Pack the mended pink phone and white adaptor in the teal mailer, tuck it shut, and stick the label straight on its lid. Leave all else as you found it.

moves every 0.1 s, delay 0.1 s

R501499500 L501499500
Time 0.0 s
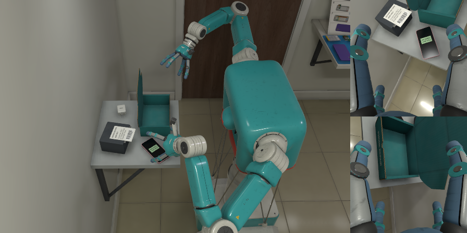C548 R504753554449565444423495564126t500427623i572500623m500572623r428500623e587723632 L492754443452567556551469581126t500573623i573500623m500427623r427500623e539759357

R501497500 L501497500
R501493500e499501501 L501493500e502492498
R501488500e498499502 L500487500e503485497
R501483500e497493502 L501483500e504480498
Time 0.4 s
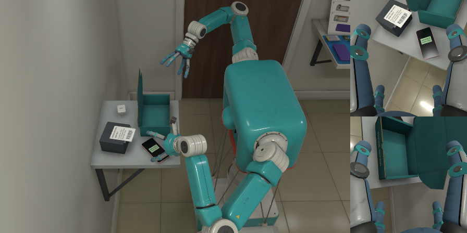C548 R505751554449565444423495564126t500427623i572500623m500572623r428500623e586723632 L492752442452567556551469581126t500573623i573500623m500427623r427500623e539757356

R501479500e498488502 L501479500e504477498
R500475500e498486501 L501475500e503473498
R500475500e497487501 L501474500e501474499
R501477500e498487501 L500477500e502478500
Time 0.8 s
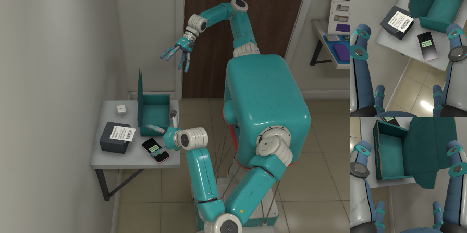C548 R505741554449565444423495564126t500427623i572500623m500572623r428500623e585718633 L493742443452567556551469581126t500573623i573500623m500427623r427500623e540744356

R501476500e499484501 L500477500e503477500
R501478500e499481501 L501478500e503476499
R500478500e499482500 L501478500e503477499
R500479500e499483500 L500479500e502479499
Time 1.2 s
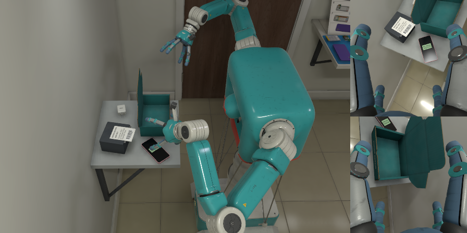C548 R505732554449565444424495564126t500427623i572500623m500572623r428500623e584710633 L493732443452567556551469581126t500573623i573500623m500427623r427500623e541734355

R500481500e500485500 L500481500e502481500
R501482500e499486501 L501482500e502482500
R501479500e499484501 L501480500e502480500
R501479500e499482500 L500478500e502478500
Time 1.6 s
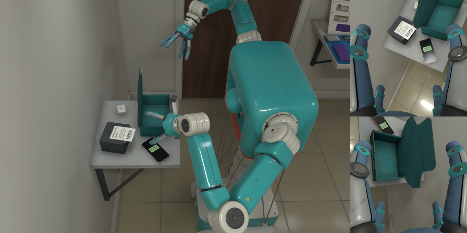C548 R505725554449565444424495564126t500427623i572500623m500572623r428500623e584705633 L493726443452567556551470581126t500573623i573500623m500427623r427500623e541728355

R500479500e499482500 L500478500e502478499
R500479500e499484500 L501479500e502479499
R500480500e499486500 L501480500e502480499
R501482500e499487501 L501483500e502483500
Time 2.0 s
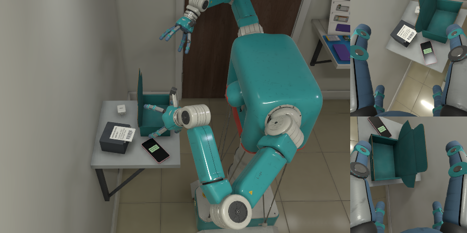C548 R505716554449565444424495564126t500427623i572500623m500572623r428500623e583698633 L493717442452567556551469581126t500573623i573500623m500427623r427500623e542718355

R501480500e499485501 L500480500e502481500
R501477500e498483500 L501477501e501477500
R501477500e498484500 L501477500e501476499
R500481500e498488500 L501482500e502481499
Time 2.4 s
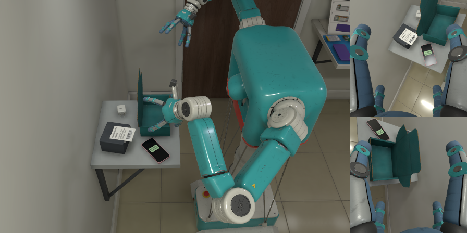C548 R505706554449565444424495564126t500427623i572500623m500572623r428500623e582689633 L493707443452567556551469581126t500573623i573500623m500427623r427500623e543707355

R500480500e497488500 L500480500e501480500
R500479500e497487500 L500479500e501478500
R501480500e497489500 L501480500e502479499
R501484500e497492500 L501483500e503481499
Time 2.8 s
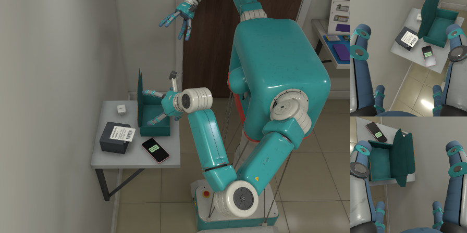C548 R504699555449565444424495564126t500427623i572500623m500572623r428500623e581685633 L492700443452568556551470581126t500573623i573500623m500427623r427500623e543700355

R501489500e497497500 L501488500e503485499
R501493500e496503500 L500493500e502492498
Re498505500
hold
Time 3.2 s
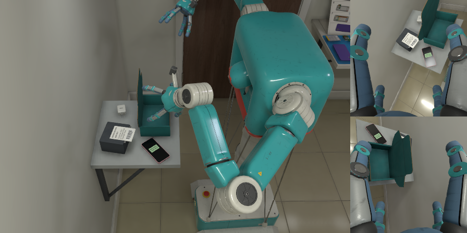C548 R505696555449565444424495564126t500427623i572500623m500572623r428500623e579684633 L492696443452567556551469581126t500573623i573500623m500427623r427500623e544694354

R500498500 L501498500
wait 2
L501498501
L502498503502500498500
L503498507506500496500
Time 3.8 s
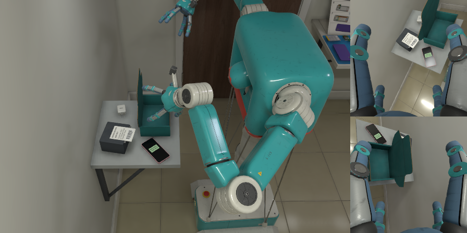C548 R504696554449565444424495564126t500427623i572500623m500572623r428500623e579684633 L492696443452567556551469581126t500573623i573500623m500427623r427500623e544694354

L504497511510499493500e500501500
L506495515513498489500e498499501
L508493518517498486500e498501502
L509491521521498482500e498503503
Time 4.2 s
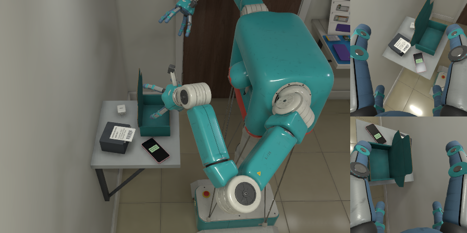C548 R504696554449565444424495564126t500427623i572500623m500572623r428500623e579684633 L495695448459564565544451575126t500573623i573500623m500427623r427500623e543695355

L510487523524497478500e497504504
L511483525526496474500e496504504
L510479525529495469500e496505505
L507474524531495464500e496504504
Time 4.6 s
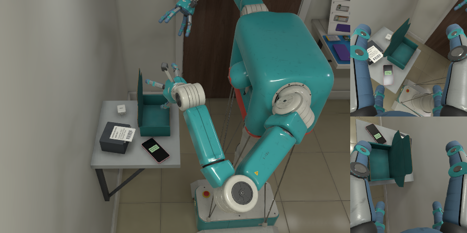C548 R504695554449565444424495564126t500427623i572500623m500572623r428500623e579684633 L499691457473551582521420557126t500573623i573500623m500427623r427500623e542696356

L503469521533495460500e495504506
L498465517534494456500e496506505
L491463512535494451500e495506507
L483462507537495446500e495508507
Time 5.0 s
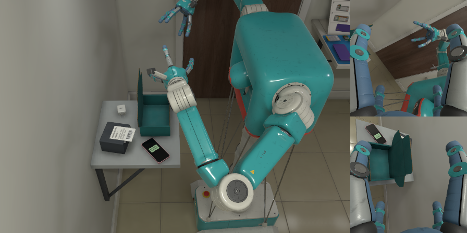C548 R504695555449565444424495564126t500427623i572500623m500572623r428500623e579684633 L500675468487515598455411507126t500573623i573500623m500427623r427500623e540698359

L474463501538495443500e495506507
L464469494539496440500e495506507
L455476488540497438500
L447487482541497436500
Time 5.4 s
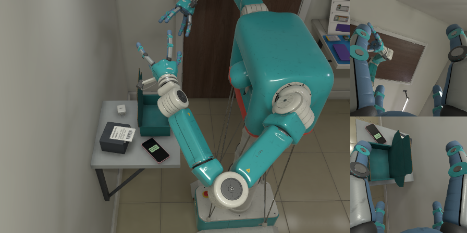C548 R504695555449565444424495564126t500427623i572500623m500572623r428500623e579684633 L489662468478479595408472473126t500573623i573500623m500427623r427500623e538700361

L442498477543496436500
L440512475544495437500
L443524475544493439500e493506510
L453530479540491445500e493503509
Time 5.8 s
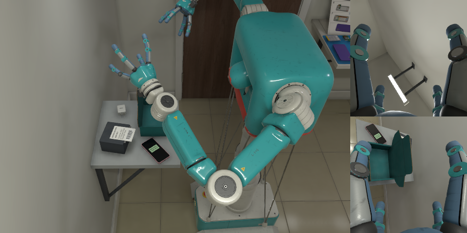C548 R504695554449565444424495564126t500427623i572500623m500572623r428500623e579684633 L464661459442464573434573483126t500573623i573500623m500427623r427500623e536703365

L467531486534489453500e491503512
L480531494527488460500e491503513
L491531500521489464500e490502514
L501530505516490467500
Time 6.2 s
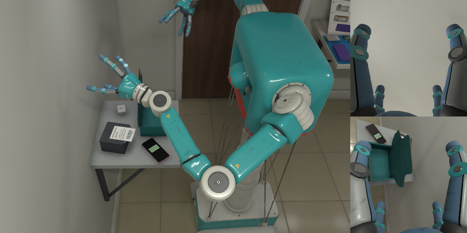C548 R504695555449565444424495564126t500427623i572500623m500572623r428500623e579684633 L447677452412492546505596528126t500573623i573500623m500427623r427500623e531705371

L508532508512491468500
L514532509508492469500
L519532509505493471500
L524530509503494472500
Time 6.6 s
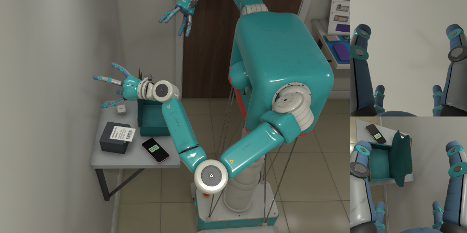C548 R504695555449565444424495564126t500427623i572500623m500572623r428500623e579684633 L450692455411528535542579545126t500573623i573500623m500427623r427500623e527705377

L526528508501495474500
L528525507499496476500
L529522506497497479500
L528518504496498481500e495501511
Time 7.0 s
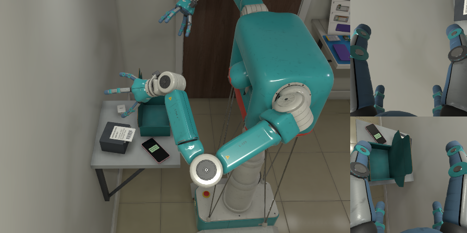C548 R504695555449565444424495564126t500427623i572500623m500572623r428500623e579684633 L460704458423556530563561549126t500573623i573500623m500427623r427500623e525705381

L526515503496499483500
L523512502496499486500
L520508501496499489500
L517506500497499491500
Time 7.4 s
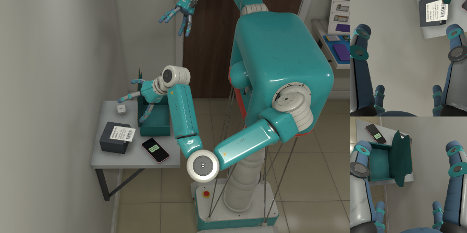C548 R504695555449565444424495564126t500427623i572500623m500572623r428500623e579684633 L473712459439576524576546547126t500573623i573500623m500427623r427500623e523705385

L513504499497500493500
L508502499498500496500
L504500500
hold
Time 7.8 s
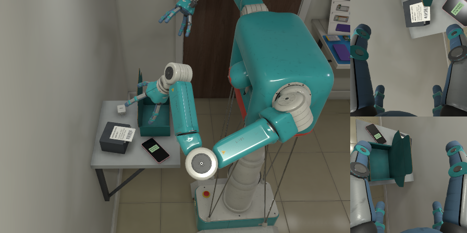C548 R504695554449565444424495564126t500427623i572500623m500572623r428500623e579684633 L478714458446582520579541546126t500573623i573500623m500427623r427500623e523705386

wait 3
L501498500
L501497500
hold
hold
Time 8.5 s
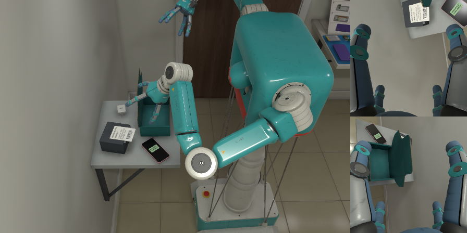C548 R504695555449565444424495564126t500427623i572500623m500572623r428500623e579684633 L478714459446582520579541546126t500573623i573500623m500427623r427500623e523704386

hold
R501499499
R501498497498499500500
R501495493495498499500
R501492489491498499500 L501499500
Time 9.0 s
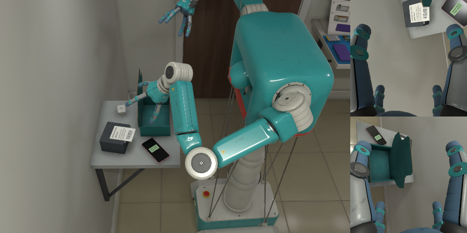C548 R504695554449564442423496564126t500427623i572500623m500572623r428500623e579684633 L478714459446582520579541546126t500573623i573500623m500427623r427500623e523704386

R502489484486497498500
R502486480482497497500e495509499
R501481478478496497500e495509499
R501476476474496496500e493511498
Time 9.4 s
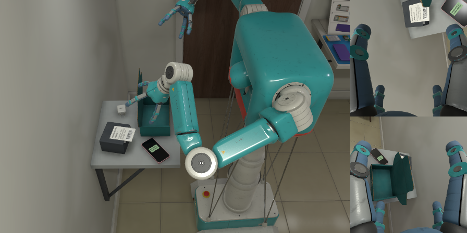C548 R505690546454551428421513560126t500427623i572500623m500572623r428500623e577687633 L478714459446582520579541546126t500573623i573500623m500427623r427500623e523704386

R499470476471497495500e489514497
R497465478468497493500e488515497
R494461482465498491500e484517494
R489459487463500489500e484517494
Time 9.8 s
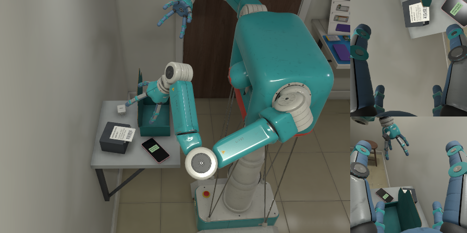C548 R504676535460517410421543543126t500427623i572500623m500572623r428500623e573692632 L478714459446582520579541546126t500573623i573500623m500427623r427500623e523704386

R483460492462501487500e481517492
R476462498461503484500e479516491
R469468503462505480500e477516489
R462478506463506476500
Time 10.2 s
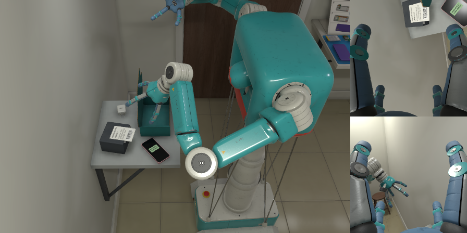C548 R494659533456474414434575511126t500427623i572500623m500572623r428500623e564699629 L478714459446582520579541546126t500573623i573500623m500427623r427500623e523704386

R457489506465507473500e473511486
R453503504469509469500e472511484
R452516501474510467500e472509483
R454527498478510465500e472507482
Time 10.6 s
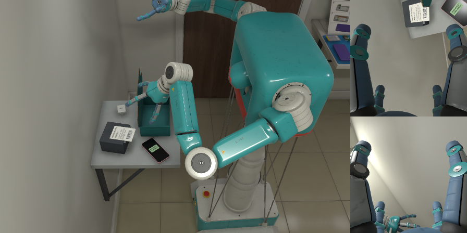C548 R475656536433460438469592475126t500427623i572500623m500572623r428500623e553704623 L478714459446582520579541546126t500573623i573500623m500427623r427500623e523704386

R460533495481510464500e472505481
R468537493484510464500e473504480
R476539491487509465500e475503479
R485540488491508466500e477502480
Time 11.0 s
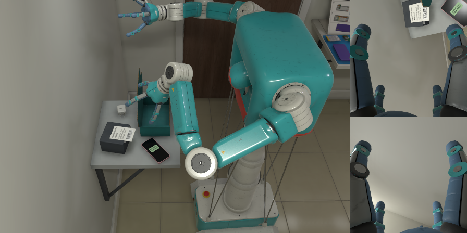C548 R457672534410487458511586450126t500427623i572500623m500572623r428500623e541707615 L478714459446582520579541546126t500573623i573500623m500427623r427500623e523704386

R494541485494507467500e477499478
R502541483498507468500e478499479
R509539483501505469500e479498478
R515536483503503471500e481498479
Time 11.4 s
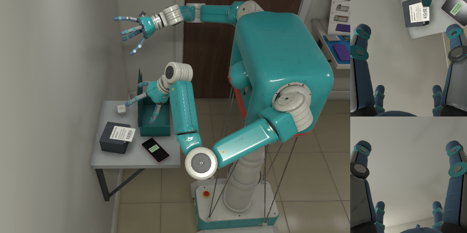C548 R455691528410528467543568441126t500427623i572500623m500572623r428500623e531707606 L478714459446582520579541546126t500573623i573500623m500427623r427500623e523704386

R519532484505502474500e483497480
R521527487507502476500e484496481
R522523489508501479500
R523519491508500482500
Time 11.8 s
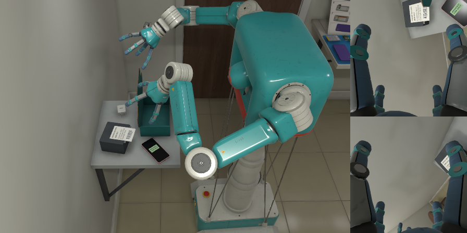C548 R464707521428565473566550444126t500427623i572500623m500572623r428500623e522706596 L478714459446582520579541546126t500573623i573500623m500427623r427500623e523704386

R521514494508499485500
R518510496507499488500
R515507497506499491500e494499489
R512504498505500493500
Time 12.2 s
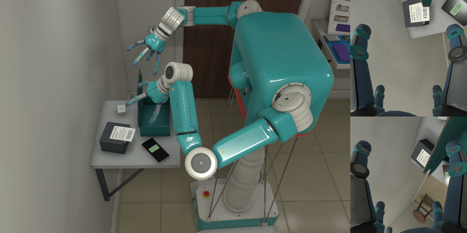C548 R472713519442579480575542450126t500427623i572500623m500572623r428500623e518704591 L478714459446582520579541546126t500573623i573500623m500427623r427500623e523704386

R508502499503500496500
hold
hold
hold
hold
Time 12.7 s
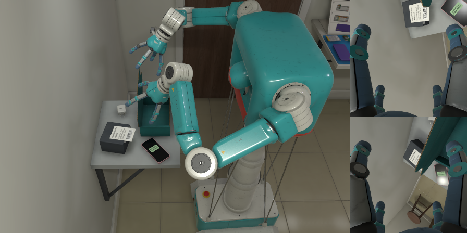C548 R474714518445582482577541451126t500427623i572500623m500572623r428500623e518704590 L478714459446582520579541546126t500573623i573500623m500427623r427500623e523704386

hold
R502497500
hold
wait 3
B500500496
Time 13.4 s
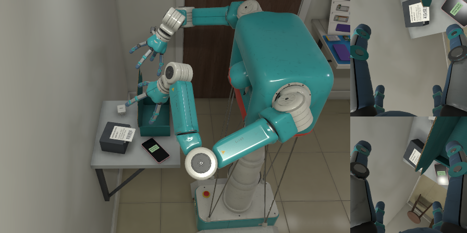C548 R474714518445582482577541451126t500427623i572500623m500572623r428500623e518704590 L478714459446582520579541546126t500573623i573500623m500427623r427500623e523704386

B500500488
B500500479
B500499471
L502498501 B500498464
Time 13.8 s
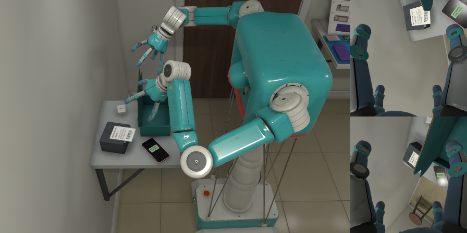C548 R476714524444582485574541447126t500427623i572500623m500572623r428500623e523704593 L477714464447582523581541542126t500573623i573500623m500427623r427500623e518704389

R501499501 B500497457
B500496450
L499499501 B500494444
L500499501 B500492440
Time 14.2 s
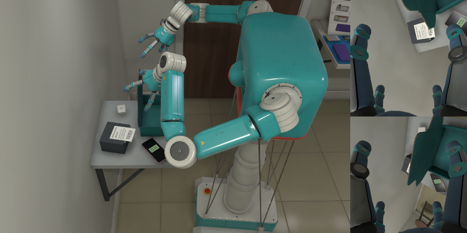C548 R482714537443582492567541438126t500427623i572500623m500572623r428500623e534704599 L475714477450582529586541532126t500573623i573500623m500427623r427500623e508704397

R501499500 B500490435
B500488431
R501499501 L500499501 B501486426
B501484423
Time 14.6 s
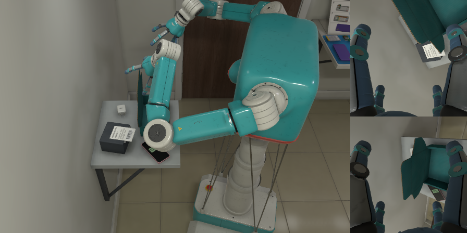C548 R497714559442582505551541424126t500427623i572500623m500572623r428500623e564704609 L476714503458582540591541511126t500573623i573500623m500427623r427500623e488704419

B502481423
B502479420
B504476418
R500499501 B504473422
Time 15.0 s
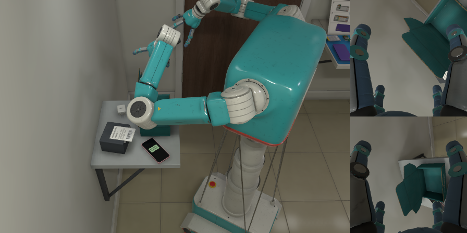C548 R514714577445582517534541415126t500427623i572500623m500572623r428500623e587704611 L482714526468582548591541492126t500573623i573500623m500427623r427500623e478704438

B505471426
B504468434
B504465436
B503463440
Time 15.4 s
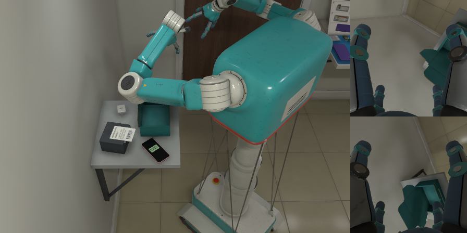C548 R538714593451582530512541409126t500427623i572500623m500572623r428500623e618704607 L494714553481582554586541469126t500573623i573500623m500427623r427500623e468704469

B503461443
B503458450
B502456455
B501453463
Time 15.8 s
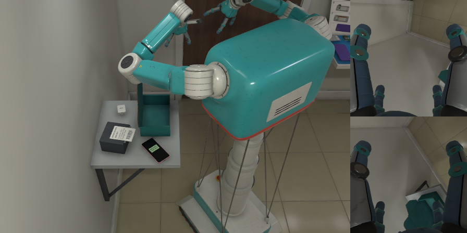C548 R563714604460582541490541409126t500427623i572500623m500572623r428500623e646704597 L511714575495582557576541449126t500573623i573500623m500427623r427500623e465704503

R499499500 B501451467
B501450472
B500447483
B499446490
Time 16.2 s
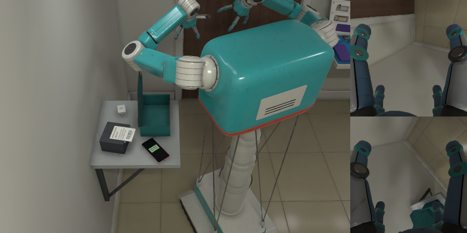C548 R576714608465582546478541411126t500427623i572500623m500572623r428500623e658704590 L521714585502582558569541440126t500573623i573500623m500427623r427500623e467704519

B498446489
L501497496500500500500 B498445491
B498444496
B502444506
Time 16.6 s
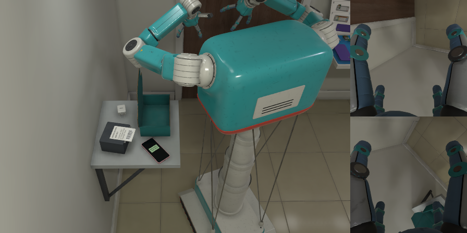C548 R580714608467582547476541412126t500427623i572500623m500572623r428500623e660704588 L523714587504582557567541438126t500573623i573500623m500427623r427500623e467704523

R499498499 B512444522
L500500500 B524444548
R497501503 B533446571
R496501501499499499500 L496501501 B541448587
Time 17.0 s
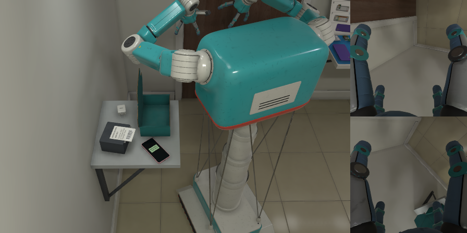C548 R574713616466582547477541412126t500427623i572500623m500572623r428500623e658703594 L518714593502582557568541439126t500573623i573500623m500427623r427500623e464704529

R498499499 B547452596
B549456598
R499499500 L499499500 B551459600
B548462597
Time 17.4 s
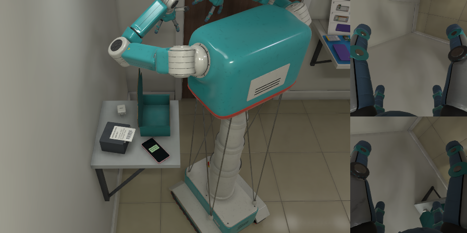C548 R542714630458582538496540409126t500427623i572500623m500572623r428500623e630703625 L491714598491582557579541454126t500573623i573500623m500427623r427500623e452704524

B543466587
R501498499 B535468574
B526471561
B514472546
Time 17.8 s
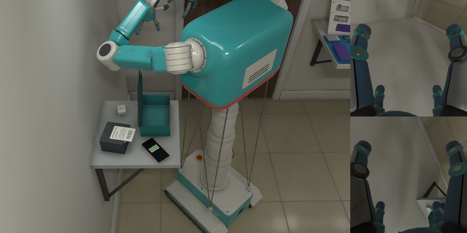C548 R513714638452582530511540409126t500427623i572500623m500572623r428500623e599703648 L469714598482582554585540467126t500573623i573500623m500427623r427500623e442704517

L503497498 B505473536
R503497496 B500475526
L502498499 B499477516
B500478523
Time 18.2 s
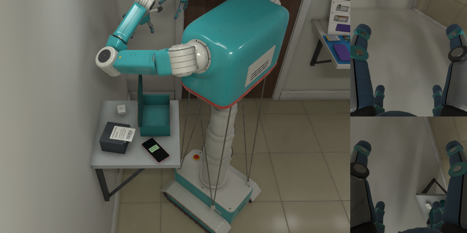C548 R503714634449582526520540411126t500427623i572500623m500572623r428500623e584703654 L463714590477582553588541476126t500573623i573500623m500427623r427500623e442704507

B500479534
B500479546
B500481550
L500499500 B500483556
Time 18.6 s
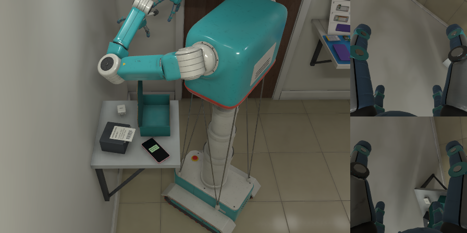C548 R491713626446582519531540414126t500427623i572500623m500572623r428500623e569703656 L457713577470582549590541487126t500573623i573500623m500427623r427500623e447704493

B500485565
R499499499 B501487571
L500499498 B501489573
R500499500 B501491578
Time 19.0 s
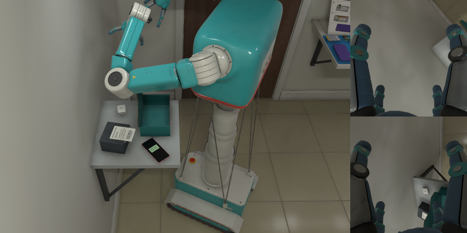C548 R476714612444582509546540421126t500427623i572500623m500572623r428500623e551703656 L451714558462582543591541503126t500573623i573500623m500427623r427500623e455704476

B502494580
B503497580
B503499582
B503501581
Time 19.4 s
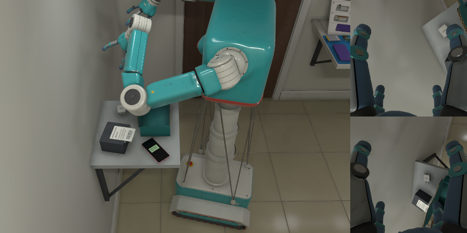C548 R460714591443582496563540433126t500427623i572500623m500572623r428500623e523703651 L448714532453582533588541524126t500573623i573500623m500427623r427500623e470705454

R500499499 B503504577
B503507571
B502509565
B501511560
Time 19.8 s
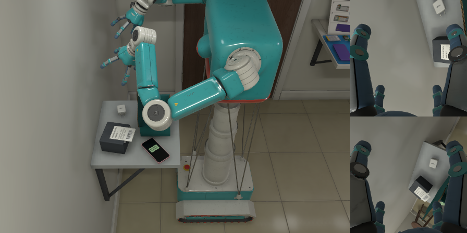C548 R448714567445582484576540449126t500427623i572500623m500572623r428500623e495703639 L450714507447582522580541543126t500573623i573500623m500427623r427500623e490705435

B501513551
B501516542
R500499501 B501517533
B500519526
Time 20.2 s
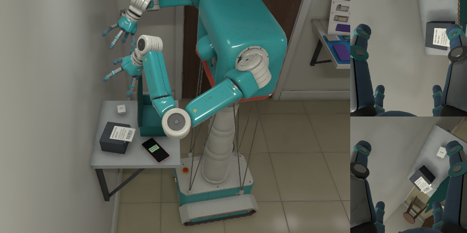C548 R443714550449582476583540461126t500427623i572500623m500572623r428500623e478703628 L453714492444582514573540555126t500573623i573500623m500427623r427500623e505705426

L501498501 B500520519
B501520514
hold
hold
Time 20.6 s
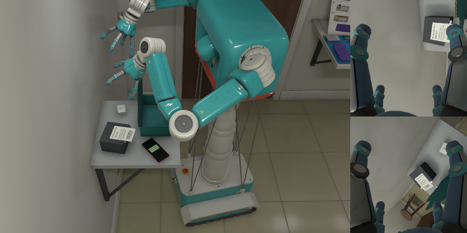C548 R442714546450582474584540464126t500427623i572500623m500572623r428500623e473703624 L455714488444582512571540558126t500573623i573500623m500427623r427500623e511704423

hold
hold
hold
hold
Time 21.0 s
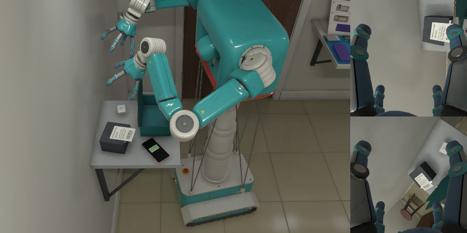C548 R443714546450582473584540465126t500427623i572500623m500572623r428500623e473703624 L455714488444582511571541558126t500573623i573500623m500427623r427500623e511704423

hold
R502498501
hold
R501500500t500502500i498500500m500498500r502500500 L501499500t500497500i497500500m500503500r503500500 B500500500
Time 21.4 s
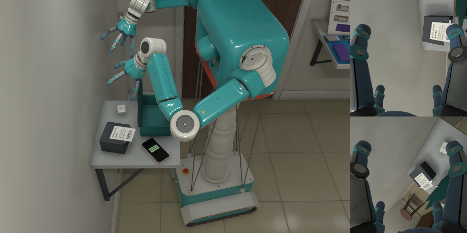C548 R443714546450582473584540465126t500427623i572500623m500572623r428500623e473703624 L456714487444582511571541558126t500573623i573500623m500427623r427500623e512704423

R500508498499503499500t500511500i489500500m500489500r511500500 L505507498499501499500t500495500i495500500m500505500r505500500
R502519495497506497500t500512500i488500500m500488500r512500500 L513516494497502498500t500495500i495500500m500505500r505500500
R499533495493511496500t500511499i489500499m500489499r511500499 L518526492494507499500t500493502i489500503m500511503r511500503
R496543496491514496500t500507499i490500499m500490499r510500499 L521532490492511502500t500500499i499500500m500501500r501500500
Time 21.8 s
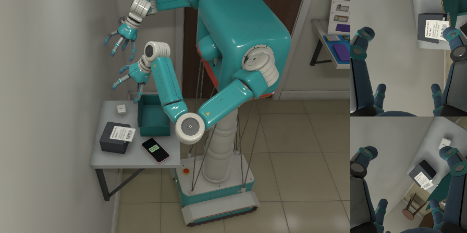C548 R443720544451583473583537459110t500438623i562500624m500562624r438500624e474706622 L460719485445583510572541556122t500568623i567500623m500433623r433500623e515706422

R499546496491515494500t500506500i496500500m500496500r504500500 L526534491490513503500t500493502i488500502m500512502r512500502
R501545494492515492500t500505500i495500500m500495500r505500500 L529537490489513503500t500502499i503500498m500497498r497500498
R499544492494514490500t500505500i496500500m500496500r504500500 L525541489490512500500
R496543492496514489500t500501501i487500500m500487500r513500500e511524486 L520545489491512496500i507500498m500493498r493500498
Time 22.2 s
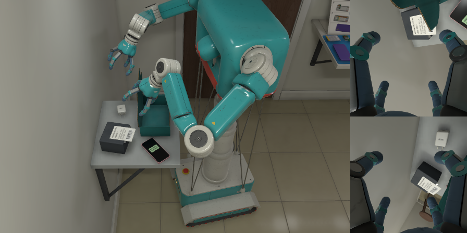C548 R441742542454585474573520435094t500446623i554500623m500554623r446500623e481722621 L471737480445583508580551531115t500566624i563500624m500437624r437500624e526715412

R496540493498513488500t500497500i498500500m500498500r502500500e509521483 L517545491492511492500
R498537494500513487500t500501500i496500500m500496500r504500500 L516545492492510489500
R499534495501513487500t500503500i503500500m500504500r497500500 L515544494493509487500e506504498
R498534496501513487500 L512542494494509486500
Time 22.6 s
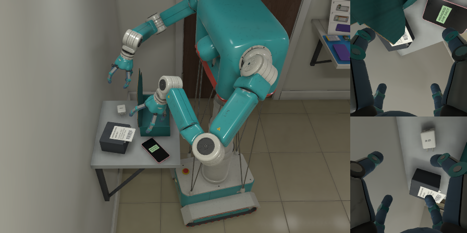C548 R440758540465592480563507422089t500446623i549500623m500549623r451500623e483728616 L477755477456590506589543514121t500567623i567500623m500433623r433500623e531718409

R497534496502513487500 L510541494495508485500
R498532496503513487500i502500500m500501500r498500500 L509540496496508484500
R499530496504514488500i501500500r499500500 L508540497497508484500
R499531496505514488500 L507540497497507485500
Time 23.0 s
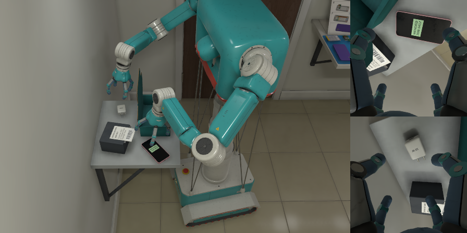C548 R439775538482598490544499410089t500449624i551500623m500551623r449500623e485731605 L482776474481598503598519498121t500567623i567500623m500433623r433500623e531721412

R498531497505513488500 L506537497497506486500
R498529497505512489500 L504531498498505489500
R499524498504510492500 L502523499499504492500
R500518499503507495500 L501516499500502495500
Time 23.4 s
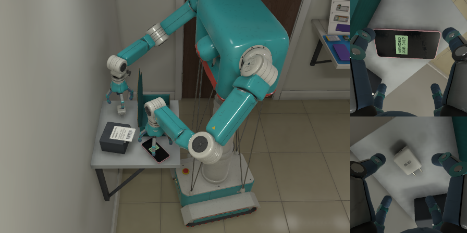C548 R439788537498600499527499404089t500449624i551500623m500551623r449500623e485731594 L484790473498600500599502490121t500567623i567500623m500433623r433500623e529725417

R500509500501504498500 L501508500500501498500
R501502500
R501499501500500500500
hold
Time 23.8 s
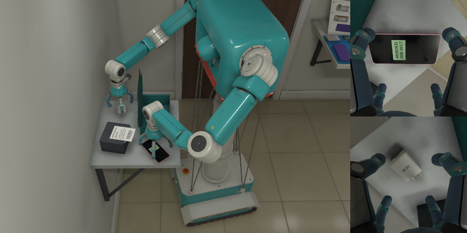C548 R439790537500600500524500403089t500449624i551500623m500551623r449500623e485731592 L484793473500600500599500489121t500567623i567500623m500433623r433500623e529726418

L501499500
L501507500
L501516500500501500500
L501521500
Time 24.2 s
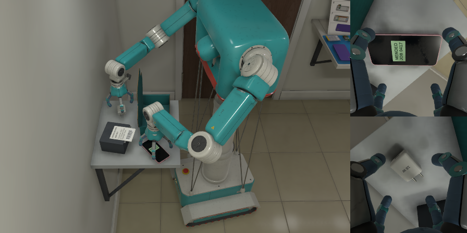C548 R439791537500600500524500403089t500449624i551500623m500551623r449500623e485731592 L484796473500600500599500488121t500567623i567500623m500433623r433500623e530727419

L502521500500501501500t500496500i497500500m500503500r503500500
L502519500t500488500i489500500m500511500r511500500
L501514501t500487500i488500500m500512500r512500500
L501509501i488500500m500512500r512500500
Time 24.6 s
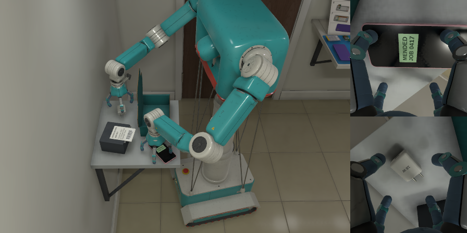C548 R439790537500600500524500403089t500449624i551500623m500551623r449500623e485731592 L484803473500600500599500487109t500564622i562500622m500442623r442500623e531730421

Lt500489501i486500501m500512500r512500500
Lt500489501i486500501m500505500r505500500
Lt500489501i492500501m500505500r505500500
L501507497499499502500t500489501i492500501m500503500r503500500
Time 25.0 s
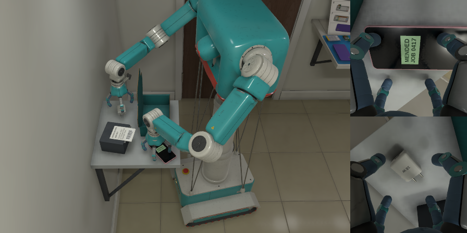C548 R439790537500600500524500403089t500449624i551500623m500551623r449500623e485731592 L484803474501600501599499487094t500558622i558500622m500450623r450500623e530730421

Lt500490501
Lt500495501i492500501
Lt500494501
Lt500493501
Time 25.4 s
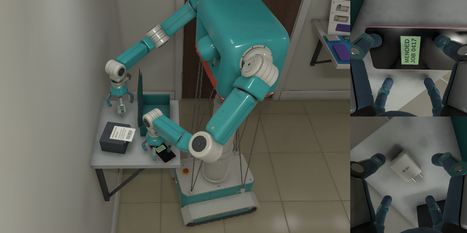C548 R439790537500600500524500403089t500449624i551500623m500551623r449500623e485731592 L484803474502600502599499487089t500555622i557500622m500453623r453500623e530730421

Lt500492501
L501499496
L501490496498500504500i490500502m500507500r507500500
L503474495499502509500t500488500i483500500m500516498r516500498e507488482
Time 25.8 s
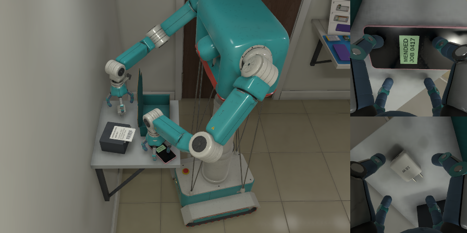C548 R439791537500600500524500403089t500449624i551500623m500551623r449500623e485731592 L484802473500600501599500487081t500549623i551500623m500454623r454500623e531730420

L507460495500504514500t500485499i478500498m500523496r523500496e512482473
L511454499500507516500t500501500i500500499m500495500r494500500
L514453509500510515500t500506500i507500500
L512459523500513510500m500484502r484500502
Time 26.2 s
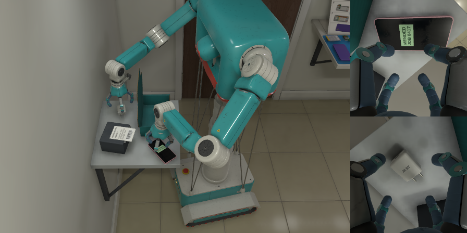C548 R439790537500600500524500403089t500449624i551500623m500551623r449500623e485731592 L488784473479598503595521477069t500544623i541500623m500461623r460500623e535723410

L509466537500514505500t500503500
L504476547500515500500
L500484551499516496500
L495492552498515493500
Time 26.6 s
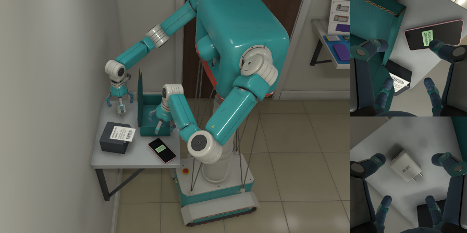C548 R439790537500600500524500403089t500449624i551500623m500551623r449500623e485731592 L490773491478597507587523457080t500547623i547500623m500453623r453500623e525722419

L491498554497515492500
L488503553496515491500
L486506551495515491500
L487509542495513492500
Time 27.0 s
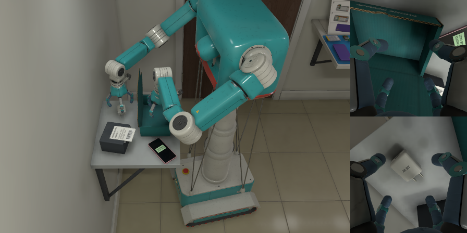C548 R439791537500600500524500403089t500449624i551500623m500551623r449500623e485731592 L486774511491599505579510440080t500547623i547500623m500453623r453500623e514722436

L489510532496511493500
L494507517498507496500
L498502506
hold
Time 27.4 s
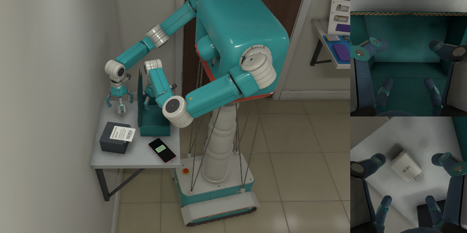C548 R439791537500600500524500403089t500449624i551500623m500551623r449500623e485731592 L482778523500600500570500429080t500547623i547500623m500453623r453500623e508720454

hold
L504499488501496501500t500502500i503500500m500497500r498500500
L508499475501492502500t500511500i511500500m500489500r489500500
L510498463502488504500t500519500i519500500m500481500r481500500
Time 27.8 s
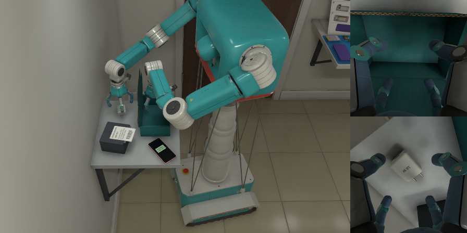C548 R439791537500600500524500403089t500449624i551500623m500551623r449500623e485731592 L484778518498600501574502433086t500550623i550500623m500450623r451500623e509721449

L510498457503485506500t500516500i517500500m500483500r482500500e519504451
L510500454503484507500t500511500
L509502453503484506500t500504500
L507504453502484504500i502500500
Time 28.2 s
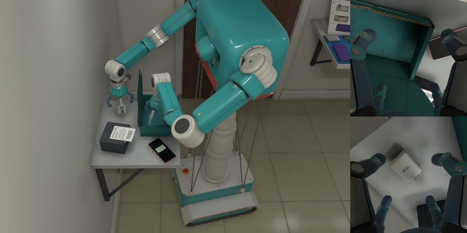C548 R439791537500600500524500403089t500449624i551500623m500551623r449500623e485731592 L487778501489599504585511449119t500566623i566500623m500434624r434500624e516722433

L506507453501483501500
L506511456500484497500
L506515460499485494500
L506520469499487492500
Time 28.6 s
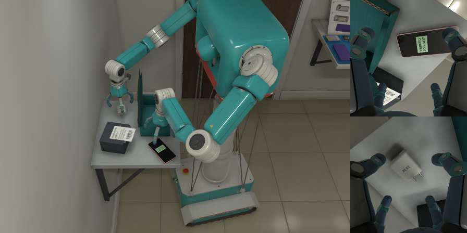C548 R439790537500600500524500403089t500449624i551500623m500551623r449500623e485731592 L489782481489599503595511471120t500567623i567500623m500434623r433500624e528723417

L506522479499489492500
L505520489499493494500
L503515496499496497500
L501508500
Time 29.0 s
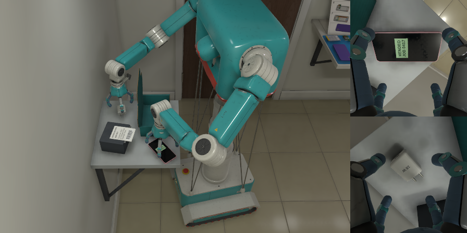C548 R439791537500600500524500403089t500449624i551500623m500551623r449500623e485731592 L491792473499600501599501485120t500567623i567500623m500434623r433500624e533725414

hold
L501499500500500500500
hold
L501500500
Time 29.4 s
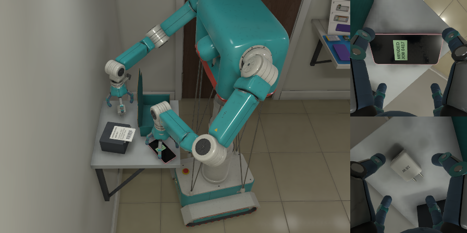C548 R439791537500600500524500403089t500449624i551500623m500551623r449500623e485731592 L491793473499600500599501486120t500567623i567500623m500434623r433500624e533726415

L501508500
L501517501500501499500
L501520501
L501519501501500500500t500495500i496500500m500503500r503500500
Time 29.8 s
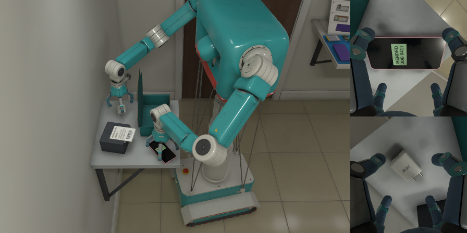C548 R439791537500600500524500403089t500449624i551500623m500551623r449500623e485731592 L491798473500600500599500485120t500567623i567500623m500434623r433500624e533728416

L501517501t500487500i488500500m500511500r511500500
L501514500i488500500
L501507500t500491500i489500500m500511500r510500500
Lt500503500i489500500m500511500r511500500
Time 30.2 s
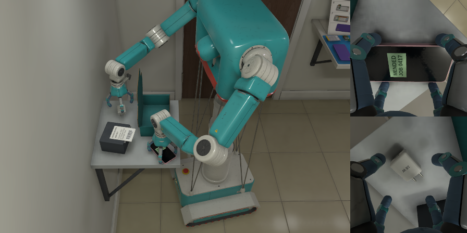C548 R439790537500600500524500403089t500449624i551500623m500551623r449500623e485731592 L491805473500600501599500485100t500556623i557500623m500443624r441500623e535731418

Lt500506500i497500500m500502500r504500500
Lt500500501i489500501m500510501r512500501
L501501501t500490501i480500500m500519500r520500501
Lt500487501i477500499m500522499r524500500
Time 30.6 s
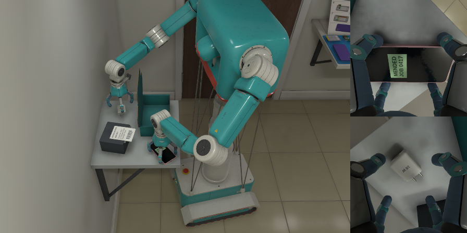C548 R439790537500600500524500403089t500449624i551500623m500551623r449500623e485731592 L491805473500600500599500485099t500558624i555500623m500445623r443500623e535731418

Lr522500500
Li477500499m500521499
hold
Li478500499
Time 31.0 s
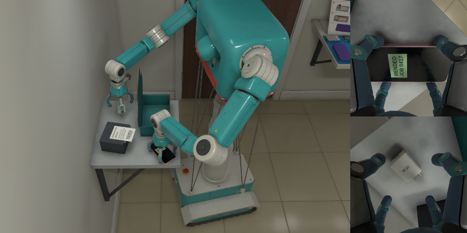C548 R439790537500600500524500403089t500449624i551500623m500551623r449500623e485731592 L491805473500600500599500485095t500555624i554500623m500447624r446500623e534731418

hold
hold
L501497502e498497498
L501493502
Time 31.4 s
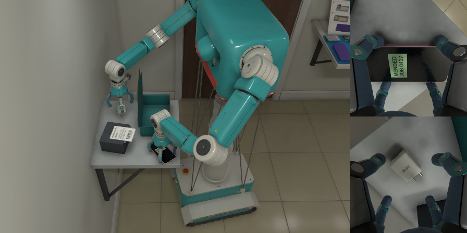C548 R439790537500600500524500403089t500449624i551500623m500551623r449500623e485731592 L491805473500600500599500485095t500555624i554500623m500447624r446500623e534731418

L500486501
L501481500
L501485500
hold
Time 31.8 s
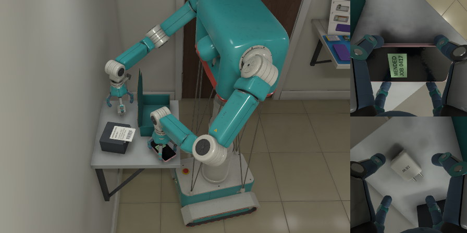C548 R439790537500600500524500403089t500449624i551500623m500551623r449500623e485731592 L491800473500600501599500485095t500555624i554500623m500447624r447500623e534729417

hold
Li478499499m501521499r518499500
L501498500i478499499m501521499r518499500
Li478499499m502521499r518499500
Li478499499m502521499r519499500
Li478499499m502521499r519499499
Li478499499m502521499r518499499
L501497500i478499499m502521499r518499499
L502490498500501503500i478499499m502521499r518499499
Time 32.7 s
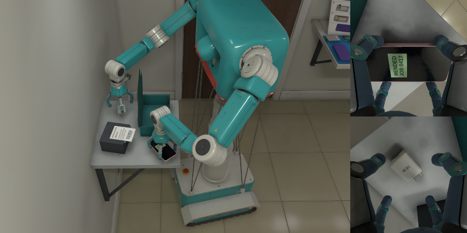C548 R439791537500600500524500403089t500449624i551500623m500551623r449500623e485731592 L491799473500600501599500485095t500555624i554500623m500447624r447500624e534728416

L503480496500502506500i478499499m502521499r518499499
L507470496500505510500i478498499m503521499r518498499
L510461499501507513500i478498499m503521499r518498499
L509459510501510513500i478498499m503521499r518498499
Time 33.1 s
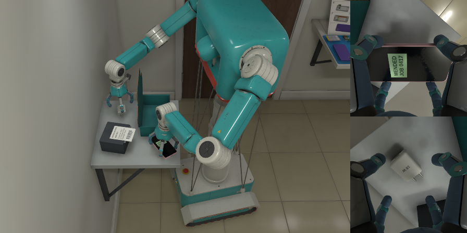C548 R439791537500600500524500403089t500449624i551500623m500551623r449500623e485731592 L493790472489599502597511480095t500555624i554500623m500447624r447500624e536725411

L506461522500512511500i478498499m503521499r518498499
L501468535500513506500i478498499m503521499r518498499
L497476544500514502500i478498499m503521499r518498499
L493484548500514498500i478498499m504521499r518498499
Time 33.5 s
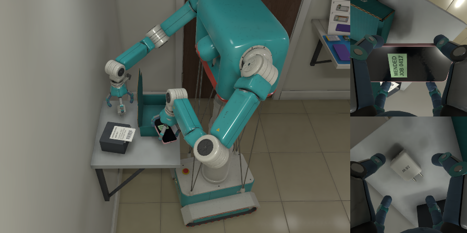C548 R439790537500600500524500403089t500449624i551500623m500551623r449500623e485731592 L494775483477597506590524464095t500555624i554500623m500447624r447500624e534722410

L490490550499514495500t501491500i478498499m504521499r518498499e461498540
L488496550497514493500t501491500i478498499m504521499r518498499
L486501549497513492500t501491500i478498499m504521499r518498499
L484505548496512492500i478498499m504521499r518498499
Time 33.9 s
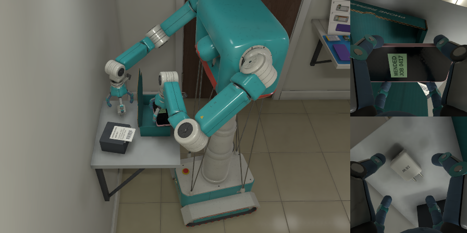C548 R438791537500600500524500403089t500449624i551500623m500551623r449500623e485731592 L489773507488599507581514443094t500555624i554500623m500447624r447500624e515721433

L484508545496512492500t501492501i478498499m504521499r518498499
L487509536496512493500t501492501i478498499m504521499r517498499
L491508523497509494500t501492501i478498499m504521499r517498499
L495505511498505497500t501491500i478498499m504521499r517498499
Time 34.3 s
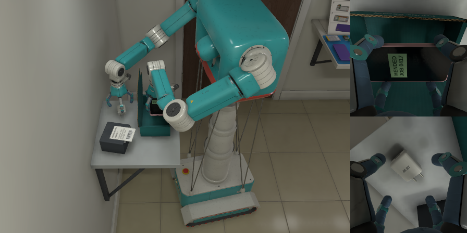C548 R438791537500600500524500403089t500449624i551500623m500551623r449500623e485731592 L484777521498600502572502431095t500555625i554500623m500447624r447500624e508720450

Lt501491500i478498499m504522499r517498499
Lt501492500i478498499m504521499r517498499
Lt501492500i478498499m504521499r517498499
Lt501492500i478498499m504521499r517498499
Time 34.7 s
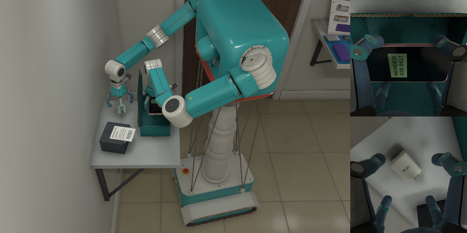C548 R439791537500600500524500403089t500449624i551500623m500551623r449500623e485731592 L483778523500600501570500429095t500555624i554500623m500447624r447500624e507720454

Re496495502 Li478498499m505521499r517498500
Re491489505 Lt501492501i478498499m505521499r517498500
R500498500e488485506 Lt501492501i478498499m505521499r516498500
Re488484506 Lt501492501i478498499m505521499r516498500
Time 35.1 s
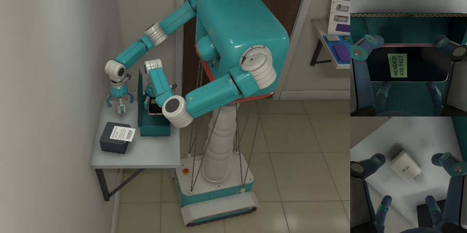C548 R439791537500600500524500403089t500449624i551500623m500551623r449500623e482727594 L483778523500600501570500429095t500555625i554500623m500447624r447500624e507719454

Re488483505 Lt501492500i478498499m505521499r516498499
Re489485504 Lt501492500i478498499m505521499r516498499
Lt501492500i478498499m505521499r516498499
Lt501492500i478498499m505521499r516498500
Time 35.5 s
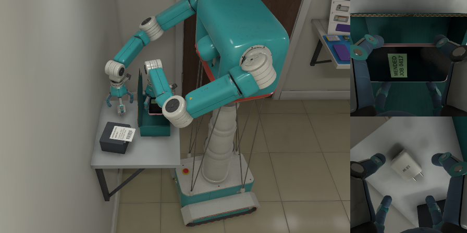C548 R439791537500600500524500403089t500449624i551500623m500551623r449500623e478722595 L483778523500600501570500429095t500555625i554500623m500447624r447500624e507720454

Lt501492500i478498499m505521499r516498500
Lt501492500i478498499m505521499r516498500
Lt501492501i478498499m505521499r516498500
R501501501 L500501500t501492501i478498499m505521499r516498500
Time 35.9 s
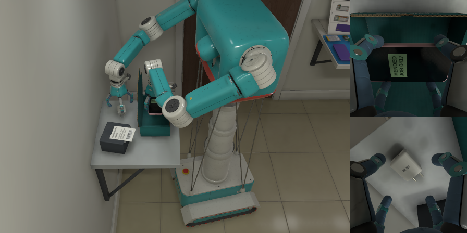C548 R439790536500600500524500403089t500449624i551500623m500551623r449500623e478722595 L483778523500600501570500429095t500555624i554500623m500447624r447500624e507720454

R501509501 L499513500500501500500t501492501i478498499m505521499r516497500
R501517501500501500500 L499526500t501492500i478497499m505521499r515497500
R501519501 L499536500500501501500t501492500i478497499m506521499r515497500
R501517501t500505500i495500500m500495500r505500500 L500541500500500501500t501492500i478497499m506521499r515497500
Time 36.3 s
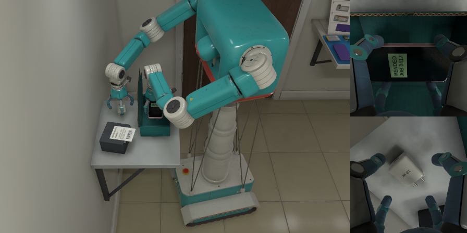C548 R439797537500600500523500403089t500449624i551500623m500551623r449500623e479724593 L482788523500600501569501428095t500555625i554500623m500447624r447500624e510724456

R501516500t500512500i488500500m500488500r512500500 L500538501t501492500i478497499m506521499r515497500
R501513500 L500530501t501492500i478497499m506521499r515497500
R501507501t500509500i488500500m500488500r512500500 L501521500t501492500i478497499m506521499r515497500
Rt500511500i488500500m500488500r512500500 L501514500t501495500i484498500m503515500r511498500
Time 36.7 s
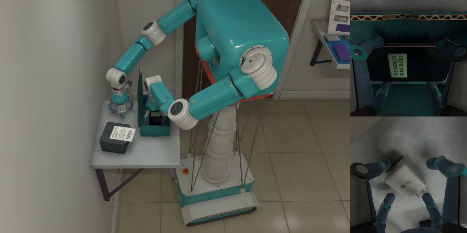C548 R439803537500600500523500403067t500460624i540500623m500540623r460500623e481726591 L482802523500600501570501428095t500555624i554500623m500447624r447500624e513729460

Rt500512500i488500500m500488500r512500500 Lt500498500i495499500m501504500r503499500
Rt500513500i488500500m500488500r512500500 L501500500t500501500i501500500m500499500r499500500
Rt500513500i487500500m500487500r513500500 Lt500502500i502500500m500498500r498500500
Rt500504498i496500498m500494498r504500498 Lt500504500i503500500m500497500r497500500
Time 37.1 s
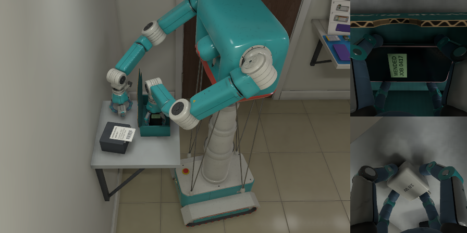C548 R439803537500600500523500403048t500470625i527500624m500532624r473500624e481726591 L482804523499600500570501428098t500556624i556500623m500445624r445500623e514730460

Rt500509496i492500496m500486495r509500496 Lt500505500i504500500m500496500r495500500
Rt500514493i485500492m500478490r516500492 Lt500506499i506500500m500494500r493500500
Rt500515493 Lt500505499r492500500
Rt500515494m500478491 Lt500504499i503500500r493500500
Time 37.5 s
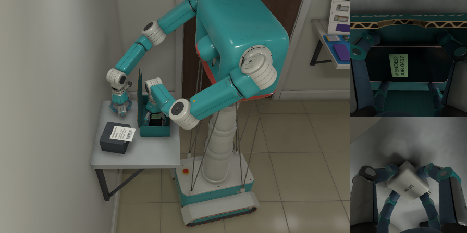C548 R439803537500600500523500403046t500471623i525500622m500531623r474500622e481726591 L482804523499600500570501428108t500561624i561500623m500440624r441500623e514730460

Rm500479492 Lt500501500r495500500
Rt500514495i487500495 Lt500499500
hold
L500496500
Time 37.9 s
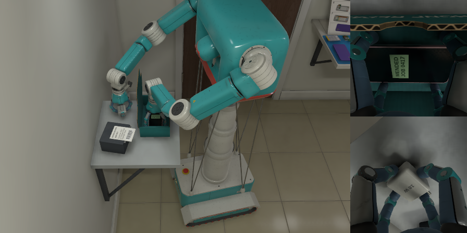C548 R439803537500600500523500403046t500471623i525500622m500531623r474500622e481726591 L482804523499600501570501428111t500563623i562500623m500438624r435500623e514730460

L500484500t500497500i497500500m500502500r502500500
L501470500t500491501i488500501m500511501r512500502e492487491
L501459499501500501500t500485501i480500501m500520501r521500502e490483485
L502455495502499503500t500495499i495500499m500505499r505500499
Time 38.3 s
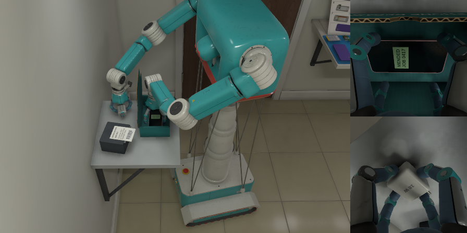C548 R439803537500600500523500403046t500471623i525500622m500531623r474500622e481726591 L482794523499600501570502428094t500555624i553500624m500447624r444500625e511725457

R501499500 L503460482505498508500t500495499i493500499m500507499r506500498
L505469471508497513500t500498499i490500499m500509499r506500498
L506474464509496516500t500495500r510500499
L507475464508496517500t500493500i488500500m500511500r512500500
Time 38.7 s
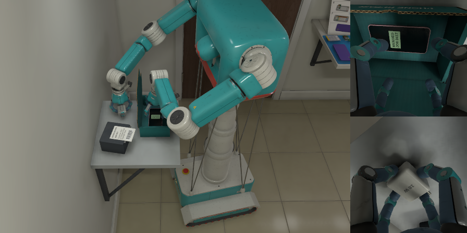C548 R439803537500600500523500403046t500471623i525500622m500531623r474500622e481726591 L483781514485598510571518432081t500550623i544500623m500456624r451500623e512723443

L506475463507496517500t500491500i488500500m500512500r512500500
L506475463506496517500t500491500i488500500m500512500r512500500
Ri487501495m500479491r514501494 L505475461504494517500t500488500i488500500m500513500r512500500
R501496500 L502477459503492514500t500488500i493500500m500508500r512500500
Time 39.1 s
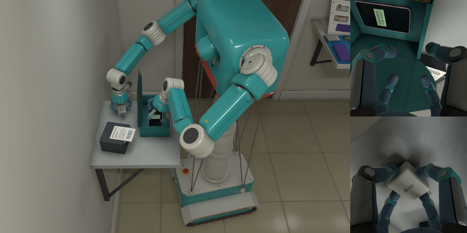C548 R439803537500600500523500403046t500471623i525500622m500531623r474500622e481726591 L484769496457589518567544441055t500538623i529500623m500470624r466500623e526720416

R500487501500500501500i488501495r514501494 L493481456503491506500t500488500i494500500m500506500r512500500
R499476501499501502500i488501495r514501494 L484486454504492498500t500488500i496500500m500505500r505500500e519474469
R498464501498502503500i488501495r514501494 L477493456508495492500t500495500r505500500e516469472
R497454503497503504500i488501495r514501494 L474497458512498489500t500497499m500502499r501500499
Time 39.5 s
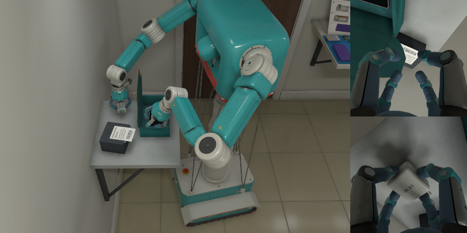C548 R438794537498600499522499402046t500471623i525500622m500531623r475500622e479724596 L478763477455587520573548452034t500524623i523500623m500477624r475500623e535710402

R496446504496504506500i488501496r514501495e489482527 L474497457515500489500t500494497i490500496m500510496r511500496
R497445505495504507500i488501496r514501495e489481526 L476496457516501491500t500499499i498500499m500502499r502500499
R498444505495504508500i488501496r514502495 L476495455516502493500t500495499i492500497m500508497r508500498
R499445504495504508500i487502495r514502494 L477494455516502494500t500492497i488500494m500512494r511500495
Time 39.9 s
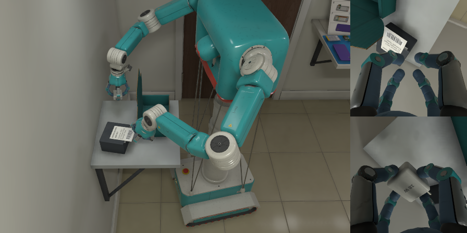C548 R436774539489599493517495402046t500471623i525500622m500531623r475500622e476718605 L468763461467587537579546461026t500521622i518500622m500482622r481500621e540702396

R501444504494505508500i487502495r514502494 L480493459513501496500t500488495i484500492m500516492r515500493
R504444504494506508500i488502495r514502494 L486494467509501498500t500504502i508500503m500492503r493500503
R508444504493506508500i488502495r514502494 L493496483t500508504i513500506
R512446503492507508500t500515494i488502495r514502494 L499498495
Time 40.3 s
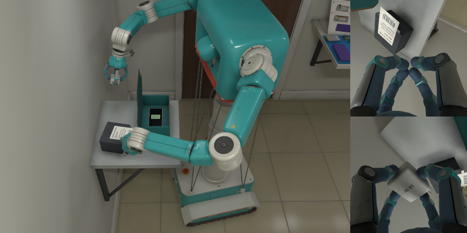C548 R437750540476596487511489401046t500471623i525500622m500531623r475500622e473711614 L460761445473582551582548468015t500516620i512500619m500488619r487500620e542702395

R519449501491508508500i488502496r514502495 Lr494500502
R526452499490509508500i488502496r514502495 L502499501500500500500
R535459497488511505500i488502496r514502495
R543470495487512502500i488502495r514502494
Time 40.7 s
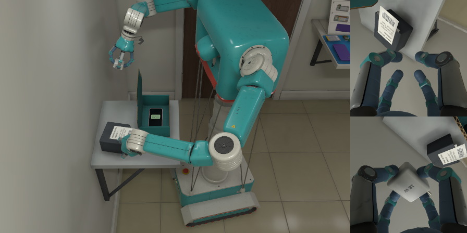C548 R448727540461589476498473404046t500471623i525500622m500531623r475500622e473706619 L460761445473581551582548467031t500522623i522500623m500478623r478500623e542702395

R548487492487512499500i488502495r514502494e500501497
R550503489488512495500i488502495m500478491r514502494e498498496
R549517488491511491500i488502496r513502495e500506491
R545527487494511488500i488502496r513502495e505521484
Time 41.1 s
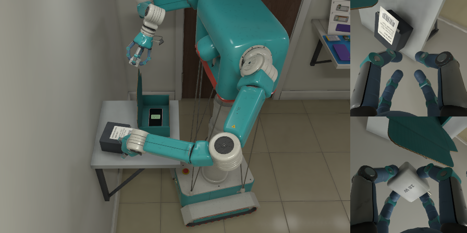C548 R468727535461587468480458411046t500471623i525500622m500531623r475500622e472707617 L460761445473581551582548467031t500522623i522500623m500478623r478500623e542702395

R539535487497511487500i488502496r513502495e505520483
R533540487499511486500i488502495r513502495e506519484
R526543488502511486500i488502495r513502495e509523483
R520544489505511486500i488502495r513502495
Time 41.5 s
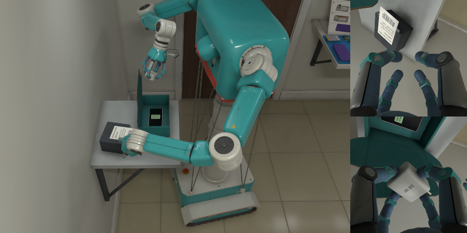C548 R481742530473592471460461417046t500471623i525500622m500531623r475500622e474714611 L460761445473581551582548467031t500522623i522500623m500478623r478500623e542702395

R513543490507511487500i488503496r513503495
R506542491509511487500i488503496r513503495
R499539492510511488500i488503496r513503495
R494535493511510489500i488503496r513503495 L500499500
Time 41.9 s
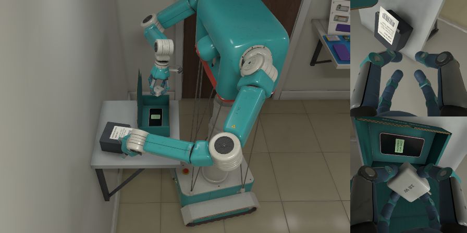C548 R486761526488598485441481422046t500471623i525500622m500531623r475500622e479724604 L460761445473581551582548467031t500522623i522500623m500478623r478500623e542702395

R492529495510510491500i488503496r513503495
R491521497509509493500i488503496r513503495
R495511499505505496500i488503496r513503495
Ri488503496r513503495
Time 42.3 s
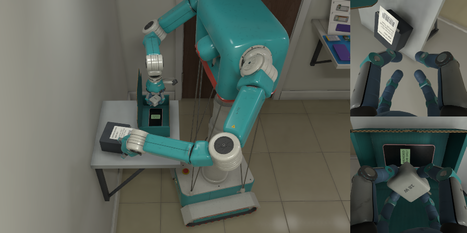C548 R482773524500600500429500429046t500471623i525500622m500531623r475500622e481727596 L460761445473581551582548467031t500522623i522500623m500478623r478500623e542702395

Ri488503496r513503495
Ri488503495r513503495
R500500500i488503495r513503495
R499509499i488503495r513503495
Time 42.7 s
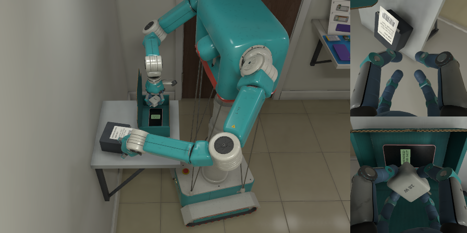C548 R482773524500600500429500429046t500471623i525500622m500531623r475500622e482728596 L460761445473581551582548467031t500522623i522500623m500478623r478500623e542702395

R498519498i488503496r513503495
R498527498i488503496r513503495
R498532498500499500500i488503496r513503495
R499535499i488503495r513503495
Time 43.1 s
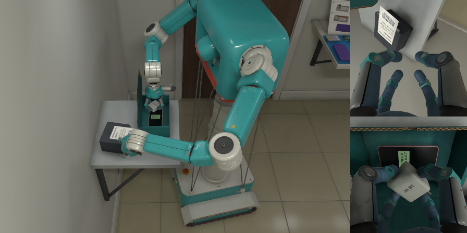C548 R481785523500600500429500429046t500471623i525500622m500531623r475500622e484731595 L460761445473581551582548467031t500522623i522500623m500478623r478500623e542702395

R501533500i488503495r513503495
R501526500i488503496r513503495
R501518500i489503496r513503495
R500512500i489503496r513503495
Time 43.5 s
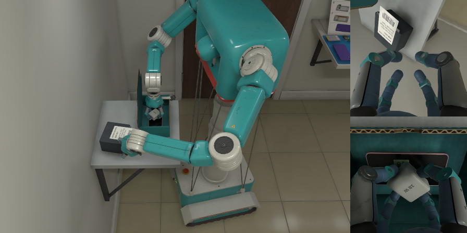C548 R481796523500600500430500429046t500471623i525500622m500531623r475500622e487734594 L460761445473581551582548467031t500522623i522500623m500478623r478500623e542702395

R501509500t500511496i492502497m500484494r509502497
R501505500t500503499i498501499m500495499r503501499
Rt500499500i501500500m500501500r499500500
Rt500498500i502500500m500502500r498500500
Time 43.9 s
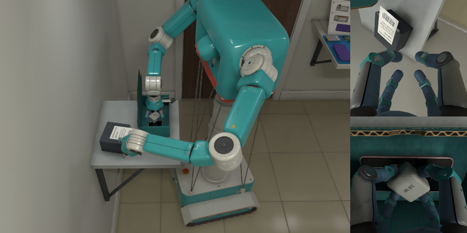C548 R481800523500600500430500429051t500469623i527500622m500533623r472500622e489736594 L460761445473581551582548467031t500522623i522500623m500478623r478500623e542702395

Rt500497500i503500500m500503500r497500500
Rt500496500i505500500m500504500r495500500
Rt500494500i509500501m500506500r492500501
Rt500496500m500503500
Rr495500501
Ri503500500r497500500
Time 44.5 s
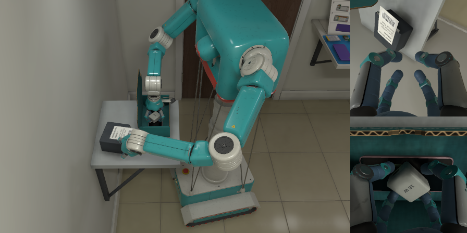C548 R481800523500600500430500429060t500464623i534500623m500537623r466500623e489736594 L460761445473581551582548467031t500522623i522500623m500478623r478500623e542702395

hold
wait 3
R501496501
R501485501
R500472500t500505500i495500500m500495500r505500500
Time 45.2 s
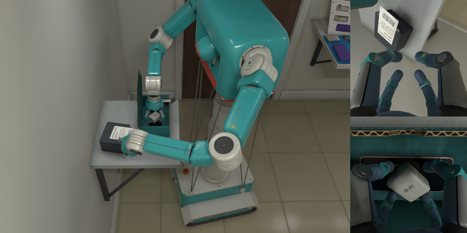C548 R481800523500600500430500429061t500463623i537500623m500537623r463500623e489736594 L460761445473581551582548467031t500522623i522500623m500478623r478500623e542702395

R500460501499500500500t500512500i488500500m500488500r512500500
R502453505498500500500t500512500m500488500e486485510
R504456519495499502500
R506463533492498503500t500505498i493500498m500493498r507500498
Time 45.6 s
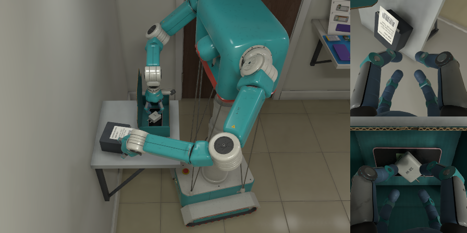C548 R481784524500600498430498429043t500473623i528500623m500529623r471500623e484731597 L460761445473581551582548467031t500522623i522500623m500478623r478500623e542702395

R506468542490498502500t500503500i497500500m500497500r503500500
R503470544490498502500t500504499i495500499m500495499r505500499
R498471543490498503500t500508497i489500496m500489496r511500496
R494471542490497503500t500501500i498500500m500497500r503500500
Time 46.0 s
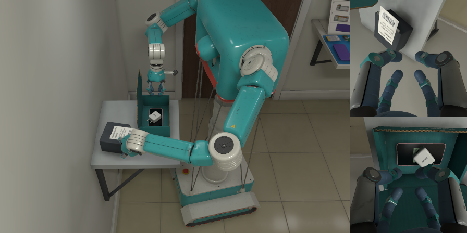C548 R483770539496599485432486428032t500478623i523500622m500523623r477500622e484728619 L460761445473581551582548467031t500522623i522500623m500478623r478500623e542702395

R487472541490496502500t500505498i492500497m500492497r508500497
R480474539489496501500t500496503i505500503m500505503r495500503
R471478533488495500500t500496502r495500502
R463482526486494499500
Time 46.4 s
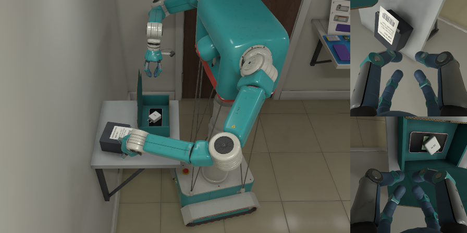C548 R478758557493595469436472428020t500482621i516500621m500516621r484500621e491718644 L460761445473581551582548467031t500522623i522500623m500478623r478500623e542702395

R456488517485494498500m500503501
R454493510485495498500
R459496504487496498500
R470498501491497499500
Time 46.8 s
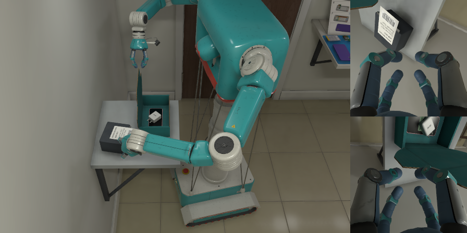C548 R460753565498586449441458431031t500478623i522500623m500522623r478500623e496711654 L460761445473581551582548467031t500522623i522500623m500478623r478500623e542702395

R485499500496498500500
R496499500
hold
hold
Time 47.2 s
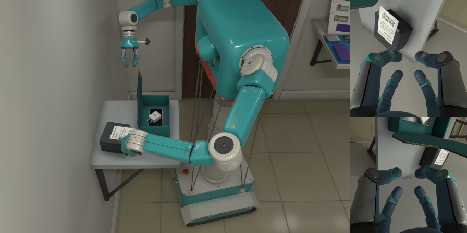C548 R452753565500582442443453433031t500477623i522500623m500522623r478500623e495712653 L460761445473581551582548467031t500522623i522500623m500478623r478500623e542702395

B499500498
B491500488
B478501470
R505497502 L504496502 B467501453
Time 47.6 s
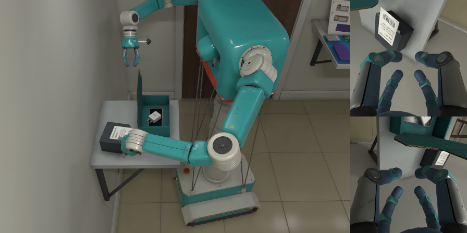C548 R456753569499582443440453435031t500477623i522500623m500522623r478500623e504712656 L460762449475581553581547464031t500522623i522500623m500478623r478500623e541702397

B460500445
L501499501 B460498442
R498500500 B467497443
B479496453
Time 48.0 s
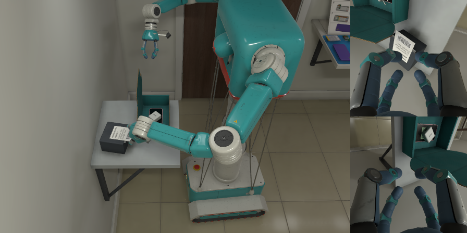C548 R477752582492582443434453441031t500477623i522500623m500522623r478500623e528712662 L468761462480581555576548456031t500522623i522500623m500478623r478500623e542702401

L498499500
R499500499
R498500498 L499500498
hold
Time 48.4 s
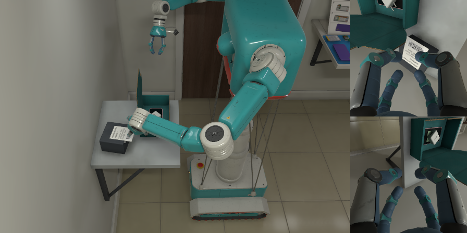C548 R482753590489582444430453446031t500477623i522500623m500522623r478500623e544712667 L465761471484582556573547451031t500522623i522500623m500478623r478500623e536702405

hold
hold
hold
hold
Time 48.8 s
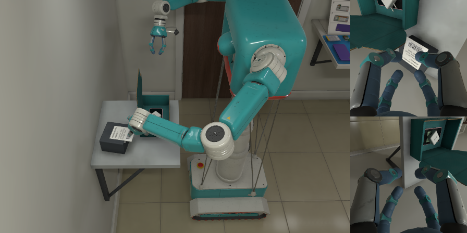C548 R483753590489582444430453446031t500477623i522500623m500522623r478500623e544712667 L466761471484581556573548451031t500522623i522500623m500478623r478500623e536702405

hold
L502498500
R498499496 L501498501 B500500500
R492501487 L501496504
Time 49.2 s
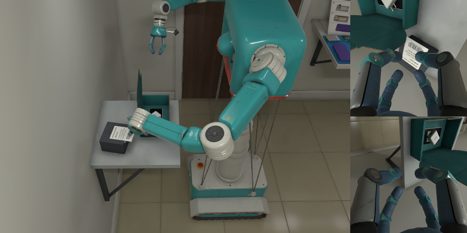C548 R483753590488582444430453446031t500477623i522500623m500522623r478500623e544712667 L466761471484581556573548451031t500522623i522500623m500478623r478500623e536702405

R484502476 L501493510500501500500
R478504465 L501490515500502500500
R474505459 L501490518500503500500
R474506459 L500493517500503500500
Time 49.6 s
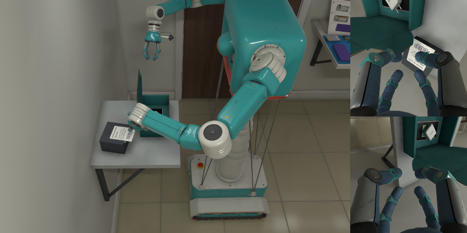C548 R475754578489582443430453446031t500477623i522500623m500522623r478500623e536715659 L466758475485581556572548450031t500522623i522500623m500478623r478500623e535701406

R477505463 L499496515500503500500
R484504473 L499500510500503500500
R491502483 L500501506
R497501493 L501500503
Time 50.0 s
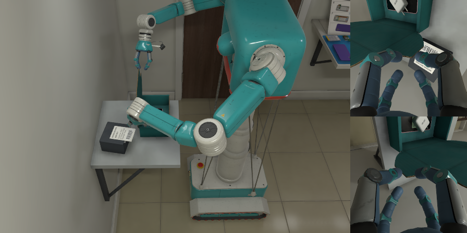C548 R465757564489582444430453446031t500477623i522500623m500522623r478500623e524718644 L466758481488582557570547447031t500522623i522500623m500478623r478500623e531702410

R500499498
hold
hold
R499506497500501500500 L499507506499500500500
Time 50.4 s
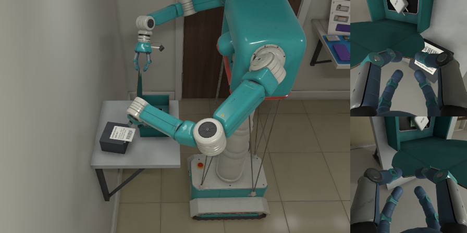C548 R465757563489582444430453446031t500477623i522500623m500522623r478500623e523718643 L466758481488582557570547447031t500522623i522500623m500478623r478500623e531702410

R497513494t500505500i496500500m500495500r504500500 L498516512t500496500i496500500m500504500r504500500
R497516491i495500500 L498519514t500495500i495500500m500505500r505500500
R498514490t500506500i495500500m500494500r505500500 L498517512t500495500i495500500r505500500
R500508493t500506500i494500500m500494500r505500500 L499509507500500501500t500495500i495500500m500505500r505500500
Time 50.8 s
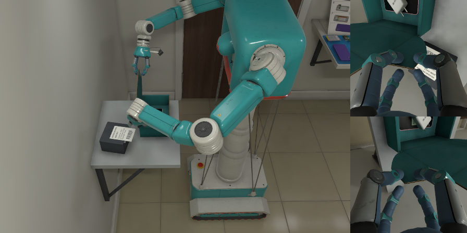C548 R463764560488582444430453446022t500482623i518500623m500518623r481500623e523721639 L465765487488582556570547446023t500518623i518500623m500482623r482500623e528707414

Rt500505500i494500500m500494500r505500500 Lt500495500i495500500m500505500r505500500
R501499500t500506500i494500500m500494500r505500500 L501499500t500495500i495500500m500505500r505500500
Rt500506500i494500500m500494500r505500500 Lt500495500i494500500m500505500r505500500
Rt500506500i494500500m500494500r505500500 Lt500495500i494500500m500505500r506500500
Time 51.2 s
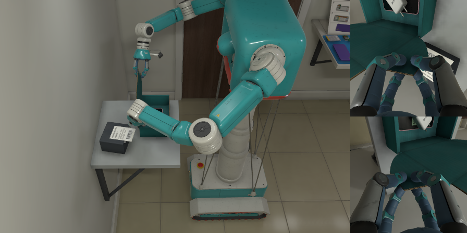C548 R463765559488582444430453446011t500488624i513500624m500512624r486500623e523721638 L465766487487582556569547446013t500513623i514500623m500486623r486500623e528707415

R501498500499501500500t500506499i494500499m500494499r505500500 L502498500500499499500t500495500i494500500m500505500r506500500
R504498500499508498500t500501499i493500499m500498499r505500500 L505498501500493498500t500494500i494500500m500506500r506500500
R508499500499515496500t500503498i496500498m500495497r503500498 L508499501501486496500t500499499i497500499m500502499r502500499
R511499499498518495500t500506497i491500495m500490495r508500495 L510499502502482495500t500496497i493500496m500507496r508500495
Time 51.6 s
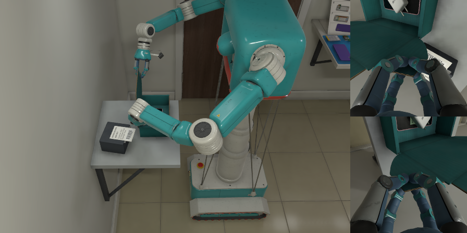C548 R464765559486582444425454453005t500491624i509500625m500510624r489500624e524722639 L465766487485582555574546451006t500509624i509500625m500490624r489500625e529707414

R511499498498518495500t500510495i487500491m500485492r513500492 L511499503502482495500t500493495i488500493m500511493r513500492
R510498497498518495500t500510495i485500491m500485492r515500492 L510499503502482495500t500491495i485500491m500514492r516500490e506496493
R510498496498519495500 L510499504503481495500m500512493e505497494
R511498495497519496500r514500492 L510499505503481495500r515500492
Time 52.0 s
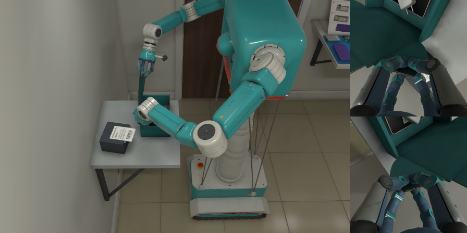C548 R468765559477581447412459476001t500493623i509500624m500508623r490500623e527725641 L469766488477582552588541475002t500507622i508500624m500492623r490500623e532706411

R511499494496518496500 L511499506504482495500
R511499492496518497500t500508495 L511500507504482496500r514500492
R511499491496519497500 L511500508504481496500
R511500491495519497500 L510501508504482496500
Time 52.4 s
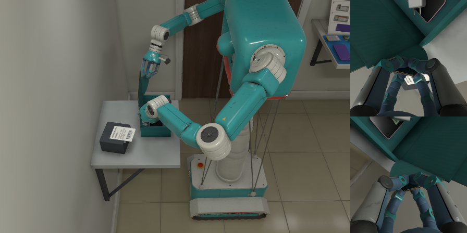C548 R473765556466580451407464506001t500493623i508500623m500508623r490500623e533732640 L474767490467581548593535505002t500507623i508500623m500492622r491500623e535708409

R510500490495519498500 L509501509505482496500
R509500490495518498500 L509502509505482496500
R509501490494518498500 L509503510505482496500
R510502489494518500500 L510504510506482497500
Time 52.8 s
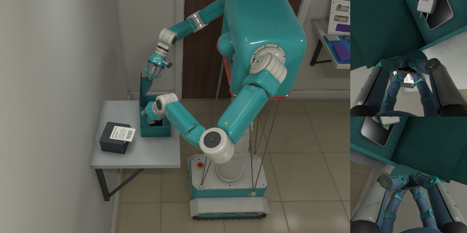C548 R476765553455578456412469535002t500492623i509500624m500508623r490500623e538739635 L477767493458580543590530532003t500508623i508500624m500492622r491500623e538715410

R511503488494517501500 L510505511506482497500
R510504488493517501500 L510506510507482497500m500511495
R509504488493517502500 L509507510507482497500
R510506488493516503500 L510508510507484497500
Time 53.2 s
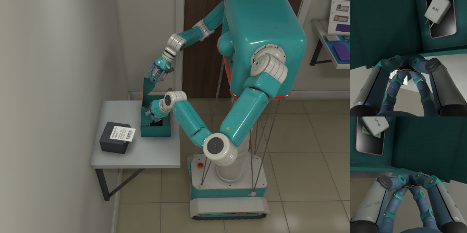C548 R479766550444574462423470557003t500492623i509500624m500508623r490500623e544746630 L480768496450578538580525555004t500509624i509500624m500491622r491500623e541722412

R511508488494515505500e525518481 L511510509508485498500
R512511490495512509500e528516486 L512513507507489500500
R513514492497509513500e533515490 L513516505506493502500
R514517495500505515500e534513495 L514519502504499504500t500489494i484501490m500510495r513501493
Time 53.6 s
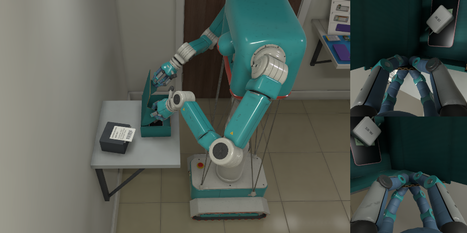C548 R483769547429564471441467574004t500491624i509500624m500509623r490500623e555754623 L484770499442574535567519571006t500511624i510500624m500491623r491500623e548732416

R514519497503502517500i484500490r512500493e532509499 L513520500503504506500t500491495i487501493m500507496r510501495
R512519499506499517500 L511520498501508507500t500496499i495500498m500502499r503500499
R510518500508497515500 L509519497499509506500t500500499i501500500m500499500r499500500
R506512499505497509500 L505514497499507504500t500501500i501500500m500498500r497500500
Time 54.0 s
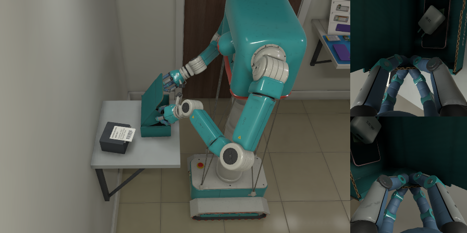C548 R489777548413544478455448572004t500492623i508500623m500509624r491500622e570758622 L489778499437566541570526567009t500513625i512500625m500491623r491500623e559737414

R503505498502498503500 Lt500502499i502500499m500496500r496500500
Lt500503499i503500499m500495500r495500500
Lt500510499i511500499m500488500r488500500
Lt500507499i509500499m500491500r488500500
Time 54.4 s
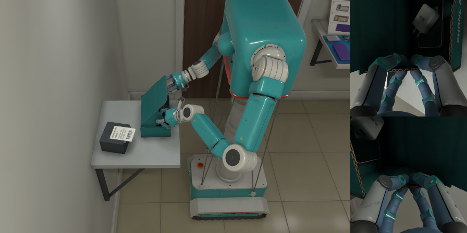C548 R489778547412541478456445571003t500492623i508500623m500509624r491500622e572758622 L490780499437565542571527565018t500517624i515500624m500485623r485500623e560737414

L502499500i506500499r488500500
L510495500i502500500m500498501r496500501
L521491499r501500501e510498493
L532487499r503500500
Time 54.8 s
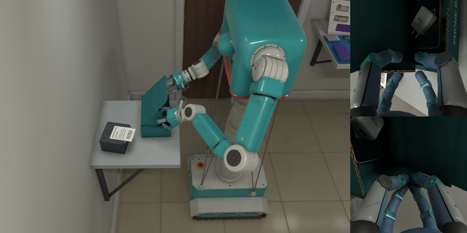C548 R489778547412542478456445571003t500492623i508500623m500509624r491500622e572758622 L493779499437565543572527565029t500521623i521500623m500479623r476500623e561737413

L536486501500500498500
L527489512500501492500
L516492525500502486500t500496500i495500500m500505500r504500500
L512483533500502482500t500495500i494500500m500506500r505500500
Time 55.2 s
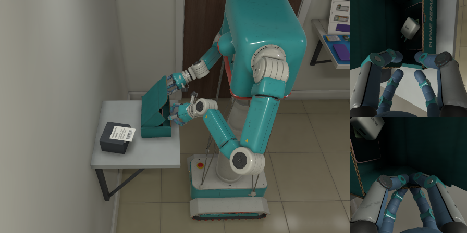C548 R489778547412542478456445571003t500492623i508500623m500509624r491500622e572759622 L506774503445571543575519564028t500521623i521500623m500480624r479500623e563738413

L512470535500501481500t500495500e455502528
L507459530500501483500t500495500i494500500m500506500r505500500e451496529
L500454525499500485500t500495500i494500500m500506500r505500500e450490530
L488454522499500487500t500495500i494500500m500506500r505500500e450485532
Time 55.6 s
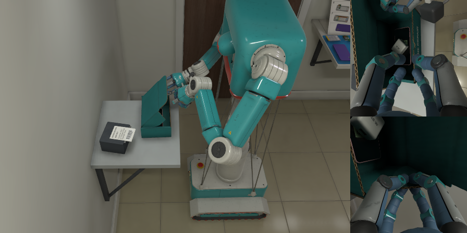C548 R489778547412542478456445571003t500492623i508500623m500509624r491500622e572758622 L509759516465583543578500563014t500514623i514500624m500486624r484500623e543737426

L478458522500500489500t500495500i494500499m500506499r505500500e453481532
L474470520500500492500t500495500i494500499m500507499r505500500
R500501500 L477480516500500494500t500495500i494500500m500506500r506500500
L486490509t500495500i495500500m500505500r506500500
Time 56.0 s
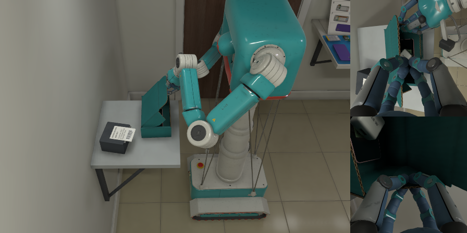C548 R489778547412542477456445571003t500492623i508500623m500509624r491500622e572759622 L500746525476588542577491563003t500509623i508500624m500492624r490500624e527729438

Lt500495499i494500499m500505499r506500499
Lt500496499i496500498m500504498
Lt500495497i491500495m500509495r508500496
Lt500495497i490500495m500510495
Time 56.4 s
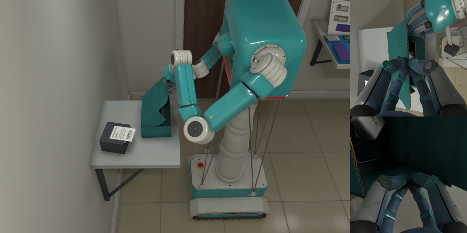C548 R489778547412542477456445571003t500492623i508500623m500508624r491500622e572759622 L499745525476588542577490563000t500507624i508500625m500493624r492500624e526729439

L500499500t500495497
Li491500496m500509496
Ri485499491m501486492r511499494 L499500500
hold
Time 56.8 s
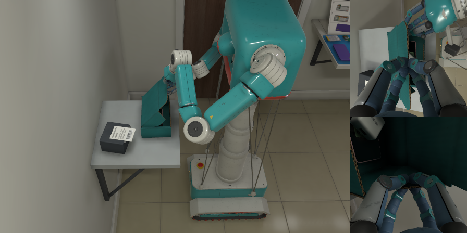C548 R489778547412542477456445571003t500492623i508500623m500508624r491500622e572759622 L498745525476588542577490563000t500507624i507500625m500494625r492500624e526729439

Lm500508495
Li492500495
hold
L500502499500498501500
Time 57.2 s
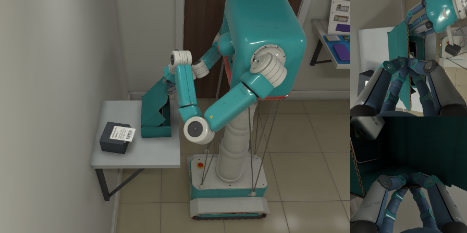C548 R489778547412542477456445571003t500492623i508500623m500508624r491500622e572759622 L498745525476588542577490563000t500507624i507500624m500494624r492500624e526729439

Ri485499491m501486492r511499494 L500508499500496502500i492500496
Ri485499491m501486492r511499494 L499511499500496502500
Ri485499491m501486492r511499494 L498510500m500507496
Ri485499491m501486492r511499494 L498508500t500496497i492500496
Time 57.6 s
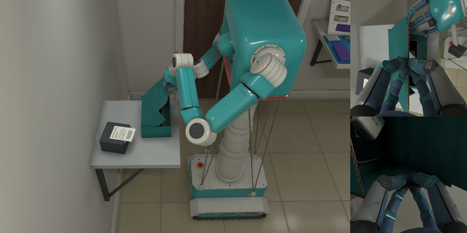C548 R489778547412542477456445571003t500492623i508500623m500508624r491500622e572759622 L498749525472587541574492567000t500507624i507500624m500494624r492500624e528731439

Ri485499491m501486492r511499494 L499507500i493500496
Ri485499491m501486492r511499494 L500507500499499501500r506500496
Ri485499491m501486492r511499494 L502508500499499503500m500504498
Rt500505497i492499496m501493496r506499497 L504509500499500505500
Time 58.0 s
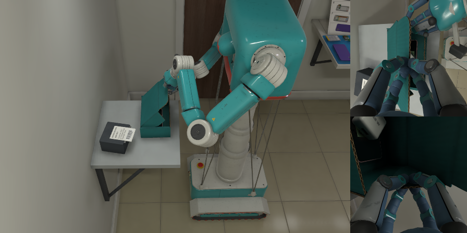C548 R489778547412542478456445571003t500492623i508500623m500508624r490500623e572759622 L498751525471587541574493567000t500507623i508500624m500496622r492500624e529732439

Rt500501500i499500500m500500501r501500500 L506510500499500506500
R501499500t500498500i502500500m500502500r499500500 L505508500500500505500i493500496
R501498500t500497500i503500500m500503500r497500500 L502505500500500502500r506500497
R502497500t500496499i504500499m500504499r496500499
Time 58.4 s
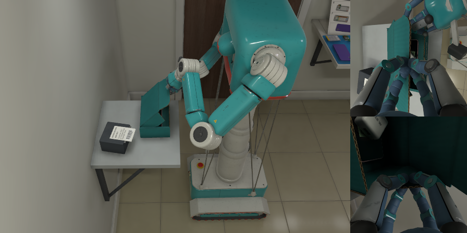C548 R489779547412542477455445571006t500490624i510500624m500510624r489500623e572759622 L500754525465584541574499567000t500507623i508500624m500497622r491500624e532735437

R503498500t500492499i508500499m500508499r492500499 L499502500
R504499500t500485500i516500500m500518499r482500499 Li493500496m500503498
R506498501t500479500i522500500m500523500r477500500
R512497502t500475500i526500500m500526500r473500500 Lr505500497
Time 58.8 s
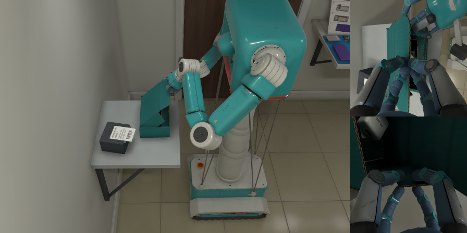C548 R491778547412542477455445571028t500479623i520500623m500521623r478500622e572759622 L500754525465584541574499567000t500507623i508500624m500497621r491500624e532735437

R519497502t500473500i528500500m500527500r472500501 Li494500497m500503499
R522496504t500472500i529500500m500528500r472500500e515499507
R521496507499499499500t500472500i530500500m500529500r471500500 Lm500502499
R513497516497498497500t500479500i526500499m500525499r478500499
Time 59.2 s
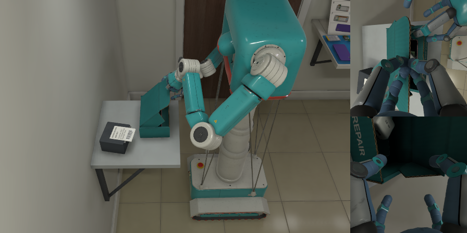C548 R500777549413543476455446571101t500442624i556500624m500557624r441500624e579758625 L500754525465584541574499567000t500507623i509500624m500497621r491500623e533735437

R503499527496497494500i516500499m500516499r486500499
R493498534495496493500t500493499e491484541
R486495535495495493500e482479544
R480491533496495492500e475475541 Li495500497
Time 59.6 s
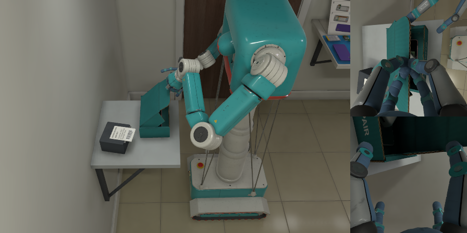C548 R499776562418548468446455571126t500428623i572500623m500573623r427500623e577752641 L500754525465584541574499567000t500507623i509500624m500496621r491500623e533735437

R475489528496495492500e470473536 Lt500495498m500502499
R470487522496495492500e464470530
R467487516496495491500 Lr505500497
R464486509496494490500
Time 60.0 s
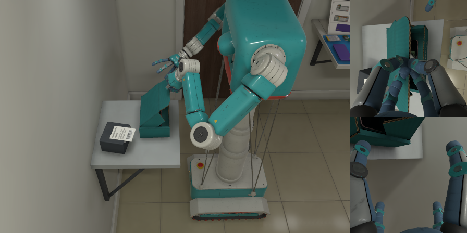C548 R489772571426555461437465569126t500427623i572500623m500573623r427500623e567743653 L500754525465584541574499567000t500507623i509500624m500496621r491500623e533735437

R463487501496494490500
R463488494496494491500
R465490488496495491500e456474494 Lr504500498
R467491482497495491500
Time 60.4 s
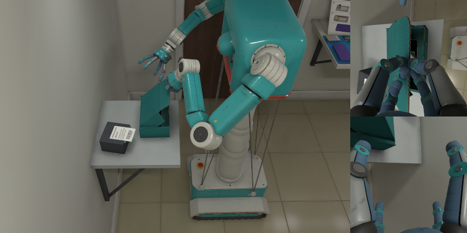C548 R471767570439562450427480565126t500427623i572500623m500573623r427500623e544728656 L500754525465584541574499567000t500507623i509500624m500496621r491500623e533735437

R470493478497495492500 Li495500497
R472496473497495492500
R475499471498495492500
R479501468498495493500
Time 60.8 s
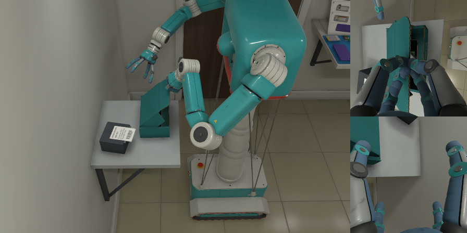C548 R459765559451566443420492560126t500427623i572500623m500573623r427500623e528721647 L500754525465584541574499567000t500506623i509500623m500496621r491500623e533735437

R482503467498495493500 Lm500501499
R485506465498496493500
R487507464498496494500
R491510465498496494500
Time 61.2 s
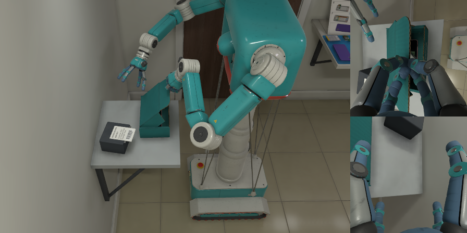C548 R452768546460568439417501555126t500427623i572500623m500573623r427500623e520719636 L500754525465584541574499567000t500506623i509500623m500496620r491500623e533735437

R493511464499496494500e487499461
R495513464499497494500
R497513465499497495500
R500515467498497495500 Li496500498
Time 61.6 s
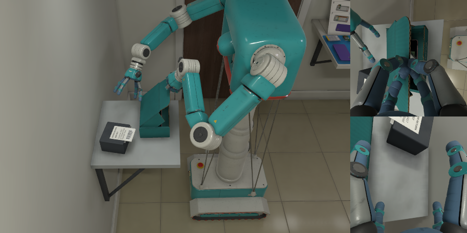C548 R449773531470570435414510551126t500427623i572500623m500573623r427500623e514720619 L500754525465584541574499567000t500506623i509500623m500496620r491500623e532735437

R502515469499497495500
R503513475499497495500
R504509483499497496500
R504506491499498497500
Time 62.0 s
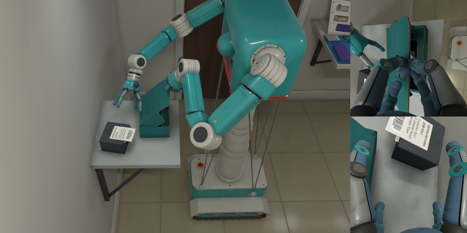C548 R450780519478570432413517546126t500427623i572500623m500573623r427500623e514722601 L500754525465584541574499567000t500506623i509500623m500496620r491500623e532735437

R502502496
hold
hold
hold
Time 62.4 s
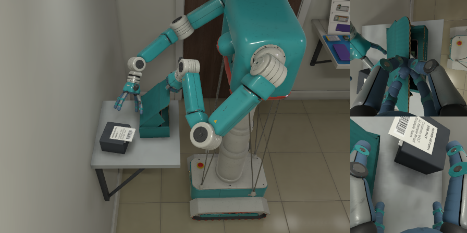C548 R450781517480570432413519545126t500427623i572500623m500573623r427500623e514722597 L500754525465584541574499567000t500506623i509500623m500496620r491500623e532735437

hold
R500499501
hold
hold
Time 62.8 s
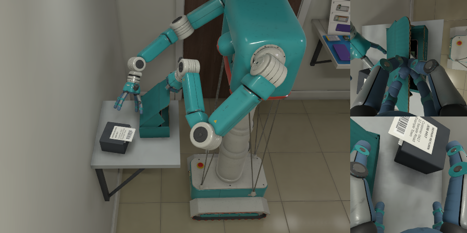C548 R450781517480570432413519545126t500427623i572500623m500573623r427500623e514722597 L500754525465584541574499567000t500506623i509500623m500496620r491500623e532735437

hold
R505502499501499502500 L501502499500500501500
R509504498501497504500 L502505499500500503500
R509503498501497504500 L507512499499501506500
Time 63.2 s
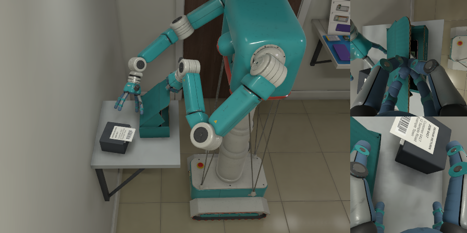C548 R451782517480570432412517544126t500427623i572500623m500573623r427500623e515722598 L501754525464584541574499567000t500506623i509500623m500496620r491500623e533735437

R505500499 L512518499499501510500
L514523499499501514500
R502499499 L512527498499500515500
R502498499500500500500 L509529497499500515500e528514491
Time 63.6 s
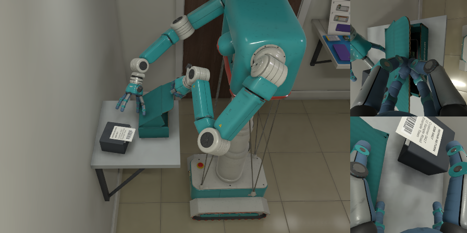C548 R453782517479570432410514542126t500427623i572500623m500573623r428500623e515724599 L506762525452577541575511565000t500506623i509500623m500496620r491500623e540740435

R503499499500499500500 L506530497499500515500e527512492
R503499498500499500500 L501531498499499515500e526511495
R504499497r496500499 L496530498499499514500
R505499497500500499500r495500498 L486526498498499515500
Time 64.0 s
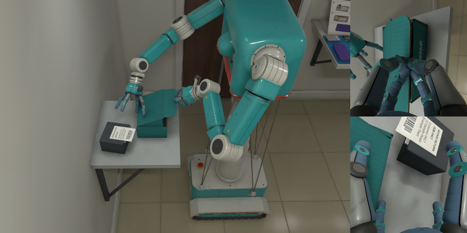C548 R452782517478570432409511540126t500427623i572500623m500573623r431500625e515723600 L509774525437566541571526566000t500506623i509500623m500497619r491500623e551745431

R506499497r495500498 L476521498499500515500t500492496i490500495m500504499r509500496
R505499497500501499500r495500498 L472516498499500515500t500493496
Rr495500498 L473511498499500513500i489500495m500505499r510500496e500502505
R503499499500501499500r496500498 L472507498499500512500t500493496i488500495m500507498r511500495e495501505
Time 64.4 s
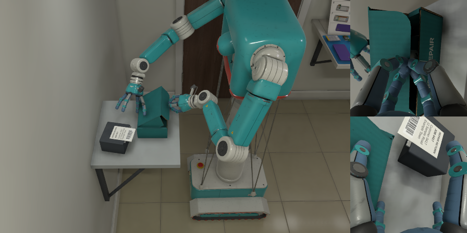C548 R453782516479570432409511539126t500427623i572500623m500573623r427500623e515724600 L500782524425552541564541565000t500506623i509500623m500497620r491500623e557748432

L472503498500500510500t500492496i486500494m500509497r512500494e493500505
R502499499501499500500 L482501499500500506500t500491495i485500492m500510495r514500492
R503499498501498502500 L494499499t500489495i483500491m500511494r515500492
R503499498501498503500 L506497500500499498500t500488494i482500490m500513493r516500491
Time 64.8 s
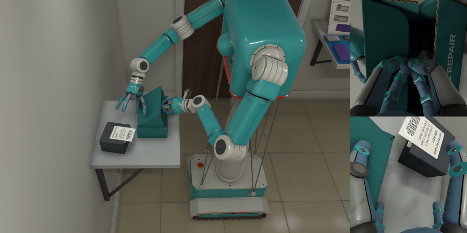C548 R453782516479570432408510538126t500428623i572500623m500573623r426500623e515724600 L492783524420544541559548565000t500507624i508500624m500498621r492500623e556749434

R503500499501498502500r499500499 L514496500500499495500t500488493i480500489m500514492r518500490
R503501499501498502500 L514494500500500493500t500494497i490500495m500505498r509500496
R503502499501498502500r501500501 L510494500500500493500t500496497i492500496m500503499r506500497
Rt500497499r502500501 L505495501
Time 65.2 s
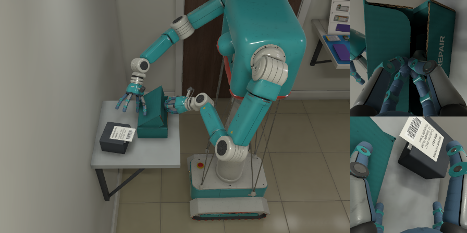C548 R454781515479570431407507536126t500429624i572500623m500573623r425500622e515724600 L497782524424551540563543565000t500507624i508500625m500498622r491500624e556748433

Li492500496m500503498
L500498500
Rt500496499
R503502499502499502500 L500498499500500499500t500496497
R501502498502499504500t500495499 L499498497501502496500i492500495
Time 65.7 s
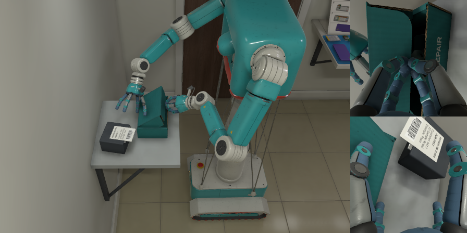C548 R454781515479570431407507536126t500429624i572500623m500573623r427500623e515724600 L498782524424552540563542565000t500507624i509500625m500498622r490500624e556748433

R499503497502499506500t500495498 L498499494501504494500r507500496
R500503496503498506500 L498502495500504493500i493500496
R503503495503495507500 L500506498500502493500m500502498e489492496
R504503495503494507500 L501506500
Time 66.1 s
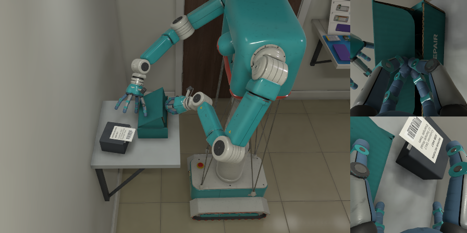C548 R453781514476570432405499532126t500425622i572500623m500573623r427500623e515723599 L498783523432559544570535562000t500508623i509500624m500498621r491500624e552744429

R505504495503494507500t500500499 L502504500r506500497
R505504495503493508500t500500499 L503502499t500496498i494500497
R505504494503492509500t500500501 L504500499
R504505494504492509500t500500501 L511495498m500502499
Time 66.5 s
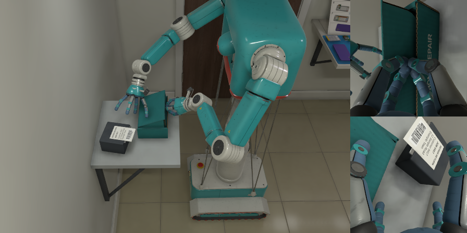C548 R455782512477569432403490523126t500427622i572500623m500573623r427500623e515723598 L499785523433559544570534562000t500508623i508500624m500497621r491500624e553745429

R504505494504492510500 L517490493
R504503493504491511500 L516489477498500501500e512492479
R504502493504490511500 L510489461496499504500i494500497r505500497e514484468
R503503494504491509500 L502490453496498506500t500501499i500500498m500496500r500500498e516480464
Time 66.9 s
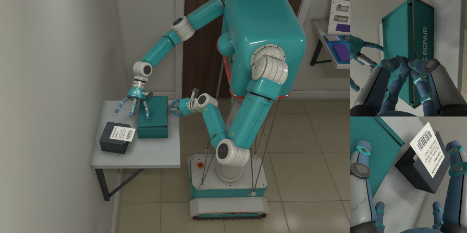C548 R456782510477570432403477510126t500427624i572500623m500573623r427500623e515723596 L504781513431559542569538562000t500507623i509500624m500497621r491500624e557741420

R503504496503494507500t500499499 L496490453496497507500t500510500i511500500m500485502r490500500e517480468
R502505499 L487492456495496508500t500516500i518500500m500477502r484500500e514482475
R502505500 L479495459494495509500t500515500e509486483
R501495501e496496506 L469501465494494509500t500509500i510500500m500488501e502492492
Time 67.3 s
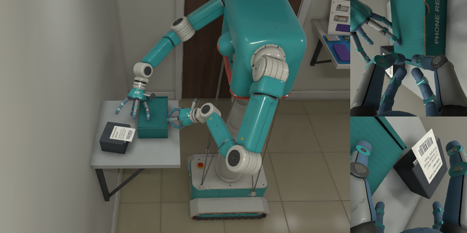C548 R456782508477570432404472504126t500428623i572500623m500573623r427500623e515723595 L500778496423554535562548562022t500519623i519500624m500483622r481500623e562735411

R501483501t500503499i496500500m500496500r505500500e492490512 L462506471495494508500r496500500e496498500
R501472504500503499500t500512500i488500500m500488500r513500500 L458509478496494507500e491503507
R504471510500505494500t500513500m500488500 L457511483496495507500i500500499e487506512
R506480514499508490500t500511500i489500499m500489499r511500499 L459511487497496506500i499500499m500501500e485508514
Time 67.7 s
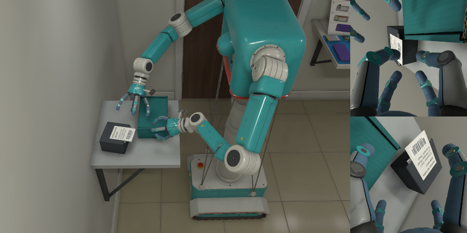C548 R457774511477571434403476507112t500437623i563500624m500563624r438500623e512718602 L480782484414545524549560563036t500524623i526500624m500475623r475500623e560734411

R506489517499510487500t500507500i489500500m500489500r511500500 L461511490497496505500i499500500r501500500e485508515
R506495518499510486500t500505500i489500500m500489500r512500500 L471509494498496503500t500499500i499500500
R506495518498510486500t500504500i490500500m500490500r506500500 L481505497498498502500
R507497518499510486500t500505500i496500500m500495500r505500500 L492502499499499501500
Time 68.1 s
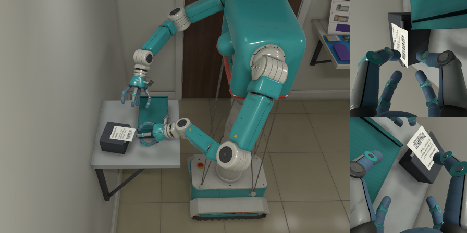C548 R460771517481574435402493520094t500445623i552500623m500552623r449500623e511717608 L468786481411542518543564564035t500524623i525500623m500476623r476500623e555736416

R507497517499510486500t500507500i496500500m500496500r503500500 Li499500500
R507497517499510486500t500499500i494500500m500495500r506500500 L500499500
R507497518499510486500t500509500i479500497m500479497r521500497
R507496518499510486500t500503500i499500500m500499500r501500500
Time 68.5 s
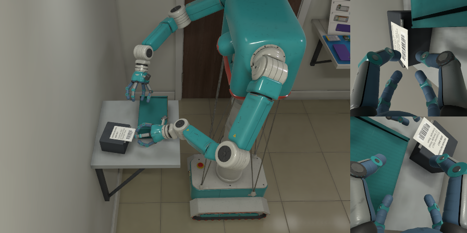C548 R463770526488576436408516537080t500449623i543500623m500543623r457500623e513718616 L466786481411541518542565563034t500523623i524500623m500476623r476500623e554737417

R506496518499510486500t500510499i491500499m500491499r509500499
R507497518499510486500t500499500i510500501m500510501r490500501
R507497518499510486500
R507497517499510486500
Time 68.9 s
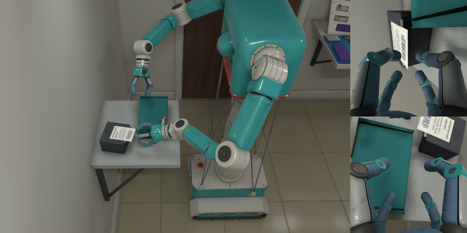C548 R466769532493577436418533548072t500455623i541500623m500541623r459500623e514718621 L466786481411541518542565563034t500523623i524500623m500476623r476500623e554737417

R506497516499510487500
R504498511499506492500r499500500
hold
hold
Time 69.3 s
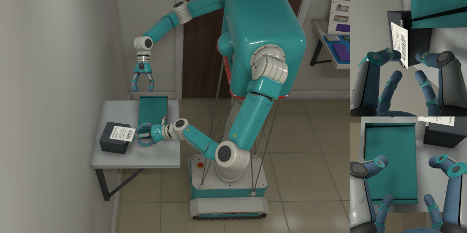C548 R468769538498576435430545555080t500453623i547500623m500547623r453500623e516719627 L466786481411541518542565563034t500523623i524500623m500476623r476500623e554737417

hold
hold
hold
L502498500
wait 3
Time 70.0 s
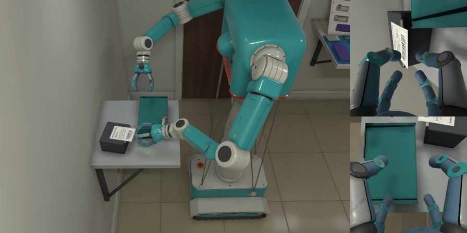C548 R467769538498576435430545555080t500453623i547500623m500547623r453500623e516719626 L466786481411541518542565563034t500523623i524500623m500476623r476500623e554737417

R500500500t500508500i492500500m500492500r509500500 L494503502
R500502500t500512500i488500500m500488500r512500500 L487507504500500501500
R500503500t500512500i488500500m500488500r512500500 L483507505
R501503499t500512500i488500500m500488500r512500500 L483504504t500496500i496500500m500503501r505500500
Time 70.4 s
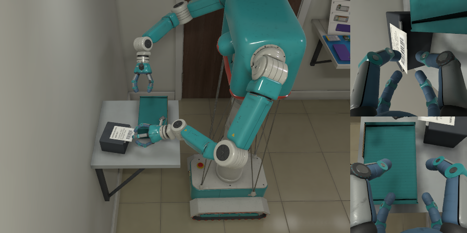C548 R467770538498576435430545555065t500461623i539500623m500539623r461500623e516719626 L463789482410540518542565563034t500523623i524500623m500476623r476500623e553738419

R501502499t500513500i488500500m500488500r512500500 L484501503i495500500m500504501e487499509
R501502500t500513500i487500500m500487500r512500500 L486499503t500496500i495500500r506500500e488498507
R500503500t500513500i487500500m500487500r512500500 Lt500496500i495500500m500506500r506500500e493499504
R501503500t500513500i487500500m500487500r512500500 L498498501t500496501i495500500m500506500r506500500
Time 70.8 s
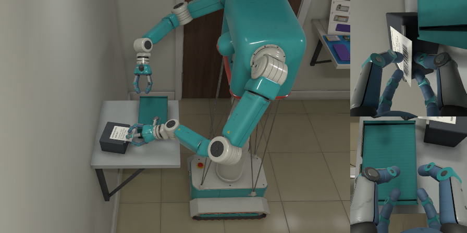C548 R467772538498576435430545555033t500478624i524500624m500524624r475500623e516720625 L456789483410540518542565563025t500519623i519500623m500480624r482500624e548739424

R501502499500499500500t500506500i489500500m500489500r512500500 Lt500496501i494500500m500506500r506500500
R501502499t500505499i494500499m500493499r506500499 Lt500495500i494500500m500506500r506500500
R500502500m500497499r502500499 Lt500494500i494500500m500506500r506500500
R500503500t500506498i494500497m500494497r505500497 Lt500494499i494500499m500506499r506500499
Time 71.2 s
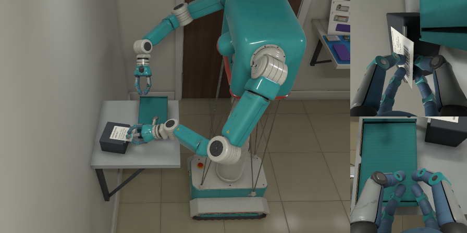C548 R467773537499576435429545555015t500486623i515500623m500514623r485500623e516721624 L456789484410540518542565563013t500513624i513500624m500486624r488500624e548739424

R500503500t500501500i498500500m500499500r502500500 Lt500494499i499500499m500502499r507500499
R500503500t500503499i495500498m500494498r505500498 Lt500494499i500500499r506500499
R500502499t500506497i490500495m500490495r510500496 L501500499t500495500r506500500
R501502499t500499501i501500501m500501501r500500501 L501499499t500499500i498500499m500502499r502500499
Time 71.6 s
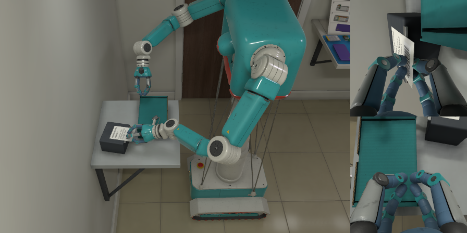C548 R467775537499576435429545555008t500489622i511500622m500511622r488500622e516721624 L456789484410540518542565563007t500508623i513500623m500487624r493500624e548739424

L501493499t500496497i491500496m500509496r508500495
L500485500t500492494i485500492m500515492r514500490
L498478501t500489493i483500491m500517490r517500488
L498474502t500494496i491500495m500510495r512500492
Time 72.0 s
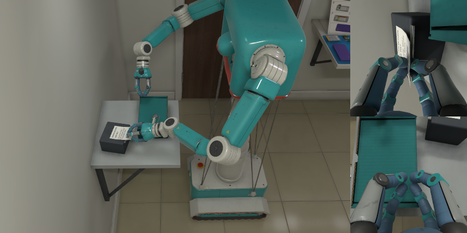C548 R467776537499576435430545555011t500488623i512500623m500512623r488500623e516722623 L455785483410540518542565563002t500507622i508500621m500491622r494500623e547737423

L499470505500499501500t500494496i492500496m500510495r513500492e490487494
L502470510500498501500i493500496m500509495r512500493
L514479523500497500500
L527490534499496500500
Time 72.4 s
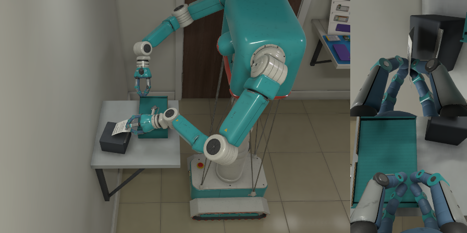C548 R467776537499576435430545555011t500488623i512500623m500512623r488500623e517721623 L457774488410540515540565564001t500507622i507500621m500492622r494500623e544734421

R501499500500499500500 L534496539499495500500e504521524
L535497540500494500500e504522529
L534499539500493500500e507525534
L534502538500492500500e510526538
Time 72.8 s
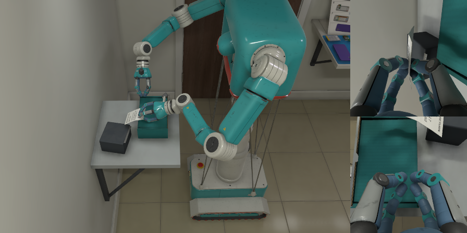C548 R467776537499576435429545554011t500488623i512500623m500512623r488500623e516722623 L470773503409540509535566567001t500507622i507500621m500492622r494500623e545740430

L533503537501493500500e511522537
L531503533501496500500e511517532
L524503524500498500500e509512523
L517503517500499500500e506508516
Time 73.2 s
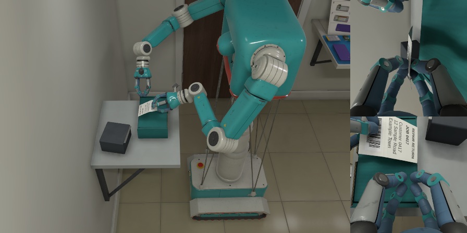C548 R467776537499576435429545554011t500488623i512500623m500512623r488500623e516722623 L484774518408540501529565570001t500507622i507500621m500492622r494500623e551751447

L508501509
hold
hold
hold
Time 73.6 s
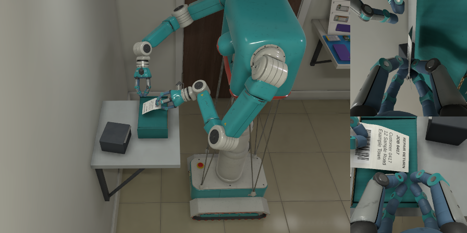C548 R467776537499576435429545554011t500488623i512500623m500512623r488500623e516722623 L486775520408540501529565570001t500507622i507500621m500492622r494500623e552752449

hold
R503501490e497498493 L501506499
R506503479 L501514499500499500500
R507505472 L502517499
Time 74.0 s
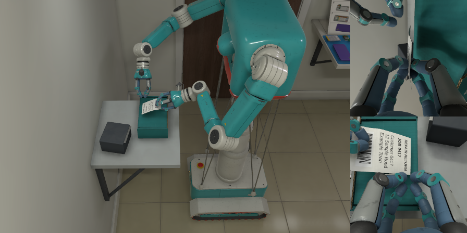C548 R468776533499576435429545554011t500488623i512500623m500512623r488500623e515721620 L486778520408540500529565570001t500507622i507500621m500492622r494500623e552752449

R507506472 L504515500
R507509475 L505514500
R505512480 L505511500
R503515486500501500500 L503506500
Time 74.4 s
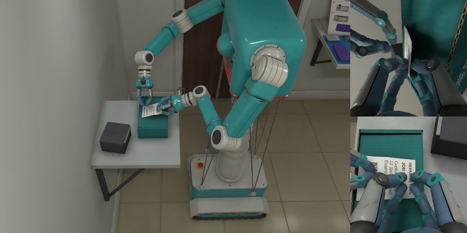C548 R470780523499576435429545554011t500487623i512500623m500513623r488500623e515723613 L488784520408540500529565570001t500507622i507500621m500492622r494500623e554753450

R502516492
R501515497
R501513499 Lt500495497i495500497m500507496r509500495
R501509501r498500501 Lt500498499i498500499m500502499r503500498
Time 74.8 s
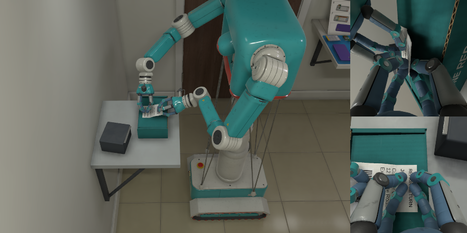C548 R470786520499576435430546554009t500487623i512500623m500510622r490500622e517726607 L488785520408540500529565570001t500507622i507500621m500492621r494500623e555754450

R501507501m500505502r496500502 Lt500501500i501500500m500499500r499500500
Rm500507503r494500503 Lt500502500i502500500m500498500r498500500
Rm500508504r493500504 Lt500504500i503500500m500497500r496500500
Rm500509504r492500504 Lt500505500i504500500m500495500r495500500
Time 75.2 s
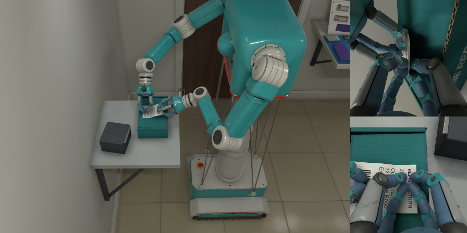C548 R470787520498576435429545554007t500487623i512500623m500508620r492500621e517726606 L488785520408540500529565570004t500508622i509500621m500490622r493500623e555754450

Rm500510505r491500505 Lt500508501i507500501m500494501r491500500
Rm500511505r490500505 Lt500510502i505500501r490500501
Rm500512506r489500505 Lt500511502i504500501r489500501
Rm500513506r488500505 Lt500511503i502500501m500498501r488500502
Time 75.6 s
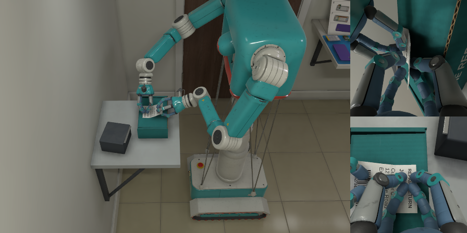C548 R470787520498576435429546554007t500487623i512500623m500508621r492500621e517726606 L488785520408540500528565570013t500511620i515500622m500485622r490500621e555754450

Rm500514506r487500506 Lt500512504r488500503
Rm500515506r486500506 L505498501r494500502
Rm500516506r485500506 L509498500t500499500i496500499m500504498r503500499e502500498
Rm500517507r484500507 L515498499t500490496i490500495m500511495r512500495
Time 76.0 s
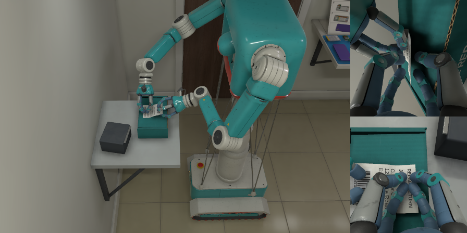C548 R470787520498576435429545554007t500487623i512500623m500508621r491500621e517726606 L490784520408540500529565570024t500522624i516500623m500485623r482500623e556754450

Rm500518507r483500507 L520497498t500485494i485500492m500516492r517500492
Rm500519507r482500507 L523495494501501497500
R502505501m500520507 L522492488502503493500m500507496
R502497501m500521507r481500506 L518489481502505489500t500503500i501500500m500499499r499500500e504493470
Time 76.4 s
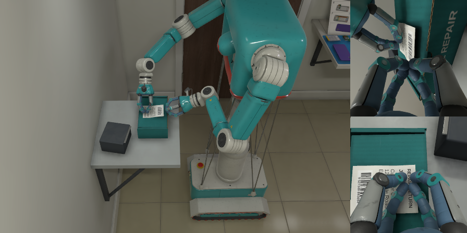C548 R470786520498576435429545554008t500487623i512500623m500509622r491500622e517726606 L498783518410543502532563571002t500509619i507500618m500493619r493500618e559755447

R504490502m500521506r481500506 L514488477503506486500t500514503i514500504m500486503r486500504e499487464
R515494502 L511487475503507485500t500520504i522500505m500478504r478500505
R528503502m500511502r492500502 L512486475503507485500t500518503i521500504m500479504r479500504
R525512501m500504501r498500500 L513486476503506486500
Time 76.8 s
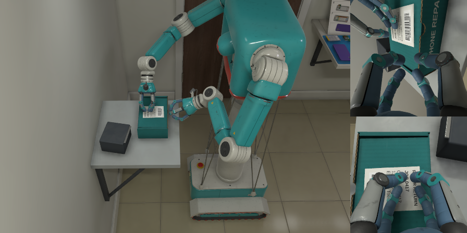C548 R474784520498576435429545554023t500487623i512500623m500524627r476500627e517725610 L504779508421561512550552569031t500524622i520500622m500480622r479500622e560750433

R512518502m500501500r499500500 L511488479503505487500
R505517501m500501501r498500501 L506492488502503492500t500501500
R503512501m500503502r497500502
R503502501m500505503r496500502e498498501 L499500499
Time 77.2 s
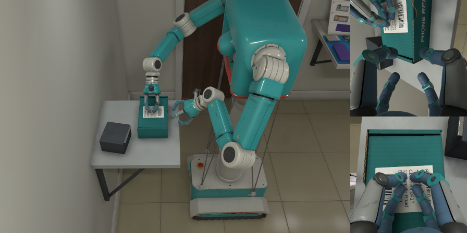C548 R478786520498575434429545554015t500487623i512500623m500516623r485500624e518728612 L508775501432571518562542567047t500531623i530500623m500470623r470500623e560743421

R506493501m500506503 L499500500500500500500
R518495501m500505502r496500502
R529501501m500501500r502500499
R523510500m500495498r505500498
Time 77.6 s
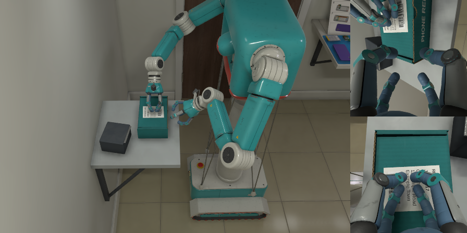C548 R483785520499576435430545555018t500487623i512500623m500519626r481500626e518727615 L508775501432571518562542567047t500531623i530500623m500470623r469500623e560743421

R509514500m500495498r505500498
R502512501m500497499r503500499
R501507501
R501496501m500505503r496500502
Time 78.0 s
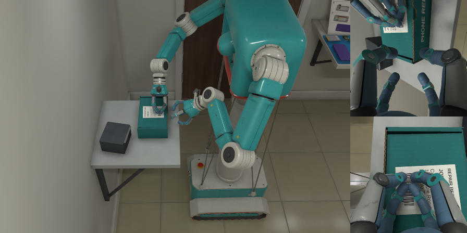C548 R487787520498576434429545554007t500487623i512500623m500508621r491500621e520729616 L508775501432571518562542567047t500531623i530500623m500470623r469500623e560743421

R501485503501500500500r494500503
R501476510502502503500m500506503
R502473519504504506500t500496500i504500500m500505501r495500501e494484524
R503475530507507508500t500488500i513500500m500512500r488500500e498485532
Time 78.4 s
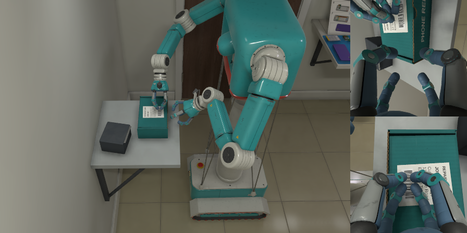C548 R487781523495577437429542557013t500487623i512500623m500514624r486500624e519727620 L508775501432571518562542567047t500531623i530500623m500470623r469500623e560743421

R504478539508509510500t500486500i514500500m500513499r487500500e505489536
R505480543509510511500
R505481542509510511500r494500500
R505483538508509511500
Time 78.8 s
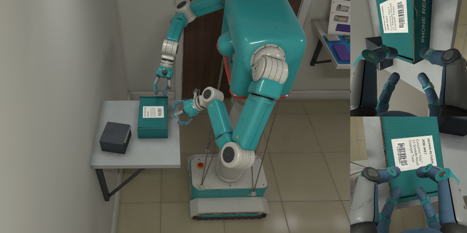C548 R489772539476582449433524570038t500474623i525500623m500526623r475500624e521722634 L508775501432571518562542567047t500531623i530500623m500470623r469500623e560743421

R504485534507508509500
R503491521504505505500
R501496507
L500499499
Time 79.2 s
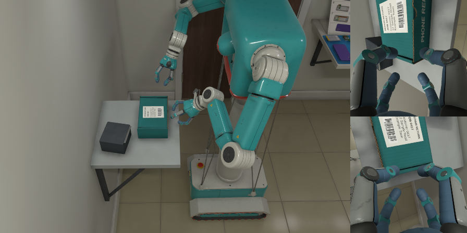C548 R490767551463583458438511578041t500473623i527500623m500527623r473500623e525720644 L508775501432571518562542567047t500531623i530500623m500470623r469500623e560743421

R500499499
hold
hold
R501499499
hold
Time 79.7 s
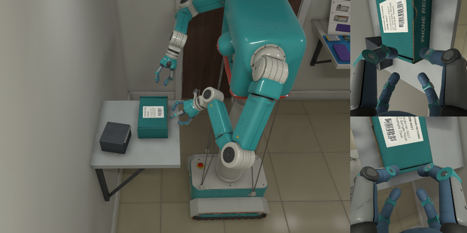C548 R490767551463583458438511577041t500473623i527500623m500527623r473500623e525720644 L508775501432571518562542567047t500531623i530500623m500470623r469500623e560743421

hold
R501499500
hold
hold
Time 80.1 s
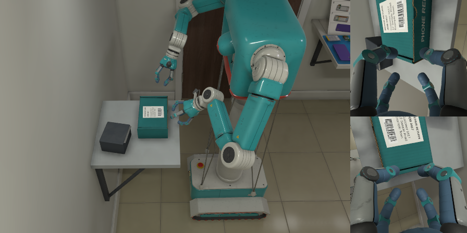C548 R490767551463583458438511577041t500473623i527500623m500527623r473500623e525720643 L508775501432571518562542567047t500531623i530500623m500470623r469500623e560743421

hold
hold
hold
hold
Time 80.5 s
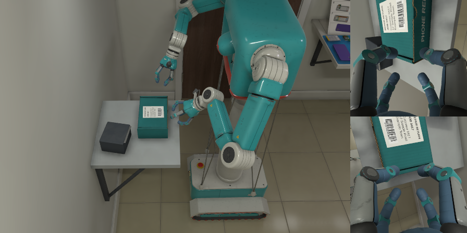C548 R490767551463583458438511577041t500473623i527500623m500527623r473500623e525720643 L508775501432571518562542567047t500531623i530500623m500470623r469500623e560743421

done
